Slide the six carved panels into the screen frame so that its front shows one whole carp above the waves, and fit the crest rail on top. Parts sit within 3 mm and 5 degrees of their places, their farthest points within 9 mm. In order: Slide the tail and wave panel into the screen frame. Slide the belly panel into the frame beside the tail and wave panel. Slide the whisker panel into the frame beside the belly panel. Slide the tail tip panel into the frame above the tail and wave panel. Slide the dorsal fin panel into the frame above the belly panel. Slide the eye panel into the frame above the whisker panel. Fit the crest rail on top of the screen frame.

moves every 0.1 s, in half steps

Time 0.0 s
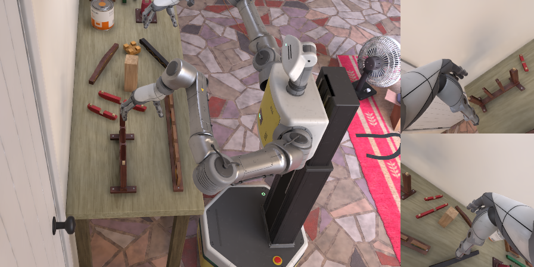C549 R505823670500600500400500492104t509490633i525612635m507613635r489613631e591809721 L494819541500600500600500508104t509510633i525388635m506387635r489387631e551794462

R503498497 L503498497
L503496497
L503492499
R503500499e502492501 L503486499e497490501
Re505484502 L503482499e497484501
Re507478503 L503476497e497478501
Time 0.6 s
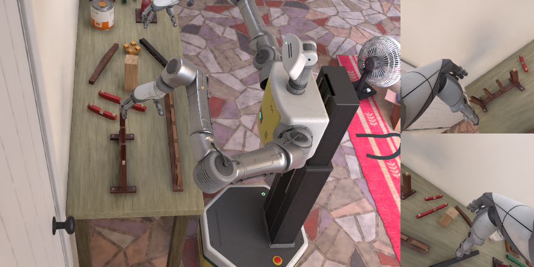C549 R505823670500600500400500492104t509490633i525612635m507613635r489613631e592807721 L494817541500600500600500508104t509510633i525388635m506387635r489387631e551792462

Re507478503 L503472497e497476501
Re509474504 L503466497e497470501
Re509470504 L503464497e497466501
Re509466504 L503460499e497462501
Re510464502 L501458498e497460501
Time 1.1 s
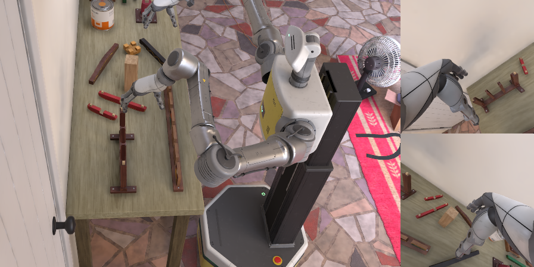C549 R505823669500600500400500492104t509490633i525612635m507613635r489613631e596799722 L494808541500600500600500508104t509510633i525388635m506387635r489387631e550783462

Re510462502 L503456497e499460502
Re507466503 L503454497e499462502
Re505470502 L503454497e498460504
Re503472503 L503454499e498462504
Re501474503 L503456499e497464503
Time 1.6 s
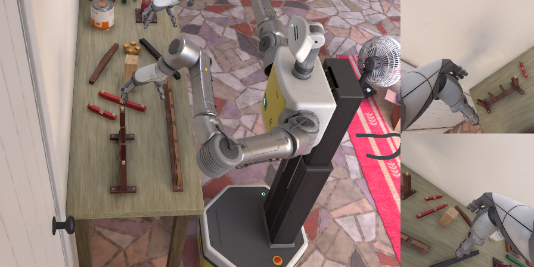C549 R505823669500600500400500492104t509490633i525612635m507613635r489613631e599788723 L494796541500600500600500508104t509510633i525388635m506387635r489387631e551772463

Re501472503 L503458497e497464501
Re501474503 L502464496e498464499
Re498476504 L502468496e497466501
Re497478503 L503470497e496470500
R505496498e497484503 L503474497e497476501
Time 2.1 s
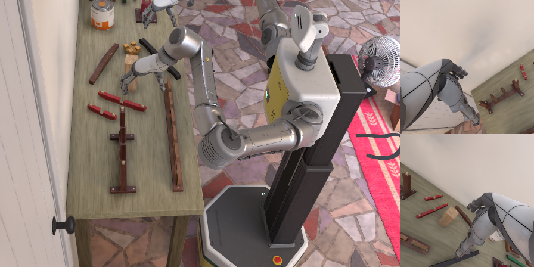C549 R505823669500600500400500492104t509490633i525612635m507613635r489613631e600779723 L494787541500600500600500508104t509510633i525388635m506387635r489387631e551762462

R504496500e497494503 L503480499e497482501
Re496498500 L503486499
hold
L503496497
hold
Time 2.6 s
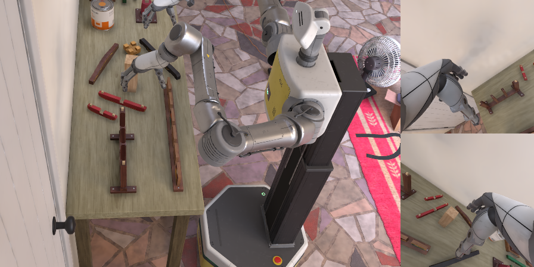C549 R505823670500600500400500492104t509490633i525612635m507613635r489613631e600777723 L494784541500600500600500508104t509510633i525388635m506387635r489387631e550760462

hold
R504498495 L504498495
R508500486500502500500t501503501i500496501m500496500r500496500 L506504485
R512504473500504500500t501507501i500493501m500493500r500493500 L511512470
R517510451500516500500t502510501i500491500m500490500r500490500 L520526445
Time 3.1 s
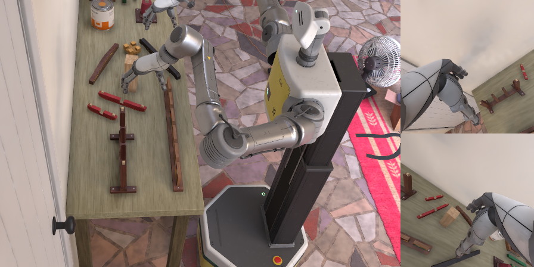C549 R506824667500600500400500494098t509494634i525607636m506609635r489609631e599778723 L495785539500600500600500508104t509510633i525388635m506387635r489387631e552761460

R522516433500530500500t502510500i500491499m500490500r500490500 L526540424500498500500
R523518427502546501500t501509499i500491499m500490500r500490500 L531548409500494500500
R522518429502560501500t501509500i500490500m500490500r500490500 L533552403500494500500
R521518437500566500500t501509500i500490500m500489500r500490500 L533552403500494500500e571526426
R518518443501568498500t502510500i500490500m500489500r500489500e373534440 L533552405501492498500e578520431
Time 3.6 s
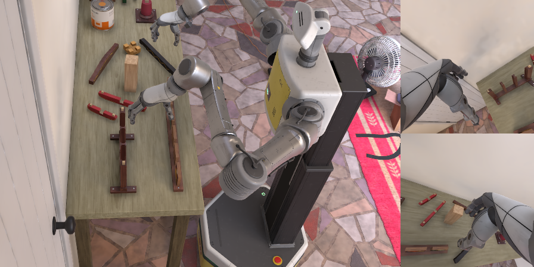C549 R511829650499600499407500537066t512509634i525591635m506592635r489592631e577792718 L502798516499600500599501512104t509510633i525388635m506387635r489387631e567768441

R519516447503566499500t502510500i500490500m500489500r500489500e377508431 L533548410501492498500
R518516449503564499500t502510500i500489500m500490500r500489500e392472427 L532548411500492500500
R518520449501562498500t502509500i500489500m500490500r500490500e406428424 L530548411500492500500
R517522451501564498500t502509500i500490500m500495500r500495500e416404418 L533550410500492500500
R518524453501566498500t501508500i500496500m500495500r500495500e423418412 L534548408500492500500
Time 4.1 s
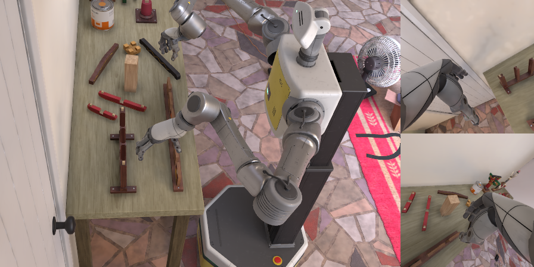C549 R515835637499600499443500582034t514525634i525574635m506576635r489576631e551781699 L510812492500600500598500519104t509510633i525388635m506387635r489387631e590772426

R517526455501568498500t500503500i500497500m500496500r500496500e430444411 L533550405500492500500
R517528457501568498500t500503500m500496500e437470414 L532552407500492500500
R515532456501568498500t500505499i500495499m500498499e444486419 L534552408500492500500
R514536458498568499500t500499500i500499500m500499500e455488428 L534550408500492500500
R515538461498568499500t500499500i500502500m500501500e464482432 L532550407500490500500
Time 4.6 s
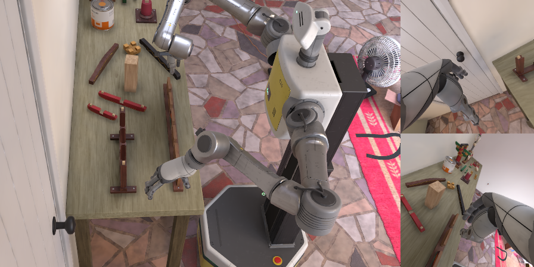C549 R519843625499600500501500600023t515531634i525569635m506571635r489572631e536772678 L518826467500600500597500526104t509510633i525388635m506387635r489387631e616769420

R516540463498568499500t500499500i500502500m500500501e471482437 L534552408500492500500
R513542464498568499500t500501500i500501500e476484444 L534552408500494500500
R512546468498570499500e480504456 L530546415500494500500
R511548470498568499500 L528540427
R509550475498568499500 L519528447
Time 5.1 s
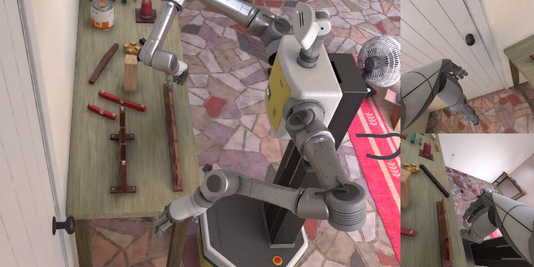C549 R522855615499600501560499580025t515530634i525571635m506571636r489572631e529771665 L526839444500600501595500531104t509510633i525388635m506387635r489387631e632764422

R510552478497568501500 L514518467
R508556482496568500500 L509508484
R508558482496568500500
R508564486497564501500
R507572488497556501500
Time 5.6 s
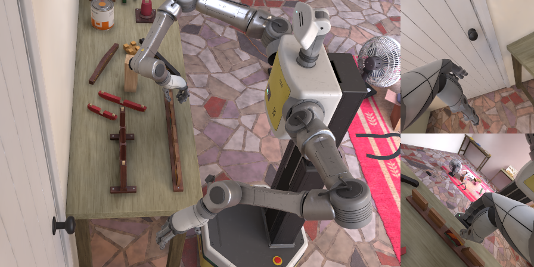C549 R524870610500600502595500531025t515530634i525571635m506571636r489572631e528785668 L528842439500600501595500531104t509510633i525388635m506387635r489387631e634763422

R505576493496542500500
R503576497496526500500
R503564499497512501500
R502548501
R502532501
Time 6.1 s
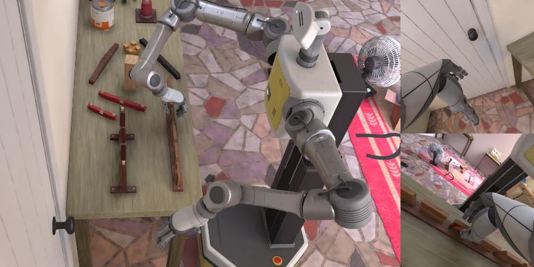C549 R524887608500600501600500510025t515530634i525571635m506571636r489572631e529797669 L528842439500600501595500532104t509510633i525388635m506387635r489387631e634763422

R504520502
R503508503
hold
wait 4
R503498503 L503496503
hold
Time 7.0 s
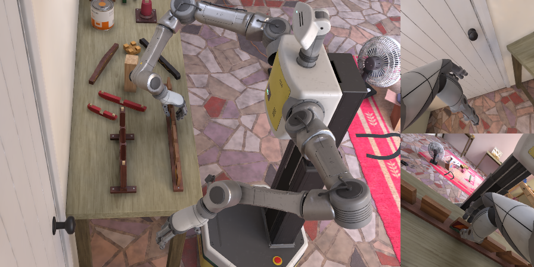C549 R524890608500600500600500510025t515530634i525571635m506571636r489572631e529799669 L528842439500600501595500531104t509510633i525388635m506387635r489387631e634763422

L503496503
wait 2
Rt500501500i500499500m500496499r500497500
R502500501t501504500i500496500m500494499r500495500
Rr500495500
R501500503t501503500i500496500m500495500r500495500
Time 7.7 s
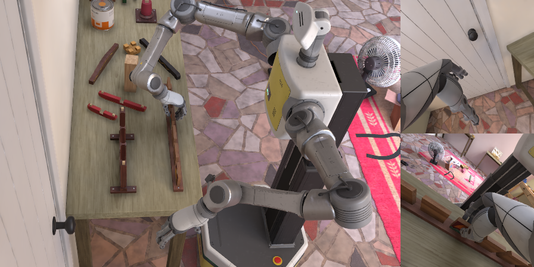C549 R524890608500600500600500510017t516533634i525568635m506566635r489567631e529799668 L528842439500600501595500532104t509510633i525388635m506387635r489387631e634762422

R501500503t500503500i500496500m500496500r500495500
Rt500503500i500496500m500496500r500495500
R502500501t500503500i500496500m500495500r500495500
Rt501503500i500496500r500495500
Rt500499500i500496500m500501500r500494500
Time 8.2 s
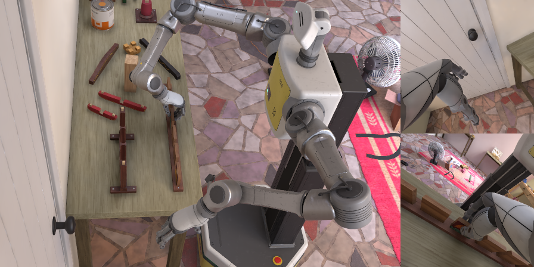C549 R524890608500600500600500510009t516536634i525562635m506560636r489560632e529799668 L528842439500600501595500532104t509510633i525388635m506387635r489387631e634762422

Ri500495500r500500499
R501494503i500495500r500501499
R501484503t500502500i500499500m500499500r500499499
R502464501t501510498i499497498m500497499r500499500
R500444500500496500500t502516495i498494497m500496498
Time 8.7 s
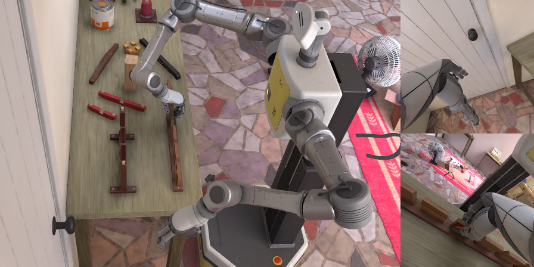C549 R524887608500600500600500510009t516535635i525559636m506561635r489559631e529797669 L528842439500600501595500532104t509510633i525388635m506387635r489387631e634763422

R498424495500484500500t502519494i498491496m500496498r500498499
R494412489498468499500t501517494i498490496r500497499
R489412480500452500500t501516495i498489496m500495498
R485420474500440500500t501516495
R483430469500434500500t501516495i499489496r500497499
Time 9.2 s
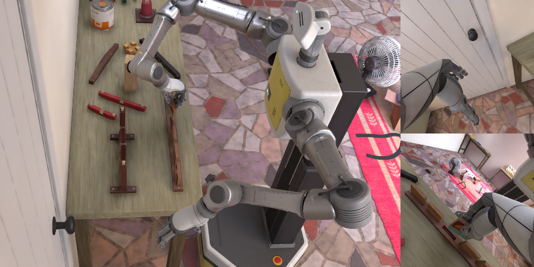C549 R521866604500600499591501542007t516537634i524560636m507560635r489559631e526784663 L528842439500600501595500532104t509510633i525388635m506387635r489387631e634763422

R482438466500432500500t501517495
R481446463502434501500t501517495m499496499e485454428
R478450460502434501500t501517495e490438417
R475456457502432501500t501517494i498490496e497424411
R472458453500432500500t501517494e504428417
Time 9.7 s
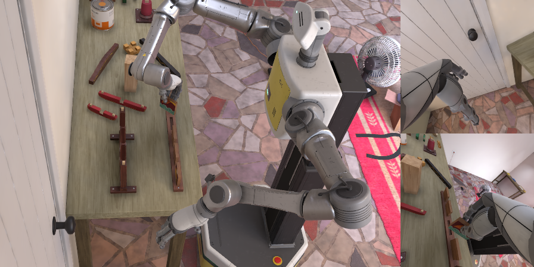C549 R515852593500600500550500587007t516536634i525559635m506559635r489559631e524769644 L528842439500600501595500532104t509510633i525388635m506387635r489387631e634762422

R471462450500434500500t501517494e505448428
R471466450499434502500t501517494
R470472450499432502500t501517495
R469474447499432502500t501517495
R469478445499432502500t501517495
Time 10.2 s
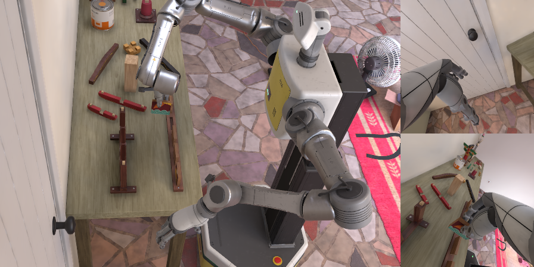C549 R507844579501600500490500600007t516536634i525559635m506559635r489559631e526759628 L528842439500600501595500532104t509510633i525388635m506387635r489387631e634762422

R469480445499434502500t501517494
R469484445499434502500t501517494r500496499
R468486444497432501500t501517494
R468490444497432501500t500517494
R468490444497432501500t500517494r500496498
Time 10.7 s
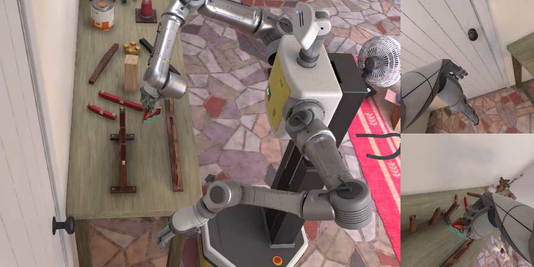C549 R498840564501600501434500575007t516536634i525559635m506559635r488558632e527754622 L528842439500600501595500532104t509510633i525388635m506387635r489387631e634762422

R468492443497432501500t500517495
R466496442497432501500t500517495
R466500442497432501500t500517494
R466502442497434501500t500517494m500497498
R462504438497434501500t500517494
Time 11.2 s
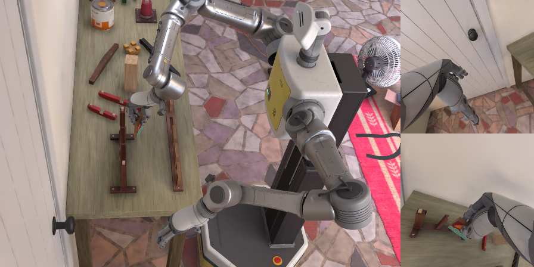C549 R489840548501600502403500523007t516536634i525559635m506559635r488558631e527756621 L528842439500600501595500532104t509510633i525388635m506387635r489387631e634762422

R460508432496438500500t500517494
R460514432496452500500t500517495
R464518438496468500500t500517495
R474522454496482500500t500517495
R484522471497492503500t500517494
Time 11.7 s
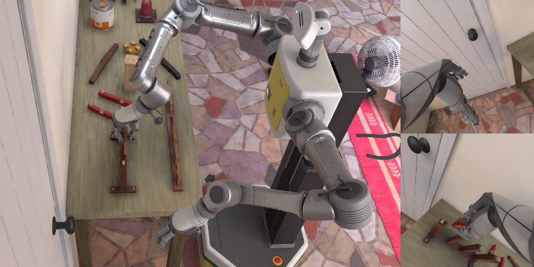C549 R479844531501600501401501485007t516536634i525559635m506559635r488558631e525765616 L528842439500600501595500532104t509510633i525388635m506387635r489387631e634762422

R492518488t500517494
R498512499497500501500t500517494
Rt500517495
Rt500517495
Rt500517495
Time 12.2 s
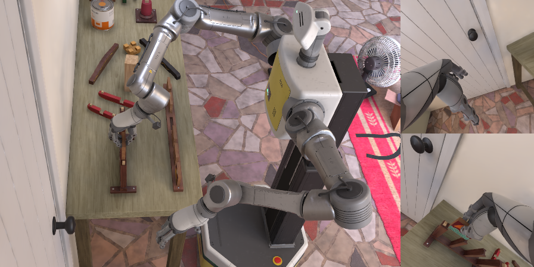C549 R478847529500600500401500484007t516536634i525559635m506559635r488558631e524767614 L528842439500600501595500531104t509510633i525388635m506387635r489387631e634762422

Rt500517494
R504500502t499517494
R502502501503502497500t499517494
R500504500506502496500t499517494
R500506500506502496500t499517494
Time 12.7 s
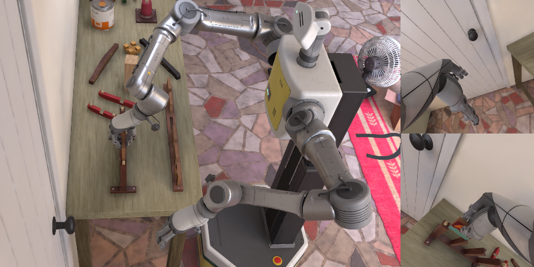C549 R478848529502600503401502485007t516536634i525559635m506559635r488558631e524768612 L528842439500600501595500532104t509510633i525388635m506387635r489387631e634762422

R503508503t499517495
R503512503t499517495
R503516503t499517495
R504524502t499517494
R502534501t499517494
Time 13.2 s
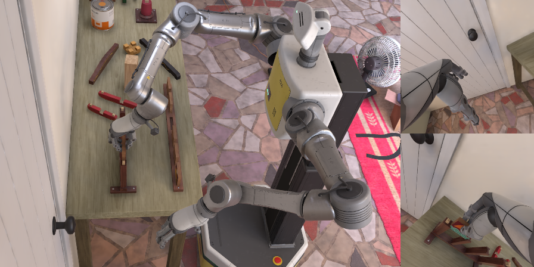C549 R478853529503600504401503485007t516536634i525559635m506559635r488558631e524771611 L528842439500600501595500531104t509510633i525388635m506387635r489387631e634762422

R501552503t499517494m500498499
R503568503t499517494
R504576502t499517494
R504580502t499517494
R504574502t499517495
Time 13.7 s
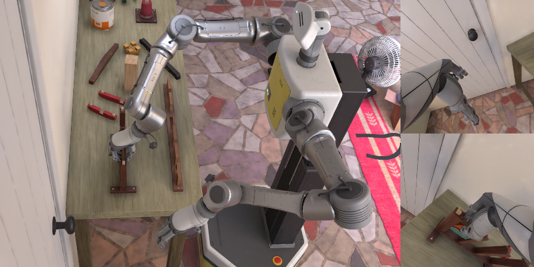C549 R478872529503600504401503485007t516536634i525559635m506559635r488558631e523782608 L528842439500600501595500531104t509510633i525388635m506387635r489387631e634762422

R504566502t499513496i498492497r500498499
R502550501t500504499i499497499m500499500r500499500
R504532502t500500499i500501500m500501500r500501500
R504516502t500499500
R504508502i500501500m500501500r500501500
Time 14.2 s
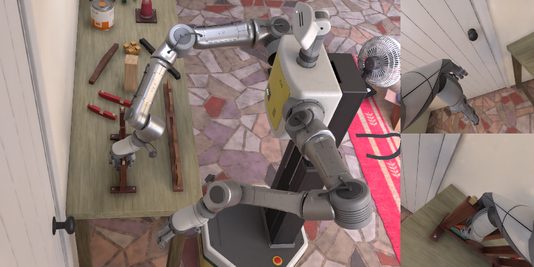C549 R478883529503600504401503485010t516534634i525561636m506560635r488559631e523790606 L528842439500600501595500532104t509510633i525388635m506387635r489387631e634762422

Ri500501500m500501500r500501500
Rt500498500i500503500m500503500r500503500
R501498503t499495499i500509499m500508500r500509500
Rt499494500i500509500m500509501r500510500
Rt499497500m500507500r500509500
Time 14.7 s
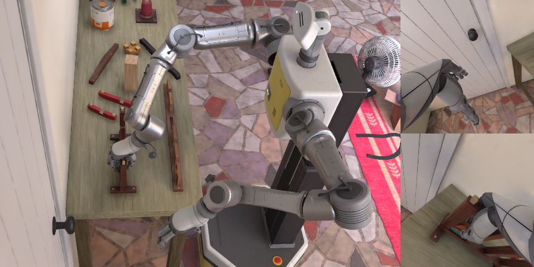C549 R478883529502600504401503485024t515529634i525570635m506569635r488569631e523790605 L528842439500600501595500532104t509510633i525388635m506387635r489387631e634762422

R503494503t500500501m500503500
R503482503t500501500
R503460503t500501500
R502430501
R501410503
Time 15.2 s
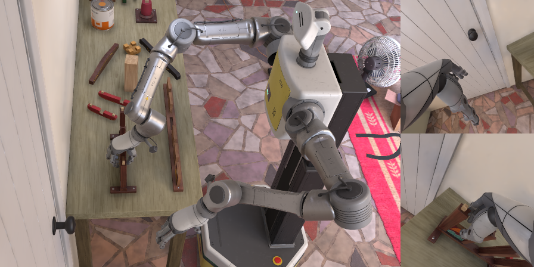C549 R478873529502600504401503485025t515530634i525571636m506571635r488572631e523785607 L528842439500600501595500531104t509510633i525388635m506387635r489387631e634762422

R503404503
R506414511
R513438534
R523462562
R531480590
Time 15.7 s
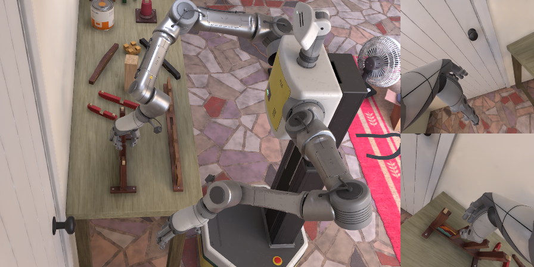C549 R481856537502600503401502485025t515530634i525571636m506571635r488572631e523771617 L528842439500600501595500531104t509510633i525388635m506387635r489387631e634762422

R537488606
R538496613500502500500
R541500612498502499500
R541504612
R539508611500502500500
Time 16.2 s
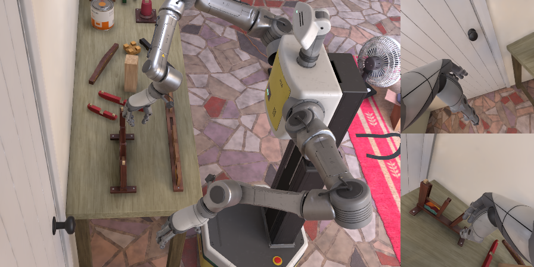C549 R490856566501600502401501486025t515530634i525571636m506571635r488572631e525763643 L528842439500600501595500532104t509510633i525388635m506387635r489387631e634762422

R539512611
R539512611
R539514611501502498500
R539514611500502500500
R540518609500502500500
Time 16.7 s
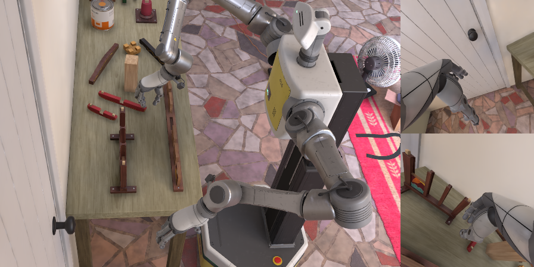C549 R500859594500600501401500487025t515530634i525571636m506571635r488572631e533762668 L528842439500600501595500531104t509510633i525388635m506387635r489387631e634762422

R540520609500502500500
R540520609e556502588
R540522609498502499500e563504582
R539524606
R537528606500502500500
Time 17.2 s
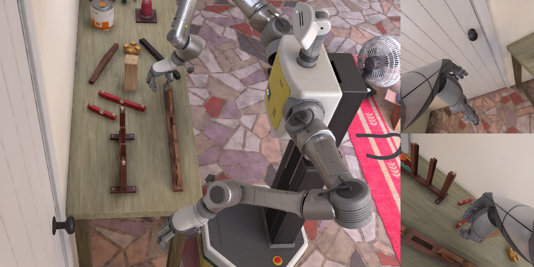C549 R509865622500600500401500489025t515530634i525571636m506571635r488572631e549763693 L528842439500600501595500531104t509510633i525388635m506387635r489387631e634763422

R538534604500502500500
R537540601500502500500
R536548598
R533556589e552522540
R525566568e526526525
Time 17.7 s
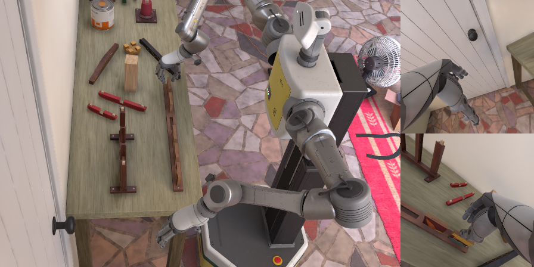C549 R518878648500600500401500490025t515530634i525571636m506571635r488572631e568769710 L528842439500600501595500531104t509510633i525388635m506387635r489387631e634763422

R516568544e500534509
R506558520500502500500
R502542505
R503526499
R503514499
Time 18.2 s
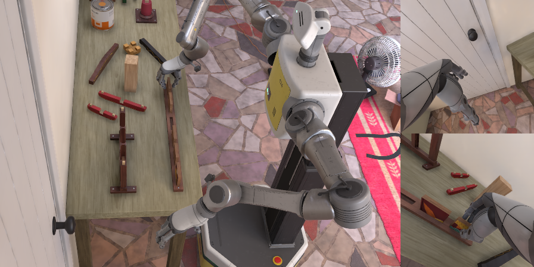C549 R519891651500600499400500490025t515530634i525571636m506571635r488572631e567776710 L528842439500600501595500531104t509510633i525388635m506387635r489387631e634763422

hold
R502500501
hold
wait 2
R502496501t500501500i500499500r501499500
R502494501500498500500t501505500i500495500m500496500r501496500
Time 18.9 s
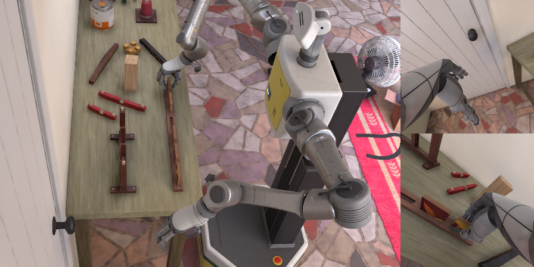C549 R519891651500600500400500490024t515530634i525570636m506571635r489571631e566777710 L528842439500600501595500532104t509510633i525388635m506387635r489387631e634763422

Rt501505500i500494500r500495500
R502496501t501505500i500494500m500495500r500495500
Rt501505500i500494500m500495500r500495500
Rt501504500i500494500m500495500r500495500
Rt501504500i500494500m500495500r500495500
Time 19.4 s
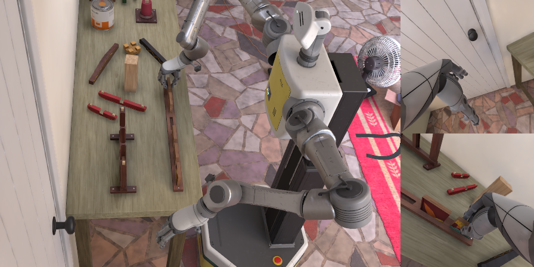C549 R519890651500600500401500490009t516537635i525562636m506563635r489563631e566776710 L528842439500600501595500532104t509510633i525388635m506387635r489387631e634763422

Rt500500499i500499499m500495500r500495500
Rt500503499i499496499m500499500r500494500
Rt501510497i499494498m500500499r500494500
R502494501t502517495i498491497m500499498r500498499
R503484499t502522493i498489496m500496498r500497499
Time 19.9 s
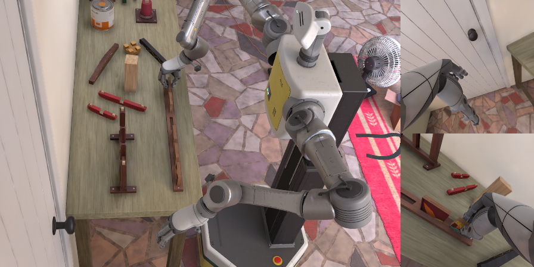C549 R519890651500600500401500490007t516537634i525560636m506561634r489559632e567776710 L528842439500600501595500532104t509510633i525388635m506387635r489387631e634763422

R503464499t502520493r500496498
R501442498t502519494m500497499r500496498
R498418490t502519494
R494402478t502518494e525446498
R487398464t502518494r500497499e511446490
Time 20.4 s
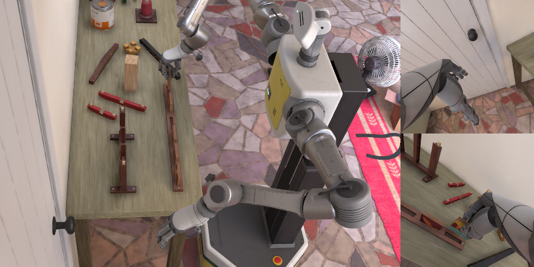C549 R518870648500600500401500490007t516537635i525560636m507560635r489559632e573766712 L528842439500600501595500532104t509510633i525388635m506387635r489387631e634763422

R480402450500498500500t502518494
R473412436t502518494
R468422427500498500500t502518494
R466434418500498500500t502518494
R464442412500496500500t502518494e434464436
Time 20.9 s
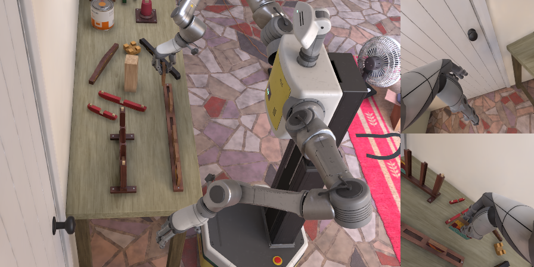C549 R510850629500600500401500488007t516537635i525560636m507560635r488559632e566756704 L528842439500600501595500532104t509510633i525388635m506387635r489387631e634763422

R462452407t502518494r500496498e429466428
R461458404t502518494e429472423
R462466403500498500500t501518494e429480419
R460472402t501518494r500497499e433484414
R460480402497498501500t501518494e438490412
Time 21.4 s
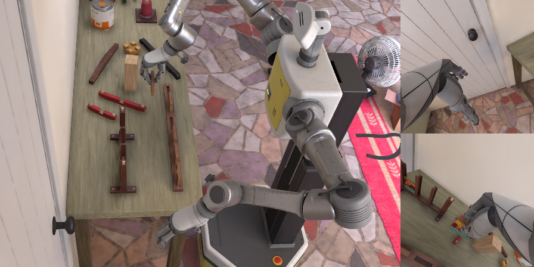C549 R499841603500600501401500486007t516537635i525560636m507560635r488559632e548749683 L528842439500600501595500532104t509510633i525388635m506387635r489387631e634763422

R459484399497498501500t501518494
R459486399499496502500t501518494
R458492401t501518494
R458496401t501518494
R458502401497498501500t501518494r501496498
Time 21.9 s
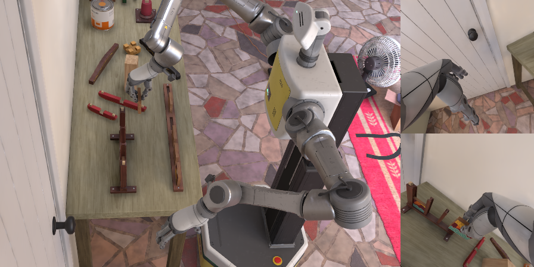C549 R488839576500600500401501484007t516537635i525560636m507560635r488559632e535749659 L528842439500600501595500532104t509510633i525388635m506387635r489387631e634762422

R458506401t501518494
R459512404499498502500t501518494e468526403
R463514414t501518494r500497499e475526408
R470518428t501518494
R479520449t501518494
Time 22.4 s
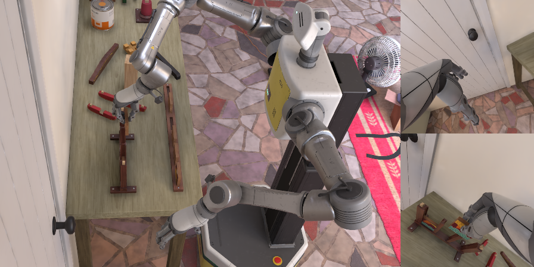C549 R478843552501600501401501483007t516537635i525560636m507560635r489559632e527756635 L528842439500600501595500532104t509510633i525388635m506387635r489387631e634763422

R487522470t501518494r500496498
R494518489t501518494
R498512499t501518494
R501506503t501518494r500497499
Rt501518494
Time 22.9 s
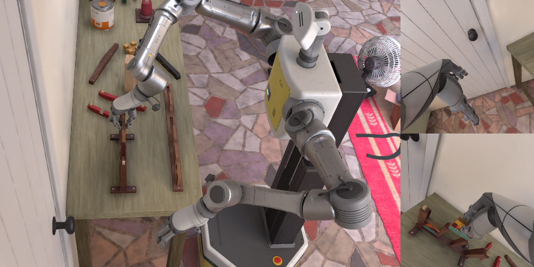C549 R476847549500600500401500483007t516537635i525560636m507560635r489559632e525760630 L528842439500600501595500531104t509510633i525388635m506387635r489387631e634763422

Rt501518494
Rt501518494r500496498
Rt501518494
R499500506497504501500t501518494
R499504508497506501500t501518494r500497499
R501508507t501518494
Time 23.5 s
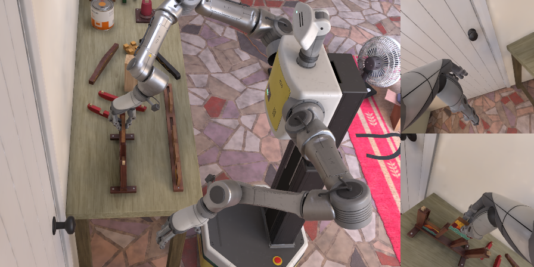C549 R476847550500600499401499485007t516537635i525560636m507560635r489559631e525760630 L528842439500600501595500532104t509510633i525388635m506387635r489387631e634763422

R503508503t501518494
R502510501t501518494i498489496
R501516503t501518494r500496498
R503526503t501518494
R503536503t501518494
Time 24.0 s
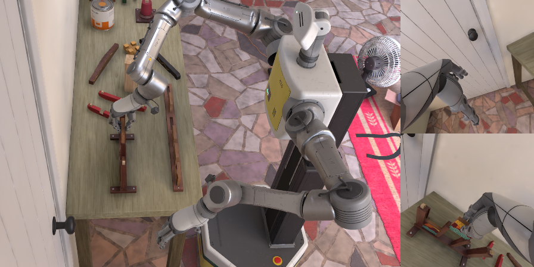C549 R476852550500600499401500486007t516537635i525560636m507560635r489559631e525763630 L528842439500600501595500532104t509510633i525388635m506387635r489387631e634763422

R501552503t501518494r500497499
R502566501t501518494
R503576503t501518494
R503580503t501518494
R502576501t501518494r500496498
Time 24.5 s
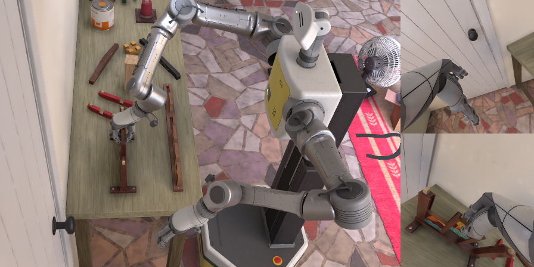C549 R476870550500600499401500486007t516537635i525560636m507560635r489559632e522774626 L528842439500600501595500532104t509510633i525388635m506387635r489387631e634763422

R502566501t500514496i499492497r500497499
R503548503t500505499i500497499m500499500r500499500
R503532503t500500499i500501500m500501500r500501500
R503518503t500500499r500501500
R501508503t500500499i499501500m500501500r500501500
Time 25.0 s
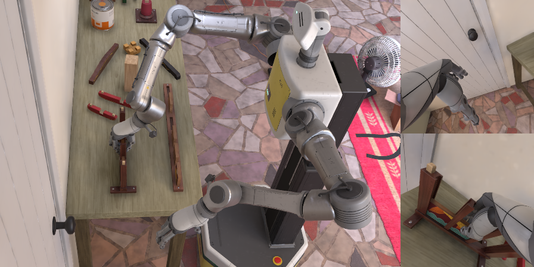C549 R476882550500600499401500486010t516535634i525562636m507561635r489560632e521782624 L528842439500600501595500532104t509510633i525388635m506387635r489387631e634763422

Rt500499500i500501500m500501500r500501500
Rt500498500i500503500m500503500r500503500
Rt499494500i500508499m500507500r500508500
Rt499494500i500509499m500508500r500510500
Rt499497500
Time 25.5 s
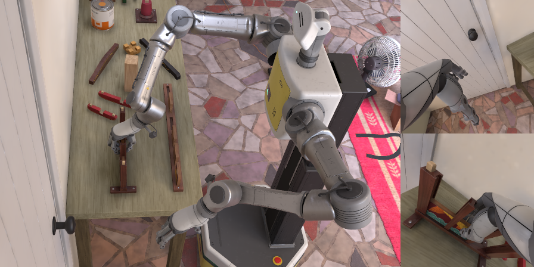C549 R476883550500600499401499486022t515530634i525569635m507568635r489568632e521782624 L528842439500600501595500532104t509510633i525388635m506387635r489387631e634763422

hold
R504488502t500501500
R504474502
R501446503i500499500
R501416503
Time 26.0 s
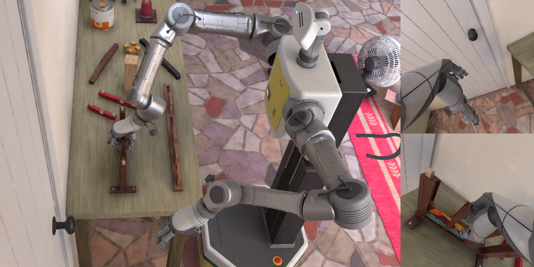C549 R476877550499600499401499486025t515530634i525572635m507571635r489572632e521779625 L528842439500600501595500532104t509510633i525388635m506387635r489387631e634763422

R504406502
R504412502
R521436502e510454507
R543460506
R574486510500502500500
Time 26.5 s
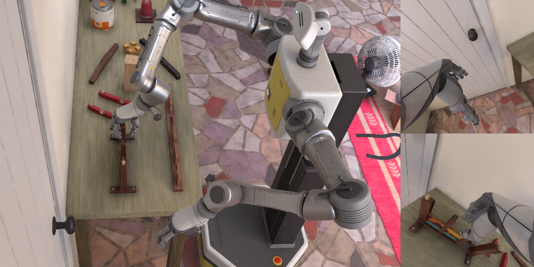C549 R480859550499600499401499486024t515530634i525571635m507571635r489572632e524765628 L528842439500600501595500532104t509510633i525388635m506387635r489387631e634763422

R597502512
R612516514501502498500
R614526515503504499500
R610536513503504499500
R609544510
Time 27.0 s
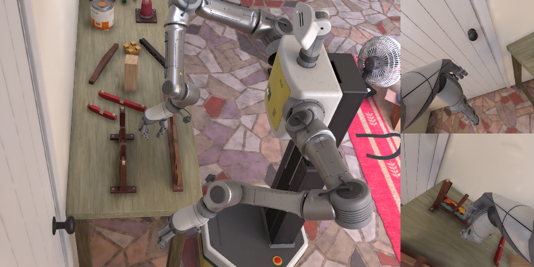C549 R507863553499600499401499488024t515530634i525571635m507571635r489572632e525761626 L528842439500600501595500532104t509510633i525388635m506387635r489387631e634763422

R602556512501502498500
R593566512501504498500
R572576510
R550582506
R527572503
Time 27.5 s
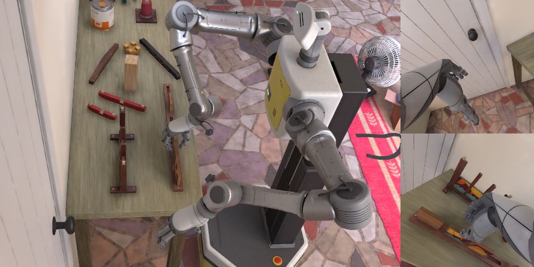C549 R528881555500600499400500491024t515530634i525571635m507571635r489572632e523775616 L528842439500600501595500531104t509510633i525388635m506387635r489387631e634763422

R510554502
R503534503
R501518503
R501508503
hold
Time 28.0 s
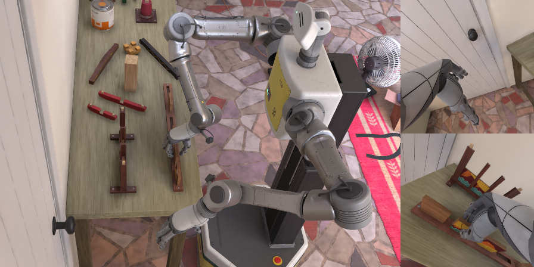C549 R529890555500600500400500490024t515530634i525571635m507571635r489572632e522783614 L528842439500600501595500531104t509510633i525388635m506387635r489387631e634763422

hold
Rt500501500r500498499
Rt501504500i500496500m500497500r500495499
R503496503502500501500t501505500i500495500m500496500r500494500
Rt501505500i500495500m500496500
Rt501504500i500495500m500496500r500495500
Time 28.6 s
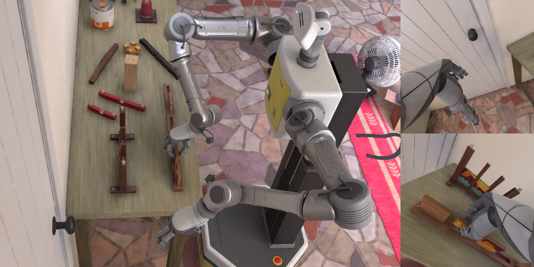C549 R529890556500600500400500490014t516536634i525566635m507566635r489565632e522783614 L528842439500600501595500532104t509510633i525388635m506387635r489387631e634763422

R502500501t501504500i500495500m500496500r500495500
Rt501504500i500495500m500496500r500495500
Rt500499500i500498500m500496500r500495500
Ri499500500m500496501r500500499
Rm500495500
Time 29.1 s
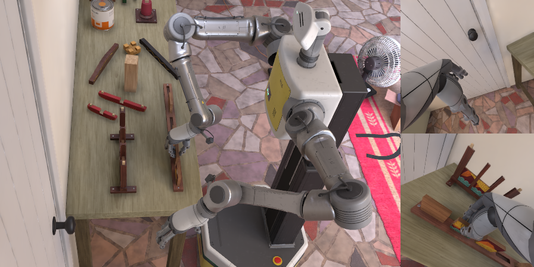C549 R529890555500600500400500490010t516535635i525562636m507561636r489561631e522783614 L528842439500600501595500532104t509510633i525388635m506387635r489387631e634763422

R501494503t500503500i500498500m500500499r500499500
R501484503t501510497i500495498m500499498r500500501e501484503
R501462503t502516495i499491497m500497498r500499500e502464505
R498438504t502519494i498490496m499495498r500497499e504446515
R486414507500498500500t501517494r500496498e508426527
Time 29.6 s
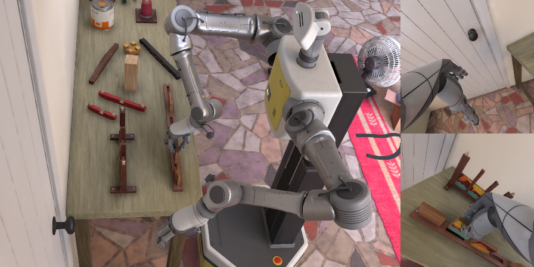C549 R528881556500600500400500490007t516538634i525561635m506561635r488560631e523776615 L528842439500600501595500531104t509510633i525388635m506387635r489387631e634763422

R472402510t501516494
R452400514500498500500t501516494m500495498
R440410517501496498500t501517495r500498499
R425418522t501517495r500499500
R418426523498496499500t501517495
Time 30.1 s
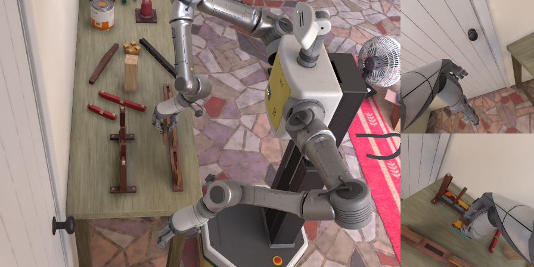C549 R512857560500600501401500488007t516538634i525561635m506560635r488560631e526756630 L528842439500600501595500531104t509510633i525388635m506387635r489387631e634762422

R410436526497496501500t501517494
R407444527499496502500t501516494r500497499
R402454529500496500500t501516494
R400464529t501516494
R407476529500498500500t501517494
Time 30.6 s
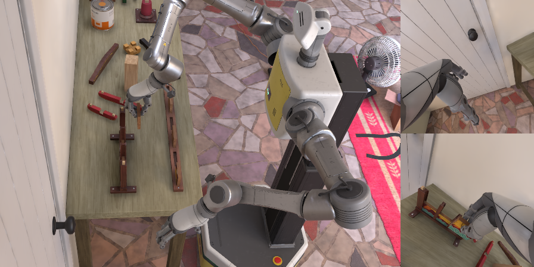C549 R487845566501600501401501484007t516538634i525561635m506560635r488560631e529752644 L528842439500600501595500532104t509510633i525388635m506387635r489387631e634762422

R417486525499498502500t501517495
R439498519t501516495e495518507
R461508514t500516494e495516498
R483512508t500517494
R497510503t500517494
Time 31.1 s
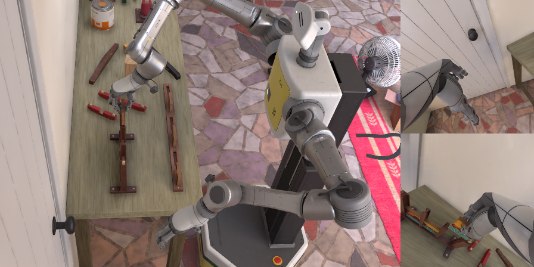C549 R474846570500600500401500484007t516538634i525561635m506560635r488560631e528756647 L528842439500600501595500532104t509510633i525388635m506387635r489387631e634762422

Rt500516495
Rt500516495
Rt500516494
Rt500517494
Rt500517494
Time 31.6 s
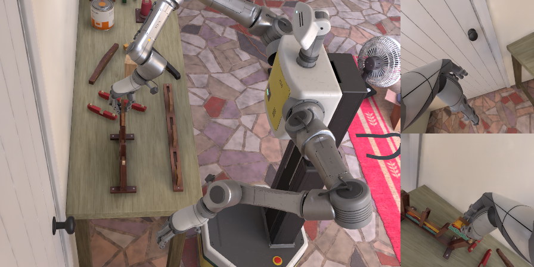C549 R474847569500600500401500484007t516538634i525561635m506560635r488559631e528756646 L528842439500600501595500531104t509510633i525388635m506387635r489387631e634762422

R503502503501500503500t500516495
R503506503503502503500t500516495
R504508502t500516495
R502508501502500501500t500517495
R501512503t500517494
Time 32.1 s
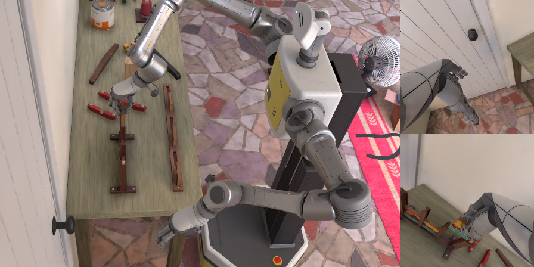C549 R474849569498600502401499484007t516538634i525561635m506560635r488559631e528757645 L528842439500600501595500532104t509510633i525388635m506387635r489387631e634762422

R503516503t499516494
R503524503t499516494
R503536503t499516494
R501552503t499516495
R502566501t499516495
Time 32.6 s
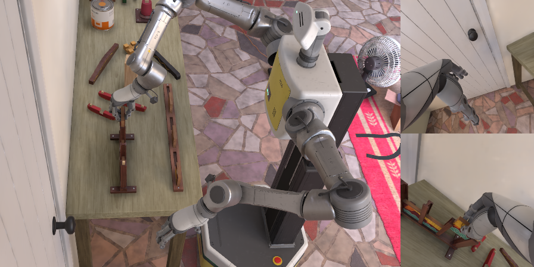C549 R474859569499600502401499484007t516538634i525561635m506560635r488559631e526762643 L528842439500600501595500532104t509510633i525388635m506387635r489387631e634763422

R504578502t499516495
R503580503t499517495
R503576503t499517495
R503566503t499512496i499493497m500496498
R501548503t500504498i500497499m500499499r500499500
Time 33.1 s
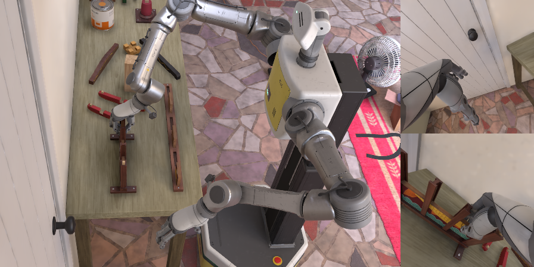C549 R474879570499600502401499484007t516537634i525561635m506560635r488559631e522775640 L528842439500600501595500532104t509510633i525388635m506387635r489387631e634762422

R502532501t500499500i500501500m500501500r500501500
R504518502
R503508503i500501500m500501500r500501500
R503502503t500500499i500501500m500501500r500502500
Rt500497500i500503500m500503500r500503500
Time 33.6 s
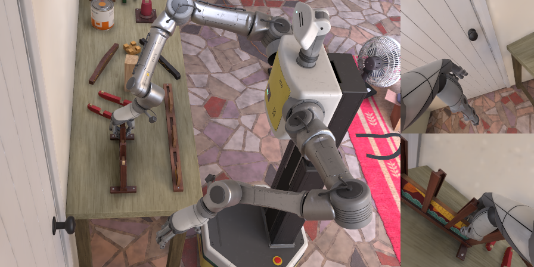C549 R474883569498600502401499484011t516535634i525563636m506562635r488562631e522779639 L528842439500600501595500532104t509510633i525388635m506387635r489387631e634762422

Rt499493500i500508500m500508500r500509500
Ri500508500m500508500r500510500
Rt500497500
hold
R502486501t500501500m500501500
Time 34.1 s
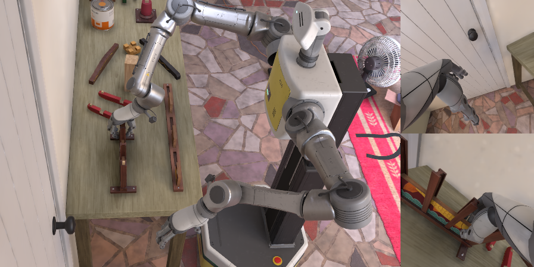C549 R474883569498600502401499484025t515529634i525571636m506571635r488572631e522779639 L528842439500600501595500532104t509510633i525388635m506387635r489387631e634762422

R502470501
R501442503e507456503
R503416503e511442509
R504400502
R506400507
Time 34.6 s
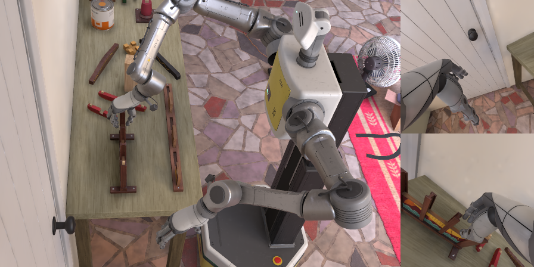C549 R474864569498600502401498484025t515530634i525571636m506571635r488572631e524767641 L528842439500600501595500532104t509510633i525388635m506387635r489387631e634762422

R519416521
R534438541
R553462564
R565484581499502497500
R573502588499504497500
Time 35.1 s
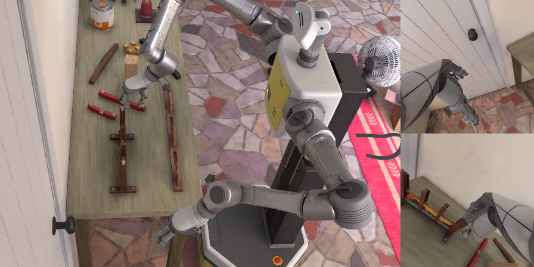C549 R486853584498600501401499485025t515530634i525571636m506571635r488572631e531755656 L528842439500600501595500531104t509510633i525388635m506387635r489387631e634762422

R574514591
R573524588501504498500e531498570
R572532586e530506566
R571538583499504497500e530514566
R571542583
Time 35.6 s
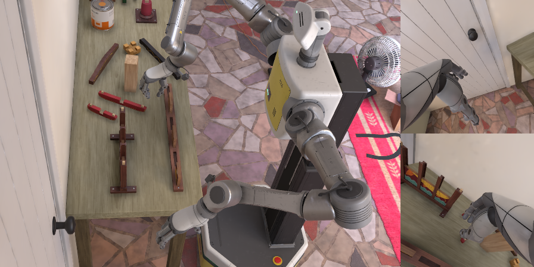C549 R504860606499600500401499488025t515530634i525571636m506571635r488572631e540756676 L528842439500600501595500531104t509510633i525388635m506387635r489387631e634763422

R567546582
R566554579501502498500
R560564572501504498500
R554572565
R540576548
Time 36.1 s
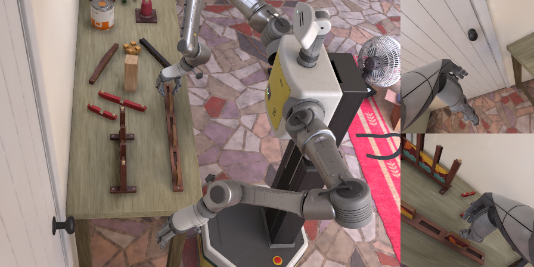C549 R519876625500600500401500490025t515530634i525571636m506571635r488572631e547766692 L528842439500600501595500531104t509510633i525388635m506387635r489387631e634763422

R526576531500502500500e490554509
R513564515
R507546505500500500500
R502528501
R502518501
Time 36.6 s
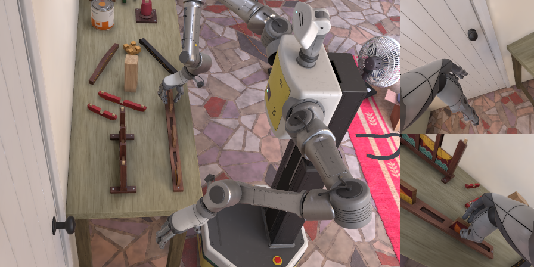C549 R521890627500600500400500490025t515530634i525571636m506571635r488572631e545778692 L528842439500600501595500531104t509510633i525388635m506387635r489387631e634763422

hold
hold
hold
Rt501504500i500496500m500497500r500497500
Rt501505500i500495500m500495500r500495500
Rt501505500i500494500r500495500
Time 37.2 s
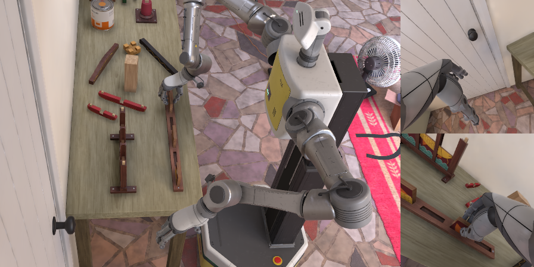C549 R521890627500600500400500490017t516534634i525567636m506567635r488568631e545779692 L528842439500600501595500532104t509510633i525388635m506387635r489387631e634763422

Rt501505500i500494500m500495500r500495500
Rt501504500i500494500m500495500r500495500
Rt501504500i500494500m500495500r500495500
Rt500499500i500499500m500495500r500495500
Rt500504499i499497499m500499500r500494500
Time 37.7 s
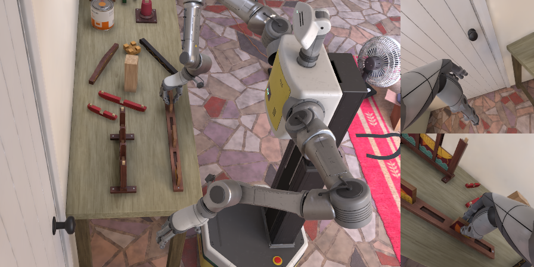C549 R521890627500600500400500490009t516536635i525562636m507561636r488561632e545779692 L528842439500600501595500532104t509510633i525388635m506387635r489387631e634763422

Rt501511497i499494498m500499499
Rt502518494i499491497m500498498
R502494501t502520493i499491496m500497498r501496498
R502484501t502520493i498490496m500496498r501495498
R503462499t502519493
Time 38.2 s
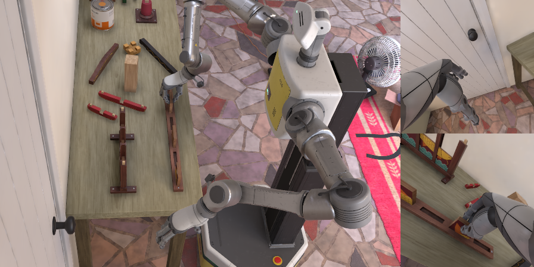C549 R521888627500600500401500490007t516538634i525561635m507561635r489560632e545778692 L528842439500600501595500532104t509510633i525388635m506387635r489387631e634763422

R500442496t502518494
R492420479t502518494r500496498
R484410462t502518494e501434477
R475412443500498500500t502518494e487434459
R468420427t502518494r500497499e477442448
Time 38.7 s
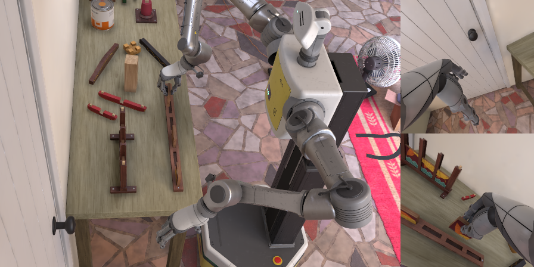C549 R517867618500600500401500489007t516538634i525561636m507561635r489559632e546763689 L528842439500600501595500532104t509510633i525388635m506387635r489387631e634763422

R465432419500498500500t502518494e469454436
R463440414500498500500t502518494e466462428
R460448411t502518494e465468426
R459454408497498501500t502518494r500496498e466474422
R459460408497496501500t502518494m499497499
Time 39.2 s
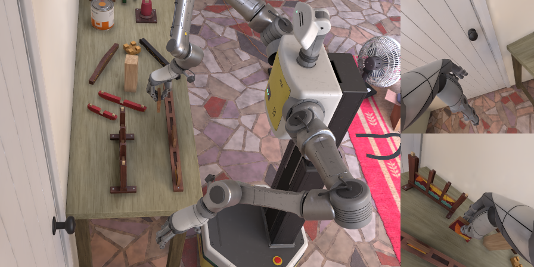C549 R507853594500600500401500488007t516538634i525561636m507561635r489559632e538753670 L528842439500600501595500532104t509510633i525388635m506387635r489387631e634763422

R458462405t502518494
R458468405500498500500t502518494r500497499
R457470403t502518494m500497499
R457474403499498502500t502518494
R457476403497496501500t502518494
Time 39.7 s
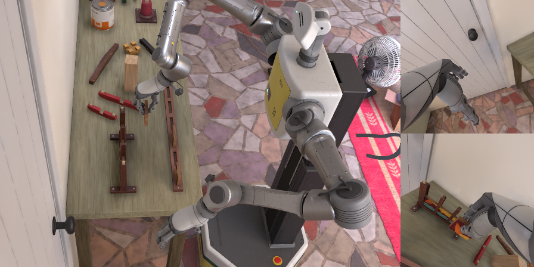C549 R495846567500600501401500486007t516538634i525561636m506561635r489559632e531751648 L528842439500600501595500532104t509510633i525388635m506387635r489387631e634762422

R457480403t502518494e481512413
R456484405499498502500t502518494r500496498
R457488403t502518494
R457492403t501518494
R460498413497498503500t501518494r500497499
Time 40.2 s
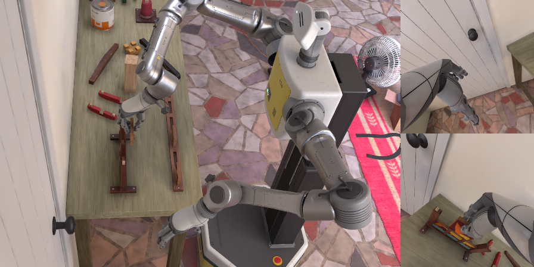C549 R483843540501600501401501484007t516538634i525561636m506561635r488559631e527756625 L528842439500600501595500532104t509510633i525388635m506387635r489387631e634762422

R465504426t501518494
R475510448t501518494
R484514467499500502500t501518494
R493516486t501518494
R499512497t501518494
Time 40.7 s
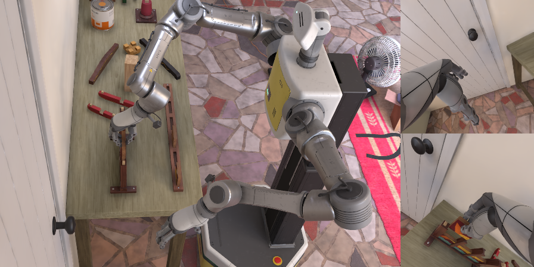C549 R478846529500600500401500484007t516538634i525561636m506561635r488559632e526763613 L528842439500600501595500532104t509510633i525388635m506387635r489387631e634762422

R501506503t501518494
Rt501518494
Rt501518494
Rt501518494
R503498503t501518494
R502502505t501518494
R504506506t501518494
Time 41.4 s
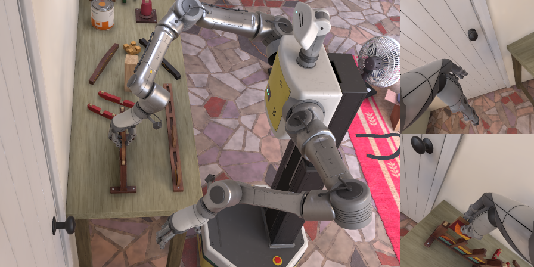C549 R478847529500600500401500483007t516538634i525561636m506561635r488559632e526764613 L528842439500600501595500532104t509510633i525388635m506387635r489387631e634762422

R504508506t501518494
R503508503t501518494
R502512501t501518494
R502516501t501518494r500496498
R503524503t501518494
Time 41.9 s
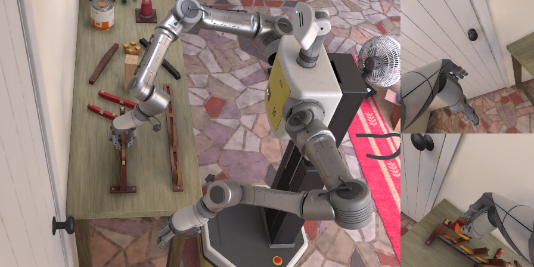C549 R478851529500600500401500483007t516538634i525561636m506561635r488559632e525765612 L528842439500600501595500532104t509510633i525388635m506387635r489387631e634762422

R503530503t500518494
R503542503t500518494r501497499
R503548503t500514495i499492497m500498499r501498499
R503548503t500505499i500497499m500499500r500499500
R503540503t500499500i500501500m500501500r499500500
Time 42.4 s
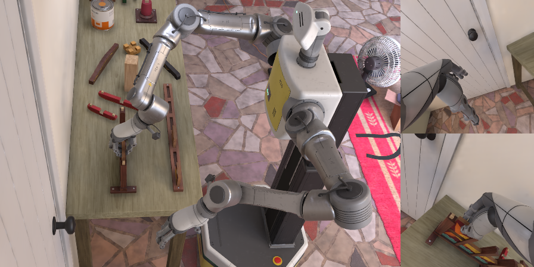C549 R478862530500600500401500483007t516538634i525562636m506561635r489560632e524772610 L528842439500600501595500532104t509510633i525388635m506387635r489387631e634762422

R502524501501500503500r499500500
R504514502i500501500m500501500r500501500
R503504503t500500499i500501500m500501500r500502500
Rt500498500i500503500m500503500r500503499
Rt499493500i499508500m500507500r500508500
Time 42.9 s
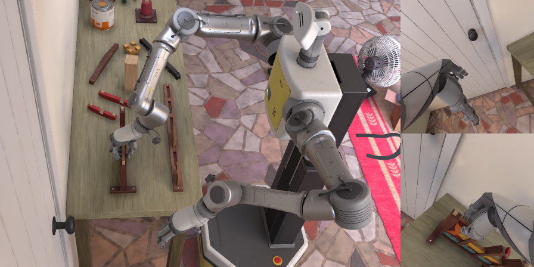C549 R478866530499600500401499484012t516536634i525564636m506563635r488562631e524774609 L528842439500600501595500532104t509510633i525388635m506387635r489387631e634762422

Ri500508500m500508500r500510500
Rt499496500i500505500r501507500
Rt500499500
R502488501
R501476503
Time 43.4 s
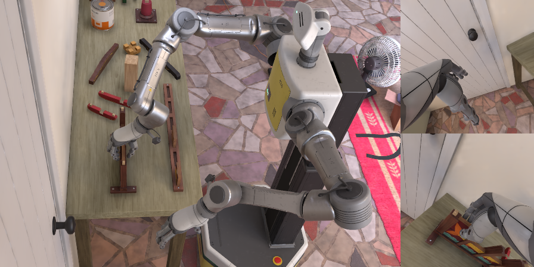C549 R478866530499600500401499484026t515530634i525572636m506571635r489571631e524774609 L528842439500600501595500532104t509510633i525388635m506387635r489387631e634762422

R506462507
R513450515
R532454531
R555468554500502500500
R571488572499504497500
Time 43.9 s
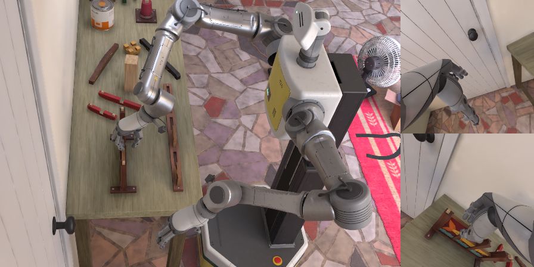C549 R484856536498600500401499484026t515530634i525572636m506571635r489571631e525764616 L528842439500600501595500531104t509510633i525388635m506387635r489387631e634762422

R579502580e506462551
R580514583501504498500e506470546
R580520581
R579528578501504498500
R578534577
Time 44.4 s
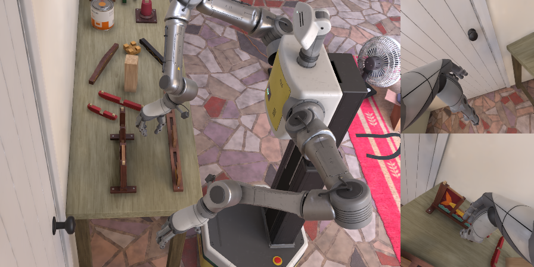C549 R504859556499600499401499487026t515530634i525572636m506571635r489571631e526757630 L528842439500600501595500532104t509510633i525388635m506387635r489387631e634762422

R575542578501504498500
R574548576
R571558572503504499500
R565566566
R552572551501502498500
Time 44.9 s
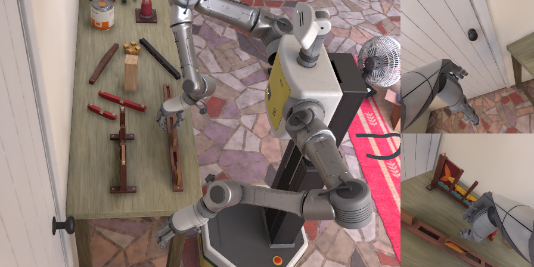C549 R522873575499600499401499490026t515530634i525572636m506571635r489571631e524765638 L528842439500600501595500531104t509510633i525388635m506387635r489387631e634762422

R534576532
R519568517
R508552508
R503534503
R502520501
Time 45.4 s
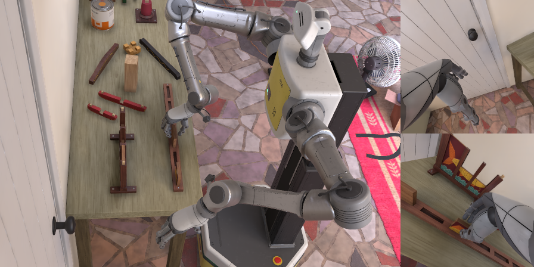C549 R526889579500600500400500490026t515530634i525572636m506571635r489571631e521779637 L528842439500600501595500532104t509510633i525388635m506387635r489387631e634762422

R502510501
Re500496491
hold
hold
Rt500501500i500498500
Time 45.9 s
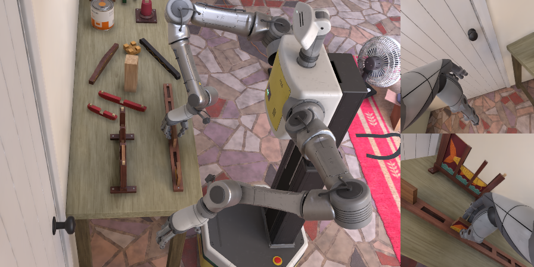C549 R526890579500600499400500490026t515530634i525572636m506571635r489571631e521780636 L528842439500600501595500531104t509510633i525388635m506387635r489387631e634762422

R503498503t501505500i500494500m500496500r500496500
Rt501506500i500493500m500495500r500495500
R503498503502500501500t501505500i500493499m500495500r500495500
R501498503t501505500i500493499m500495500r500495500
Rt501504500i500494500m500495500r500495500
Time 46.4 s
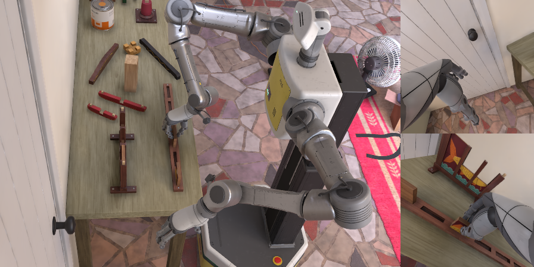C549 R526890579500600500400500490011t516536634i525562635m506565635r489565631e521780635 L528842439500600501595500532104t509510633i525388635m506387635r489387631e634762422

Rt500500499i500499500m500495500r500495500
R503500503t500499500i500501500m500495500r500495500
Rm500495500r500495500
Rt501506499i500496499m500500499r500495500
Rt502514496i499492498m500500499r500499499
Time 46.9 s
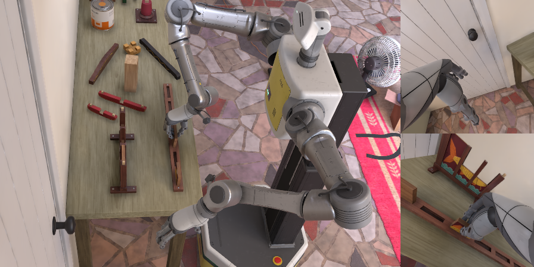C549 R526890580500600500400500490010t516534635i525561636m506560636r489558632e521780635 L528842439500600501595500532104t509510633i525388635m506387635r489387631e634762422

R501494503t502520494i498490497m500498498r500497499
R501482503t502519493m500496498
R500460500t502518494i498489496m500495498
R498438499t502518494r500495498
R486414492t501517494
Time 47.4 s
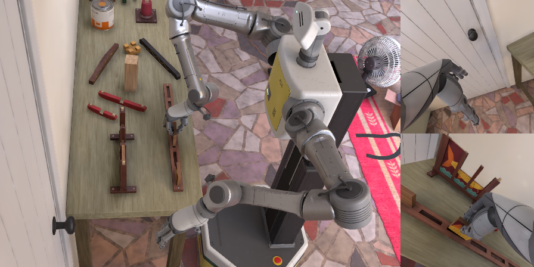C549 R526883579500600500400500490007t516537634i525560636m507560635r489559632e522773637 L528842439500600501595500531104t509510633i525388635m506387635r489387631e634762422

R472400484500498500500t502518494
R457400475500496500500t501518494
R442408468t501518494
R430418461498496499500t501518494
R423428456t501518494
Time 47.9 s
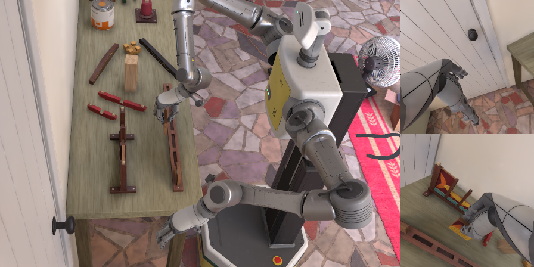C549 R513859572500600500401500488007t516537634i525560636m507560635r489558632e529753641 L528842439500600501595500532104t509510633i525388635m506387635r489387631e634763422

R418438453500496500500t501518494
R415446450500496500500t501518494
R411456448t501517494e498500471
R409464449497496501500t501517494e492510464
R414476452t501517494e487524464
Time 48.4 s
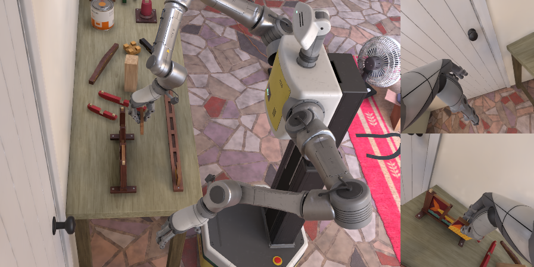C549 R490846558501600501401501484007t516537634i525560636m507560635r489558632e529750635 L528842439500600501595500532104t509510633i525388635m506387635r489387631e634763422

R424488458499498502500t501518494
R444502469t501518494
R463510480t501518494
R484514493t501518494
R497514501t501517494
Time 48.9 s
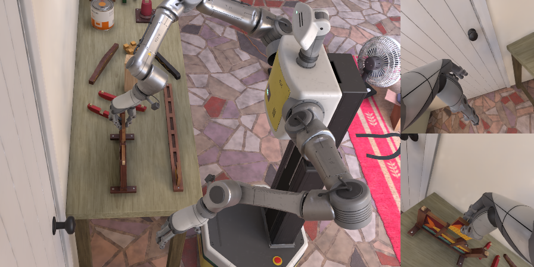C549 R476846549501600501401501483007t516537634i525560636m507560635r489558632e527756628 L528842439500600501595500532104t509510633i525388635m506387635r489387631e634763422

Rt501517494
Rt501517494
Rt501517495m500497499
Rt501517495
Rt501518494
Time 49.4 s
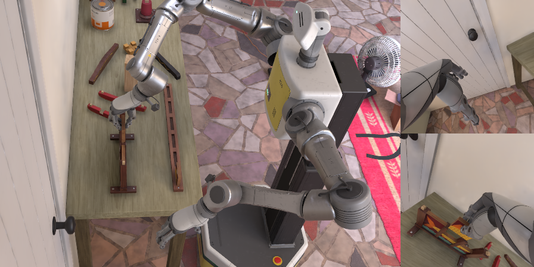C549 R476847550500600500401500484007t516537634i525560636m507560635r489558632e526757628 L528842439500600501595500532104t509510633i525388635m506387635r489387631e634763422

R502502501499500502500t501518494
R502504501498502504500t501518494
R504508502t501518494
R504508502t501518494
R504512502t501518494
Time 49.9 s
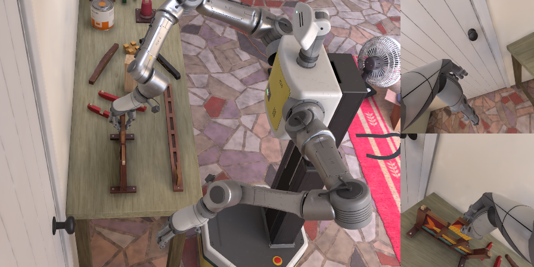C549 R476849549499600500401499484007t516537634i525560636m507560635r489558632e526758628 L528842439500600501595500532104t509510633i525388635m506387635r489387631e634763422

R503516503t501518494
R503524503t501518494
R501532503t501518494
R501542503t501518494
R501548503t500513496i499492497m500498499r500497499
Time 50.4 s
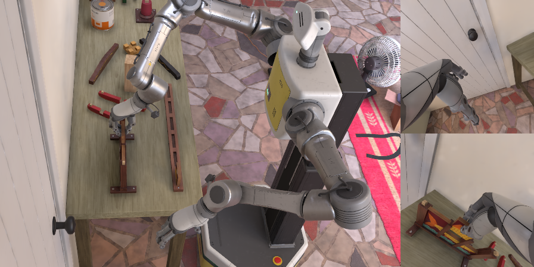C549 R476857549499600500401499484007t516537634i525560636m507560635r489558632e525762626 L528842439500600501595500532104t509510633i525388635m506387635r489387631e634763422

R504546502t500505499i500497499m500499500r500499500
R504540502t500499500i500501500m500501500r500501500
R501526503
R503514503i499501500m500501500r500501500
R504504502t500500499i500501500m500501500r500501500
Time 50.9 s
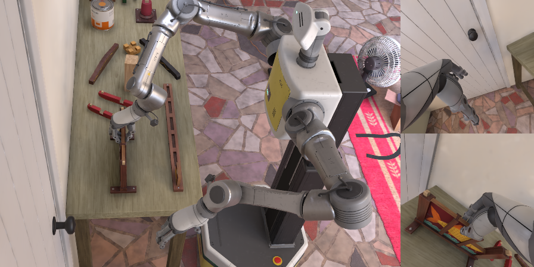C549 R476866549499600500401499485010t516535635i525562636m507561636r489560632e523768624 L528842439500600501595500532104t509510633i525388635m506387635r489387631e634763422

Rt500498500i500503500m500503500r500503500
Rt499494500i500508500m500508500r500508499
Rt499493500i500509500m500509500r500511499
Rt499496500
Rt500500499
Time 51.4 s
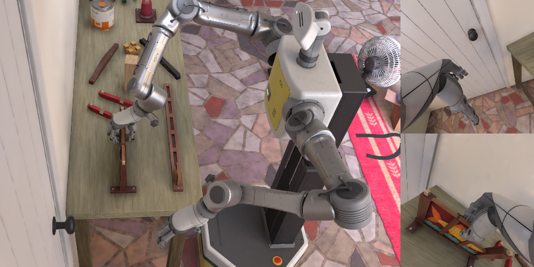C549 R476866549499600500401499484026t515529634i525571636m507571636r488571631e523768624 L528842439500600501595500532104t509510633i525388635m506387635r489387631e634763422

R503490503t500501500
R503478503t500501500i500500499
R505462502
R513452499500504500500
R528454497500516500500
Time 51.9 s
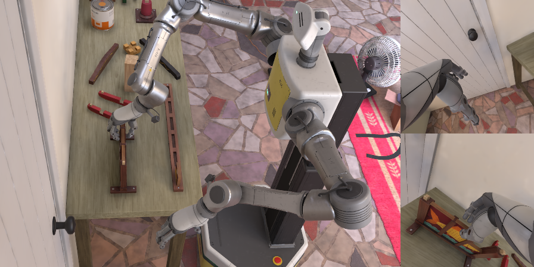C549 R477860549499600500401499485025t515530634i525571635m507571636r488572631e524764625 L528842439500600501595500532104t509510633i525388635m506387635r489387631e634763422

R543468492500532500500
R550486489500548500500
R550496489500560500500e510494428
R548502490500566500500e511500424
R545504491500568500500
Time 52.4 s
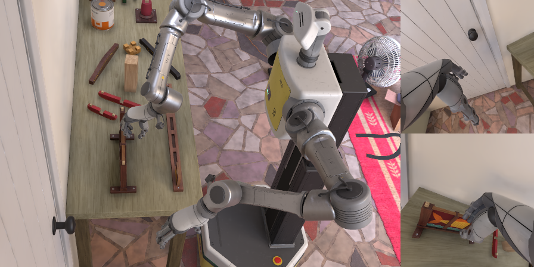C549 R488856546498600499404499529025t515530634i525572635m507571636r488572631e527759612 L528842439500600501595500532104t509510633i525388635m506387635r489387631e634762422

R544506493502570501500
R544506495502570501500
R542508494500568500500
R543510492501568498500
R541512492501568498500
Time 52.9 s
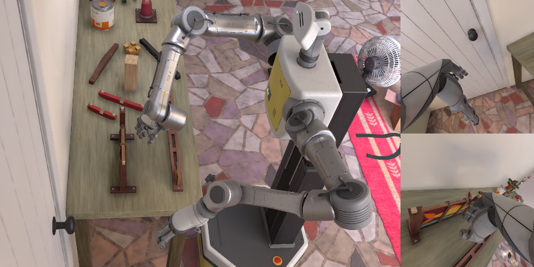C549 R499858544498600501440498580025t515530634i525572635m507571636r488572631e529765597 L528842439500600501595500532104t509510633i525388635m506387635r489387631e634762422

R541514492500568500500
R540514493500568500500
R542514494498568499500
R539514495498568499500
R539516495500568500500
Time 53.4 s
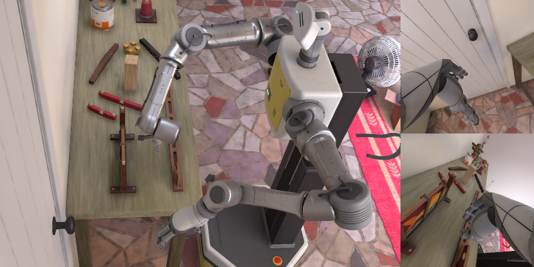C549 R509861542499600501498499600025t515530634i525572635m507571636r488572631e530777590 L528842439500600501595500532104t509510633i525388635m506387635r489387631e634762422

R537518494500566500500
R537518494498566499500
R537518494498568499500
R537520496498568499500
R535522495498568499500
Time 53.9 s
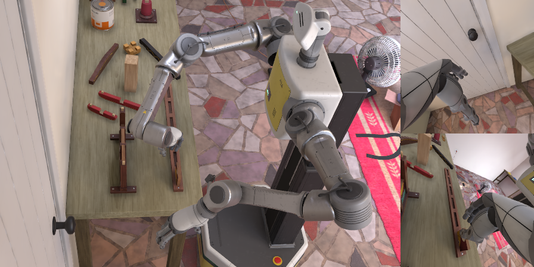C549 R519867540499600501557499582025t515530634i525572635m507571636r488572631e528789592 L528842439500600501595500532104t509510633i525388635m506387635r489387631e634762422

R535522495498568499500
R534526497497566501500
R532528497497566501500e487530540
R532532497498564499500
R532540497498560499500
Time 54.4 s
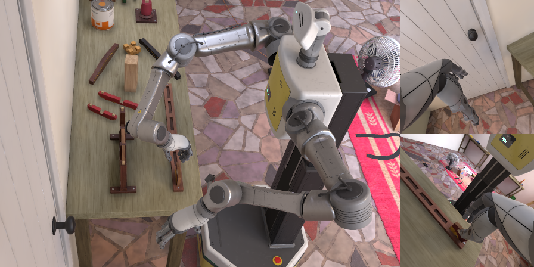C549 R527874538500600501594500535025t515530634i525572635m507571636r488572631e525797601 L528842439500600501595500531104t509510633i525388635m506387635r489387631e634763422

R527548499497548501500
R518552499497530501500
R511550500496516500500
R506546501
R504534502
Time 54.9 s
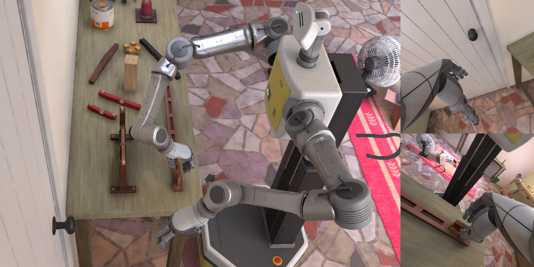C549 R531887537500600500600500509025t515530634i525572635m507571636r488572631e524806607 L528842439500600501595500532104t509510633i525388635m506387635r489387631e634763422

R501522503500498500500
R501510503
hold
hold
Rt500502500m500498500r500499500
Rt501505500i500496500m500494500r500495500
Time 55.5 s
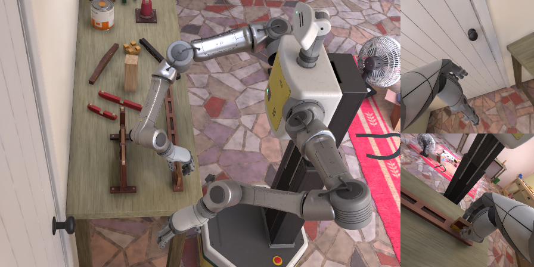C549 R531890537500600500599500510025t515530634i525572635m507571636r488572631e525809606 L528842439500600501595500531104t509510633i525388635m506387635r489387631e634763422

R504498502
Rt501504500i500496500m500494499r500495500
R502498501500502500500t501504500i500496500m500494499r500495500
R502498501i500496500m500495500r500495500
Rt501504500i500496500m500496500r500495500
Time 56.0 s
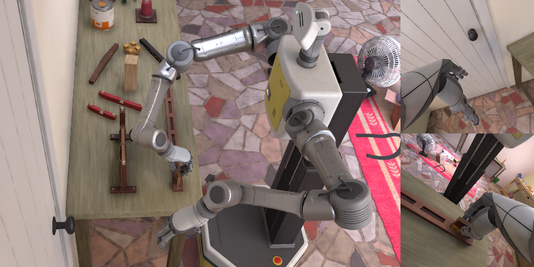C549 R531890537500600500600500509011t516536634i525565635m507562635r489563631e525809606 L528842439500600501595500531104t509510633i525388635m506387635r489387631e634763422

Rt500499500i500496500m500501500r500495500
Ri500496501r500495500
Ri500496501r500500499
R501494503i500494500r500501500
R501484503t501505499i499497499m500499500r500499500
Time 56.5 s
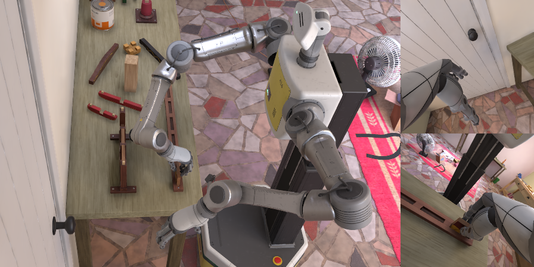C549 R531890537500600500600500509011t516534635i525560637m507563635r488560631e525809606 L528842439500600501595500532104t509510633i525388635m506387635r489387631e634763422

R501464503499496502500t501513497i499495497m499497499r500499500
R500446504500492500500t502519494i498492496m499495498r500497499
R494434508500478500500t502518494i498490496r500497499
R489430510500464500500t501517494i498488495m500496498
R484436513500448500500t501517494r500496498
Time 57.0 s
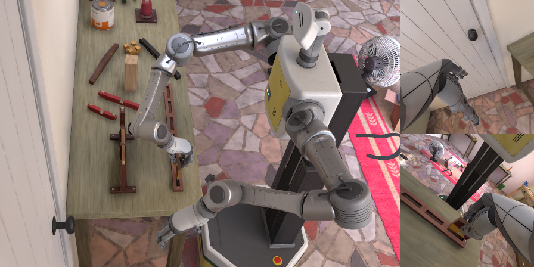C549 R529877538499600499597501525007t516538634i525560636m506561635r488560632e524799605 L528842439500600501595500532104t509510633i525388635m506387635r489387631e634762422

R478444515500436500500t501517494
R475450517502430501500t501517495
R474454519502428501500t501517495r500498499
R473460521502428501500t501517494i498489496
R471462522502430501500t501518494m500497499
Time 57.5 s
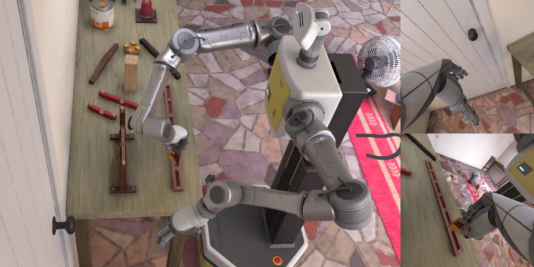C549 R522864542500600499565501576007t516537634i525560636m506560634r488560631e526787597 L528842439500600501595500532104t509510633i525388635m506387635r489387631e634763422

R468464523502430501500t501518494
R465466524502430501500t501517494
R465468524502430501500t501517494
R463470525502430501500t501517494
R462472527499428502500t501517494e503448512
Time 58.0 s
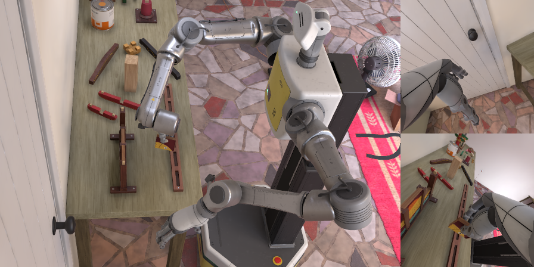C549 R513856547500600500507500600007t516537634i526560636m506561635r488560631e527774598 L528842439500600501595500531104t509510633i525388635m506387635r489387631e634763422

R462472527499430502500t501517494e503446523
R462474527502430501500t501517494
R462476527502430501500t501517494
R460478526500430500500t501517494
R460478526499432502500t500517494
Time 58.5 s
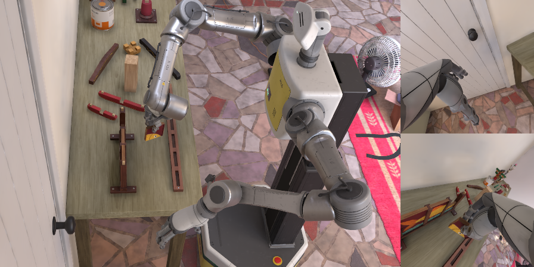C549 R502850554500600500445500583007t516537634i526560636m506561635r488560631e527761608 L528842439500600501595500532104t509510633i525388635m506387635r489387631e634762422

R460480526499432502500t500517494
R461480529500430500500t500517494
R459482528500430500500t500517494
R459484530499430502500t500517494r501497499
R456488531499432502500t500517494
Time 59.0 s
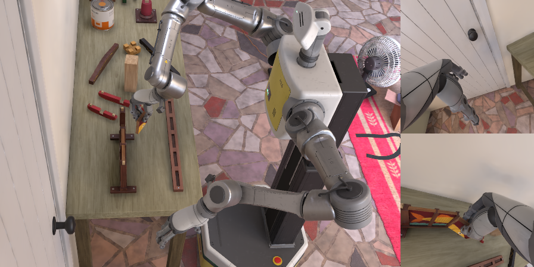C549 R490845560500600500406500534007t516537634i526560636m506561635r488560631e527754628 L528842439500600501595500531104t509510633i525388635m506387635r489387631e634762422

R453488532500434500500t500517495
R448492534498440499500t500517494
R445496537497452501500t500517494
R453504532497470501500t500517494e501520544
R466510522498484499500t500517494
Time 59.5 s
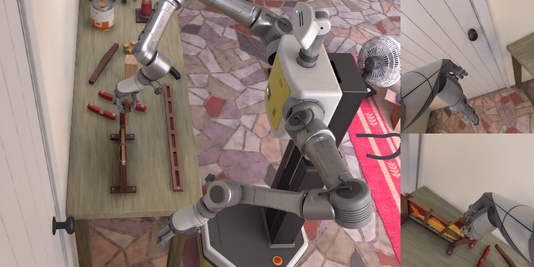C549 R477844568499600500401499486007t516537634i526560636m507561635r489560631e528757647 L528842439500600501595500532104t509510633i525388635m506387635r489387631e634762422

R482512512t500517494
R495512507t500517495
R501506503t500517495
Rt500517494
Rt500517494
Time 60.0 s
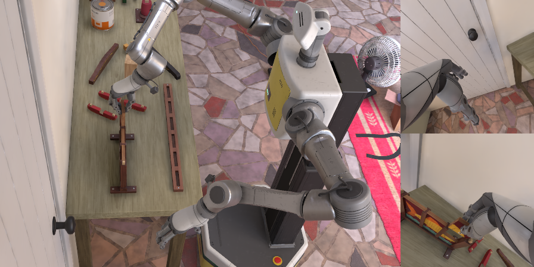C549 R474847569500600500401500483007t516537634i526560636m507561635r489560631e528759648 L528842439500600501595500532104t509510633i525388635m506387635r489387631e634762422

Rt500517494
Rt500517494
R502500501503504499500t500517494
R502502501507508499500t500517494
R502502501508508497500t500517494
R502502501508508497500t500517494
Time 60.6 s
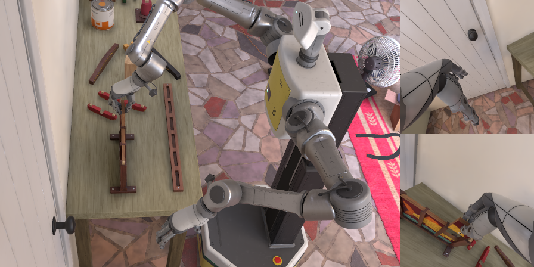C549 R474848569501600503401502488007t516537634i526560636m507561635r489560631e527759645 L528842439500600501595500532104t509510633i525388635m506387635r489387631e634762422

R501502503t500517494
R501506503t500517495
R501512503t500517495
R501516503t500517494i497489496
R502524501t500517494r500496498
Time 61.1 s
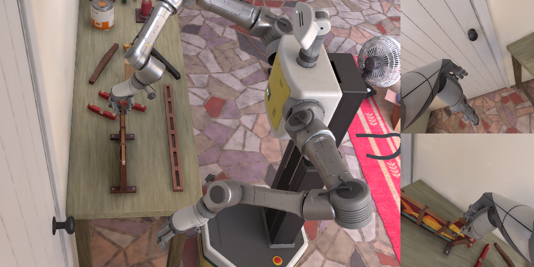C549 R474850570502600506401503490007t516537634i525560636m507561635r489560631e526760643 L528842439500600501595500531104t509510633i525388635m506387635r489387631e634762422

R504532502t500517494
R503542503t500517494
R503548503t500513496i499491497m500497499r500498499
R503548503t500504499i500497499m500499500r500499500
R503540503t500499500i500501500m500501500r500501500
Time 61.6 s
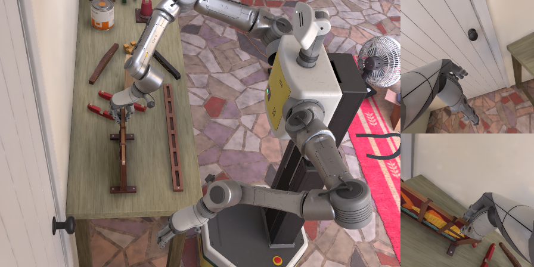C549 R474862569502600506401503490008t516537635i525560636m507561635r489560631e524767641 L528842439500600501595500532104t509510633i525388635m506387635r489387631e634762422

R501526503
R503514503i499501500m500501500r500501500
R504504502t500500499i500501500m500501500r500501500
Rt500497500i500503500m500503500r500503500
Rt499493500i500508499m500507500r500508500
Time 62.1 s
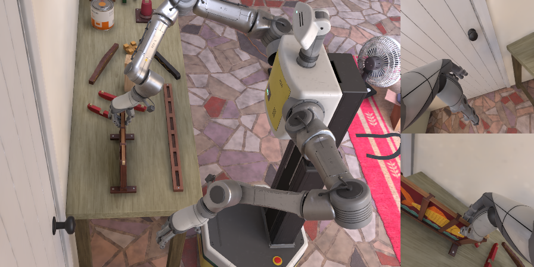C549 R474866569502600506401503490012t516534634i525563636m507563635r489562631e523769640 L528842439500600501595500532104t509510633i525388635m506387635r489387631e634762422

Ri500509499m500508500r500509500
Rt500497500
Rt500502500i500501500m500501500r500502500
R501486503t500499500i500502500m500503500r500503500
R503472503t499495500i500506500m500506500r500506500
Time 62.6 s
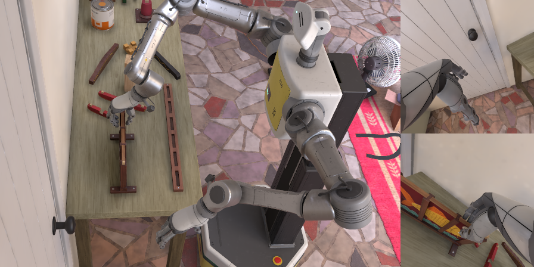C549 R474865569502600506401503490025t515530634i525571635m507571635r489572631e524769640 L528842439500600501595500532104t509510633i525388635m506387635r489387631e634762422

R502456512t499493500i500508500m500508500r500508500
R498450525
R489454556500502500500
R482468586500504500500
R476484605498506499500e521490572
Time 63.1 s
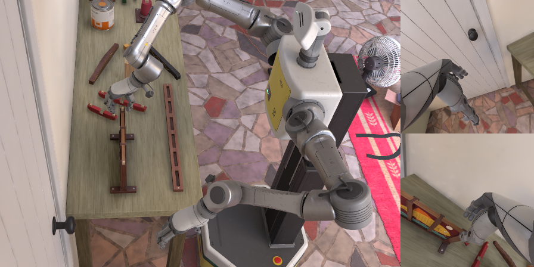C549 R471855580502600506400502491039t514523634i525579635m507579635r489579631e527762651 L528842439500600501595500531104t509510633i525388635m506387635r489387631e634762422

R476494610497508501500
R476500610499510502500
R476504610500512500500
R474506609499512502500
R476510610499512502500
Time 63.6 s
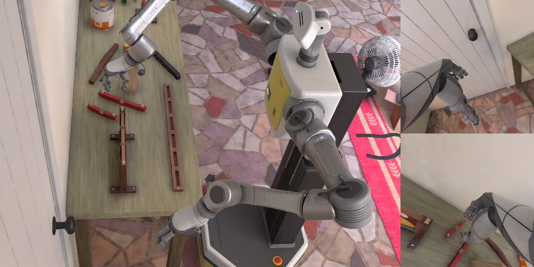C549 R464855608502600504400502500039t514523634i525579635m507579635r489579631e534763670 L528842439500600501595500532104t509510633i525388635m506387635r489387631e634762422

R476514610499512502500
R476514610497512501500
R476518610497512501500e521518542
R477520608499512502500
R476522605499512502500
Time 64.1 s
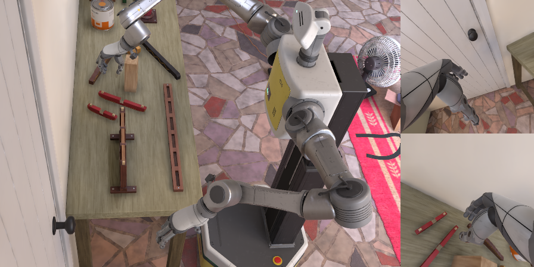C549 R457860636501600502401501511039t514523634i525579635m507579635r489579631e540767683 L528842439500600501595500532104t509510633i525388635m506387635r489387631e634762422

R476524605499514502500
R478526606499514502500
R478528606499512502500
R478532606499512502500
R478536601499512502500
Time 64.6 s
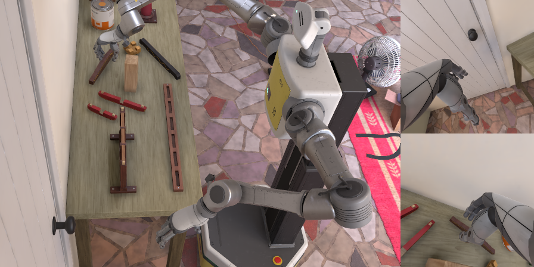C549 R450867664501600501403501522039t514523634i525579635m507579635r489579631e544775691 L528842439500600501595500531104t509510633i525388635m506387635r489387631e634762422

R478540600499512502500
R477546597499510502500
R480556592499508502500
R481562583498506504500
R486564562498504504500
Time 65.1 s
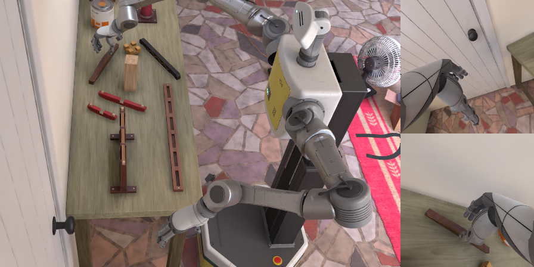C549 R444881689501600500405501530039t514523634i525579635m507579635r489579631e545791694 L528842439500600501595500532104t509510633i525388635m506387635r489387631e634762422

R493560541
R497546516501502503500
R501528503
R502510496
R503502499500500500500
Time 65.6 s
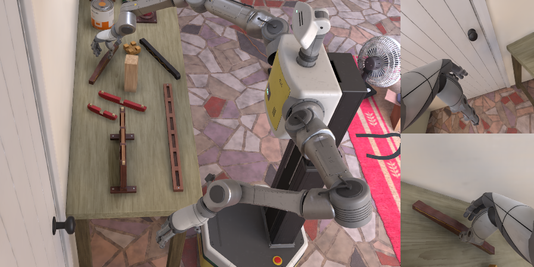C549 R442892694500600500405500532039t514523634i525579635m507579635r489579631e544801692 L528842439500600501595500531104t509510633i525388635m506387635r489387631e634762422

R503498499
hold
hold
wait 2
R503496497
hold
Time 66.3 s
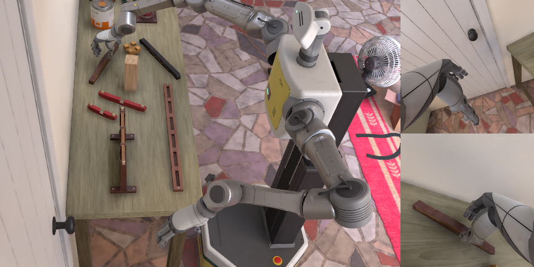C549 R442892694500600500405500532039t514523634i525579635m507579635r489579631e544801692 L528842439500600501595500532104t509510633i525388635m506387635r489387631e634762422

hold
R503498499
hold
R503502499
R503512499
R503522499t501505500i500497500m500497500r500497500
R502530501t501507500i500496500m500496500r500495500
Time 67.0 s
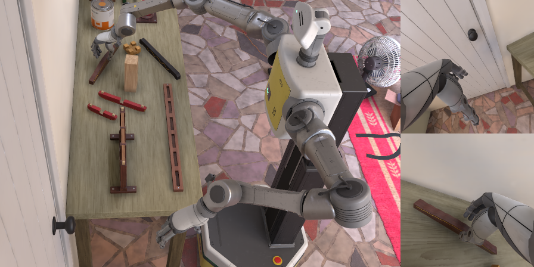C549 R442894694500600500405500532038t514524634i525578635m507578635r489579631e543803691 L528842439500600501595500532104t509510633i525388635m506387635r489387631e634762422

R502530501i500496500m500496500r500495500
R504524500t501505500i500496500m500496500r500495500
R503514499t501504500i500496500m500496500r500495500
R503506499t501504500i500496500m500496500r500495500
Rt500499500i500496500m500496500r500495500
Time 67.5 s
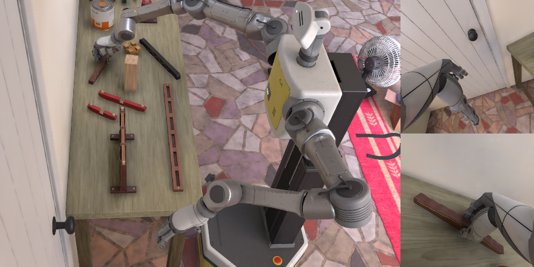C549 R442900694500600500405500532022t516533634i525571635m507571635r489570631e543808690 L528842439500600501595500532104t509510633i525388635m506387635r489387631e634762422

Ri500496500m500496500r500495500
Ri500495500m500495500r500499500
Ri500495500m500495500
Ri500495500m500495500
Rt500502500i500499500m499500500r500499500
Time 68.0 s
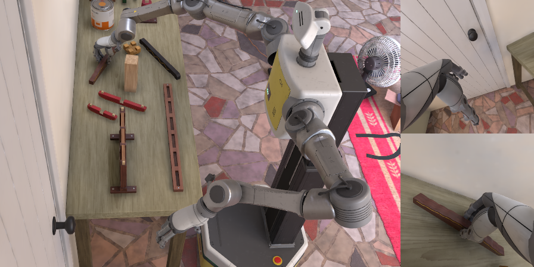C549 R442900694500600500405500532019t515529635i525565636m507565635r489568631e543808690 L528842439500600501595500532104t509510633i525388635m506387635r489387631e634762422

Rt501513497i499496498m500499499
Rt503524492i498491496m500496497r500497499
Rt503530489i498485494m500492496r500496499
R503498499t503527490
R503498499t502526490i498484494m499491496
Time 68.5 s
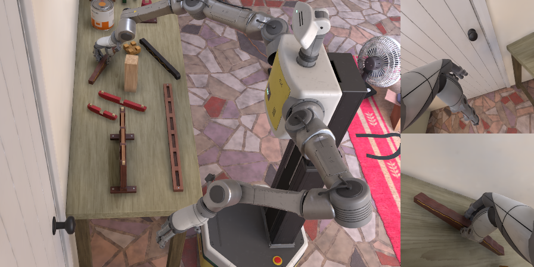C549 R442900694500600500405500532016t516534634i525565635m507566635r489566631e543808690 L528842439500600501595500532104t509510633i525388635m506387635r489387631e634762422

Rt502526490r500496499
R502496501t502526490
R502490501t502526490
R503474499t502526490
R503450499t502526490
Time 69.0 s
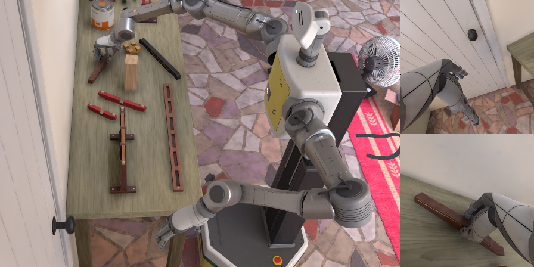C549 R442898694500600500405500532015t516534634i525565635m506565635r489565631e543807690 L528842439500600501595500532104t509510633i525388635m506387635r489387631e634762422

R505426493t502526490e498442510
R509404484t502526490
R511398465500498500500t502526490
R516406444t502526490
R519418426501494498500t501526490
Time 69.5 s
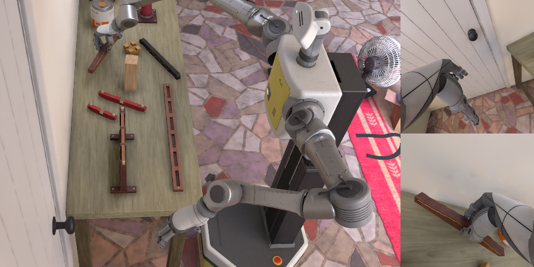C549 R444877687499600500405499531015t516534634i525565635m506565635r489565631e545787694 L528842439500600501595500532104t509510633i525388635m506387635r489387631e634762422

R521428413501492498500t501526490
R524438406501490498500t501526490
R525448402499488497500t501526490
R524454399499486497500t501526490
R525458397500486500500t501526490m500491497e487464475
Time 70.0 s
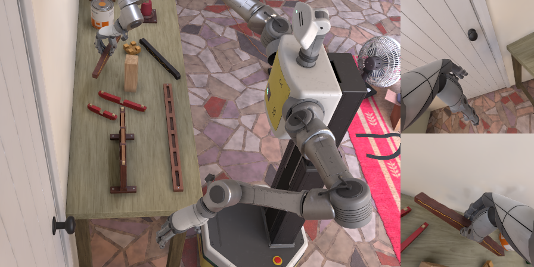C549 R450862663500600500402500522015t516534634i525565635m506565635r489565631e546773692 L528842439500600501595500532104t509510633i525388635m506387635r489387631e634763422

R526462396500486500500t501526490e486466472
R527464394498486499500t501526490e483470469
R528468396499488497500t501526490e478478464
R526472396501486498500t501526490m500491496r500496498
R526474396500486500500t500526490
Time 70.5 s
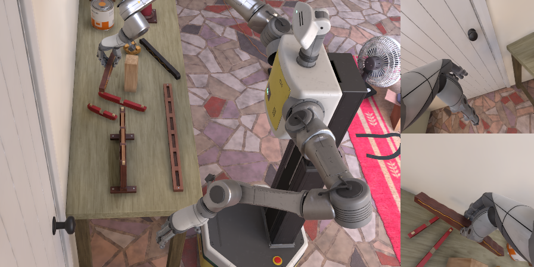C549 R456853636500600500400500510015t516534634i525565635m506565635r489565631e542764684 L528842439500600501595500532104t509510633i525388635m506387635r489387631e634762422

R528476396498486499500t500526490
R526478396498486499500t500526490r500497499
R529482395500486500500t500526490
R527482394500488500500t500526490e472484440
R527482394500488500500t500526490e472486435
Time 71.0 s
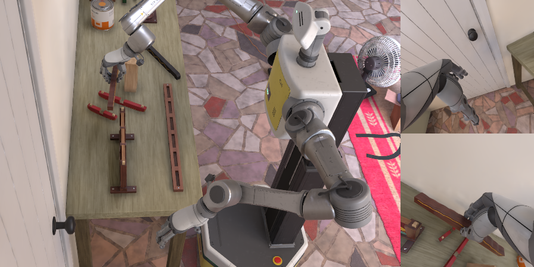C549 R463848608500600500400500498015t516533634i525565635m506565635r489565631e536760672 L528842439500600501595500532104t509510633i525388635m506387635r489387631e634762422

R526486396500486500500t500526490e473492436
R528488396498486499500t500526490e474496434
R528490396498488499500t500526490
R528490396500492500500t500526490
R528494396500494500500t500526490
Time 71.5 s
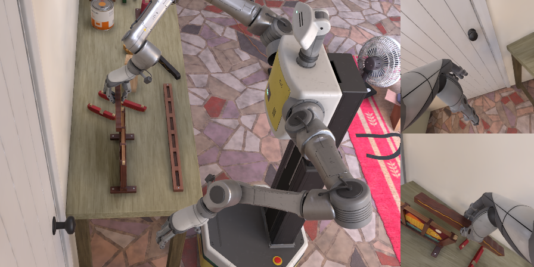C549 R469846579500600500401500487015t516533634i525565635m506565635r489565631e530758654 L528842439500600501595500532104t509510633i525388635m506387635r489387631e634763422

R526496396t500526490
R526502400t500526490
R524506410t500526490
R520510430t499526490
R514514454t499526490
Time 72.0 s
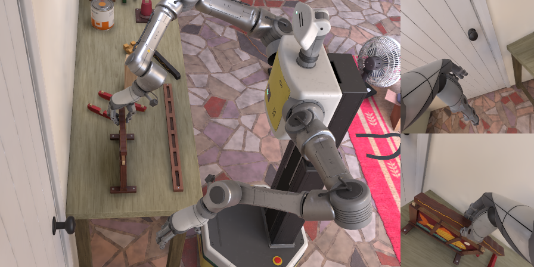C549 R475848554500600500401501486015t516533634i525565635m506565635r489565631e526760634 L528842439500600501595500532104t509510633i525388635m506387635r489387631e634763422

R509514474t499526490
R506512492t499526490
R504508500t499526490
Rt499526490
Rt499526490
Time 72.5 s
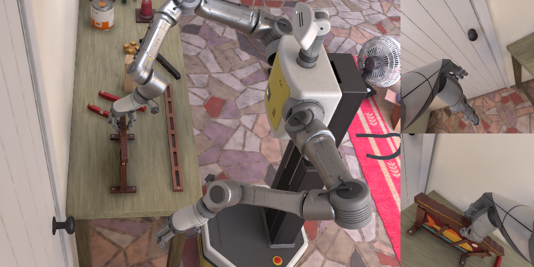C549 R476851550500600500401500486015t516533634i525565635m506565635r489565631e525762630 L528842439500600501595500531104t509510633i525388635m506387635r489387631e634763422

Rt499526490
Rt499526490
Rt499526490
Rt499526490
R501498507t499526490
Rt499526490
Rt498526491
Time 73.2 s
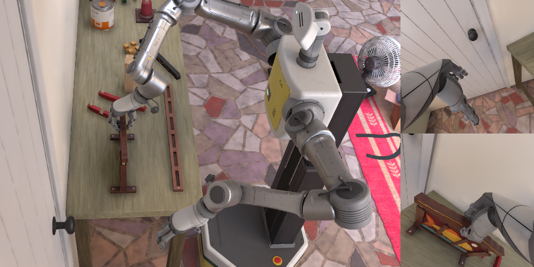C549 R476851551500600500401500486015t516533634i525565635m506565635r489565631e525762630 L528842439500600501595500532104t509510633i525388635m506387635r489387631e634763422

Rt498526491
Rt498526490
Rt498526490
R504500502499502502500t498526490
R504502502498502504500t498526490
R504504502498502504500t498526490
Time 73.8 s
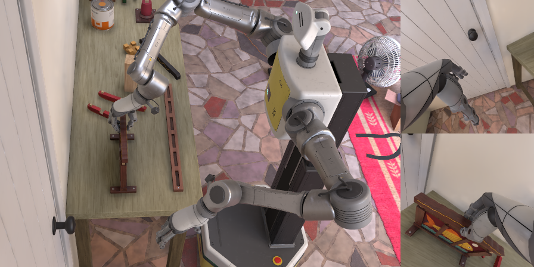C549 R476852551499600500401499487015t516533634i525565635m506565635r489565631e525762630 L528842439500600501595500532104t509510633i525388635m506387635r489387631e634763422

R501504503498504504500t498526490
R501506503t498526490
R501506503t498526490
R504508502t498526490
R504508502t498526490
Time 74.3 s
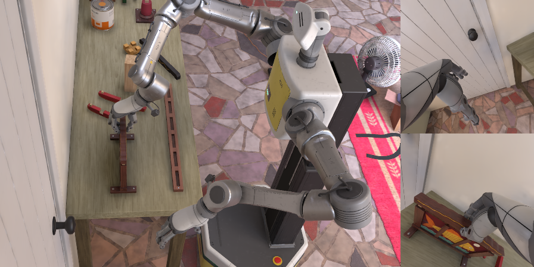C549 R476854551498600499401498488015t516533634i525565635m506565635r489565631e524763629 L528842439500600501595500532104t509510633i525388635m506387635r489387631e634763422

R504508502t498526491
R503510503t498526491
R503512503t497526490
R501514503t497526490
R501512503t497526490
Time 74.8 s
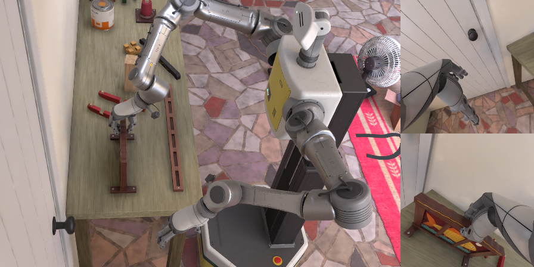C549 R476857551498600499401498488015t516533634i525565635m506565635r489565631e524765628 L528842439500600501595500531104t509510633i525388635m506387635r489387631e634763422

R501512503t497526490
Rt497526490
Rt497526490
Rt497526491
R504508502t497526491
Rt497521493i499488496m500493497r500498499
R504504502t499508498i499495499m500497499r500499500
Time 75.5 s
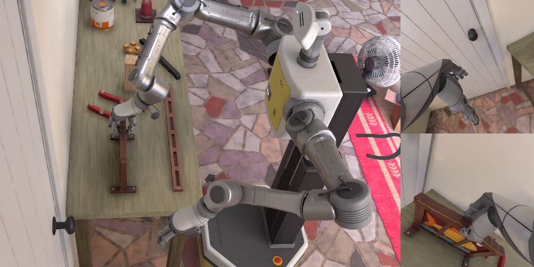C549 R476857551497600499401497488016t516533634i525565635m507565635r489565631e524765628 L528842439500600501595500531104t509510633i525388635m506387635r489387631e634763422

R504498502t500499500i499500500m500501500r500501500
Ri500501500
R503498503m500501500r500501500
Rt500500499i500501500m500501500r500501500
Rt500498500i500503500m500503500r500503500
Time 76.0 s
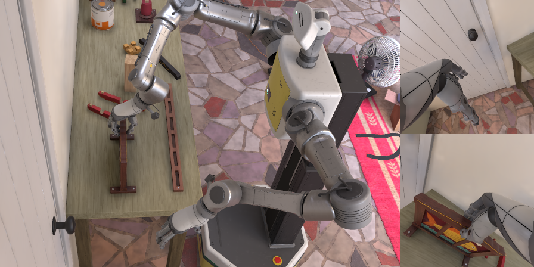C549 R476857551498600499401498488020t515530633i525567635m507567635r489567631e524765629 L528842439500600501595500532104t509510633i525388635m506387635r489387631e634763422

Rt499494500i500508500m500507500r500508500
Rt499491500i500511500m500510500r500511500
Rt498490500i500511500m500512500r500512500
Rt498490500i500511500m500511500r500511500
R504492502t498490500i500510500m500511500r500511500
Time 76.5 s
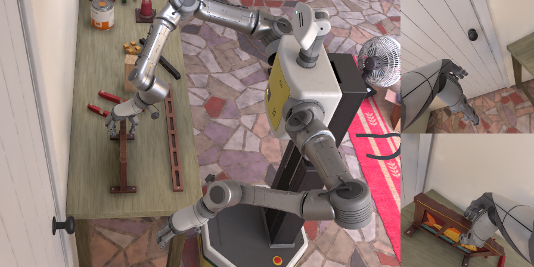C549 R476857551498600499401498488050t513517634i525583635m507583635r489583631e524765629 L528842439500600501595500532104t509510633i525388635m506387635r489387631e634763422

R504484502t499494500i500507500
R501468503
R503452503e508472501
R511440514
R524438530
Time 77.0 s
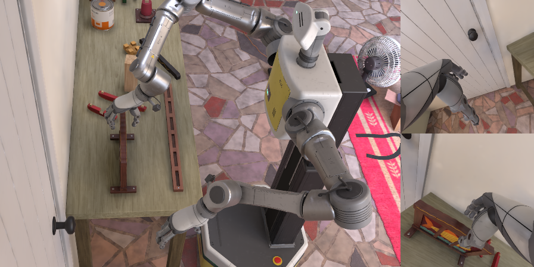C549 R477846552497600499401497488059t512513634i525588635m507588635r489589631e526758631 L528842439500600501595500531104t509510633i525388635m506387635r489387631e634762422

R540448553
R555462574
R565478587
R566488588
R560496578
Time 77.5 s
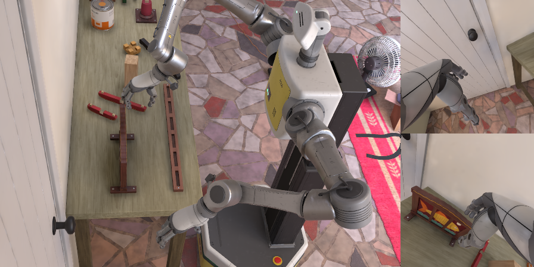C549 R492839572497600498401497488059t512513634i525588635m507588635r489589631e532748649 L528842439500600501595500531104t509510633i525388635m506387635r489387631e634763422

R552500566
R538502549
R524502530
R513502516
hold
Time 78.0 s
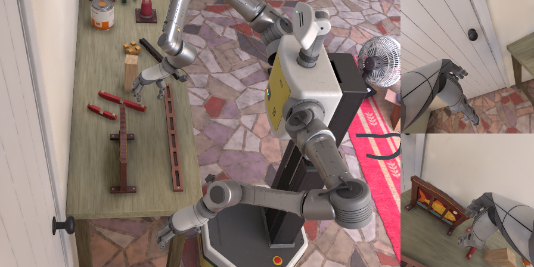C549 R498839580497600499401497488059t512513634i525588635m507588635r489589631e536746659 L528842439500600501595500532104t509510633i525388635m506387635r489387631e634763422

hold
hold
hold
hold
hold
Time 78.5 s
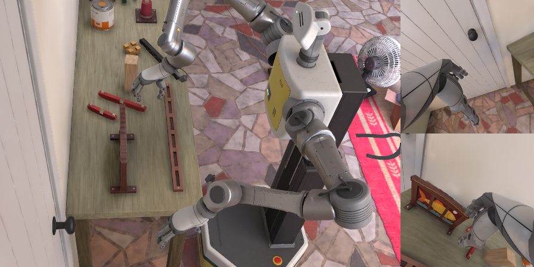C549 R498840581498600499401498488059t512513634i525588635m507588635r489589631e536746660 L528842439500600501595500531104t509510633i525388635m506387635r489387631e634763422

hold
hold
hold
hold
hold
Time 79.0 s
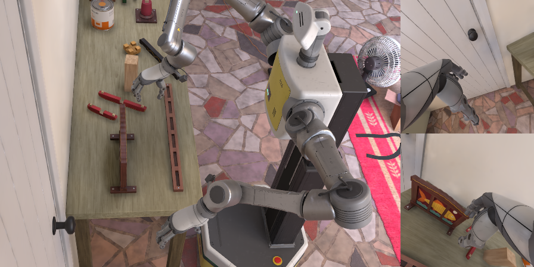C549 R498840580498600499401498488059t512513634i525588635m507588635r489589631e536746660 L528842439500600501595500532104t509510633i525388635m506387635r489387631e634763422

done
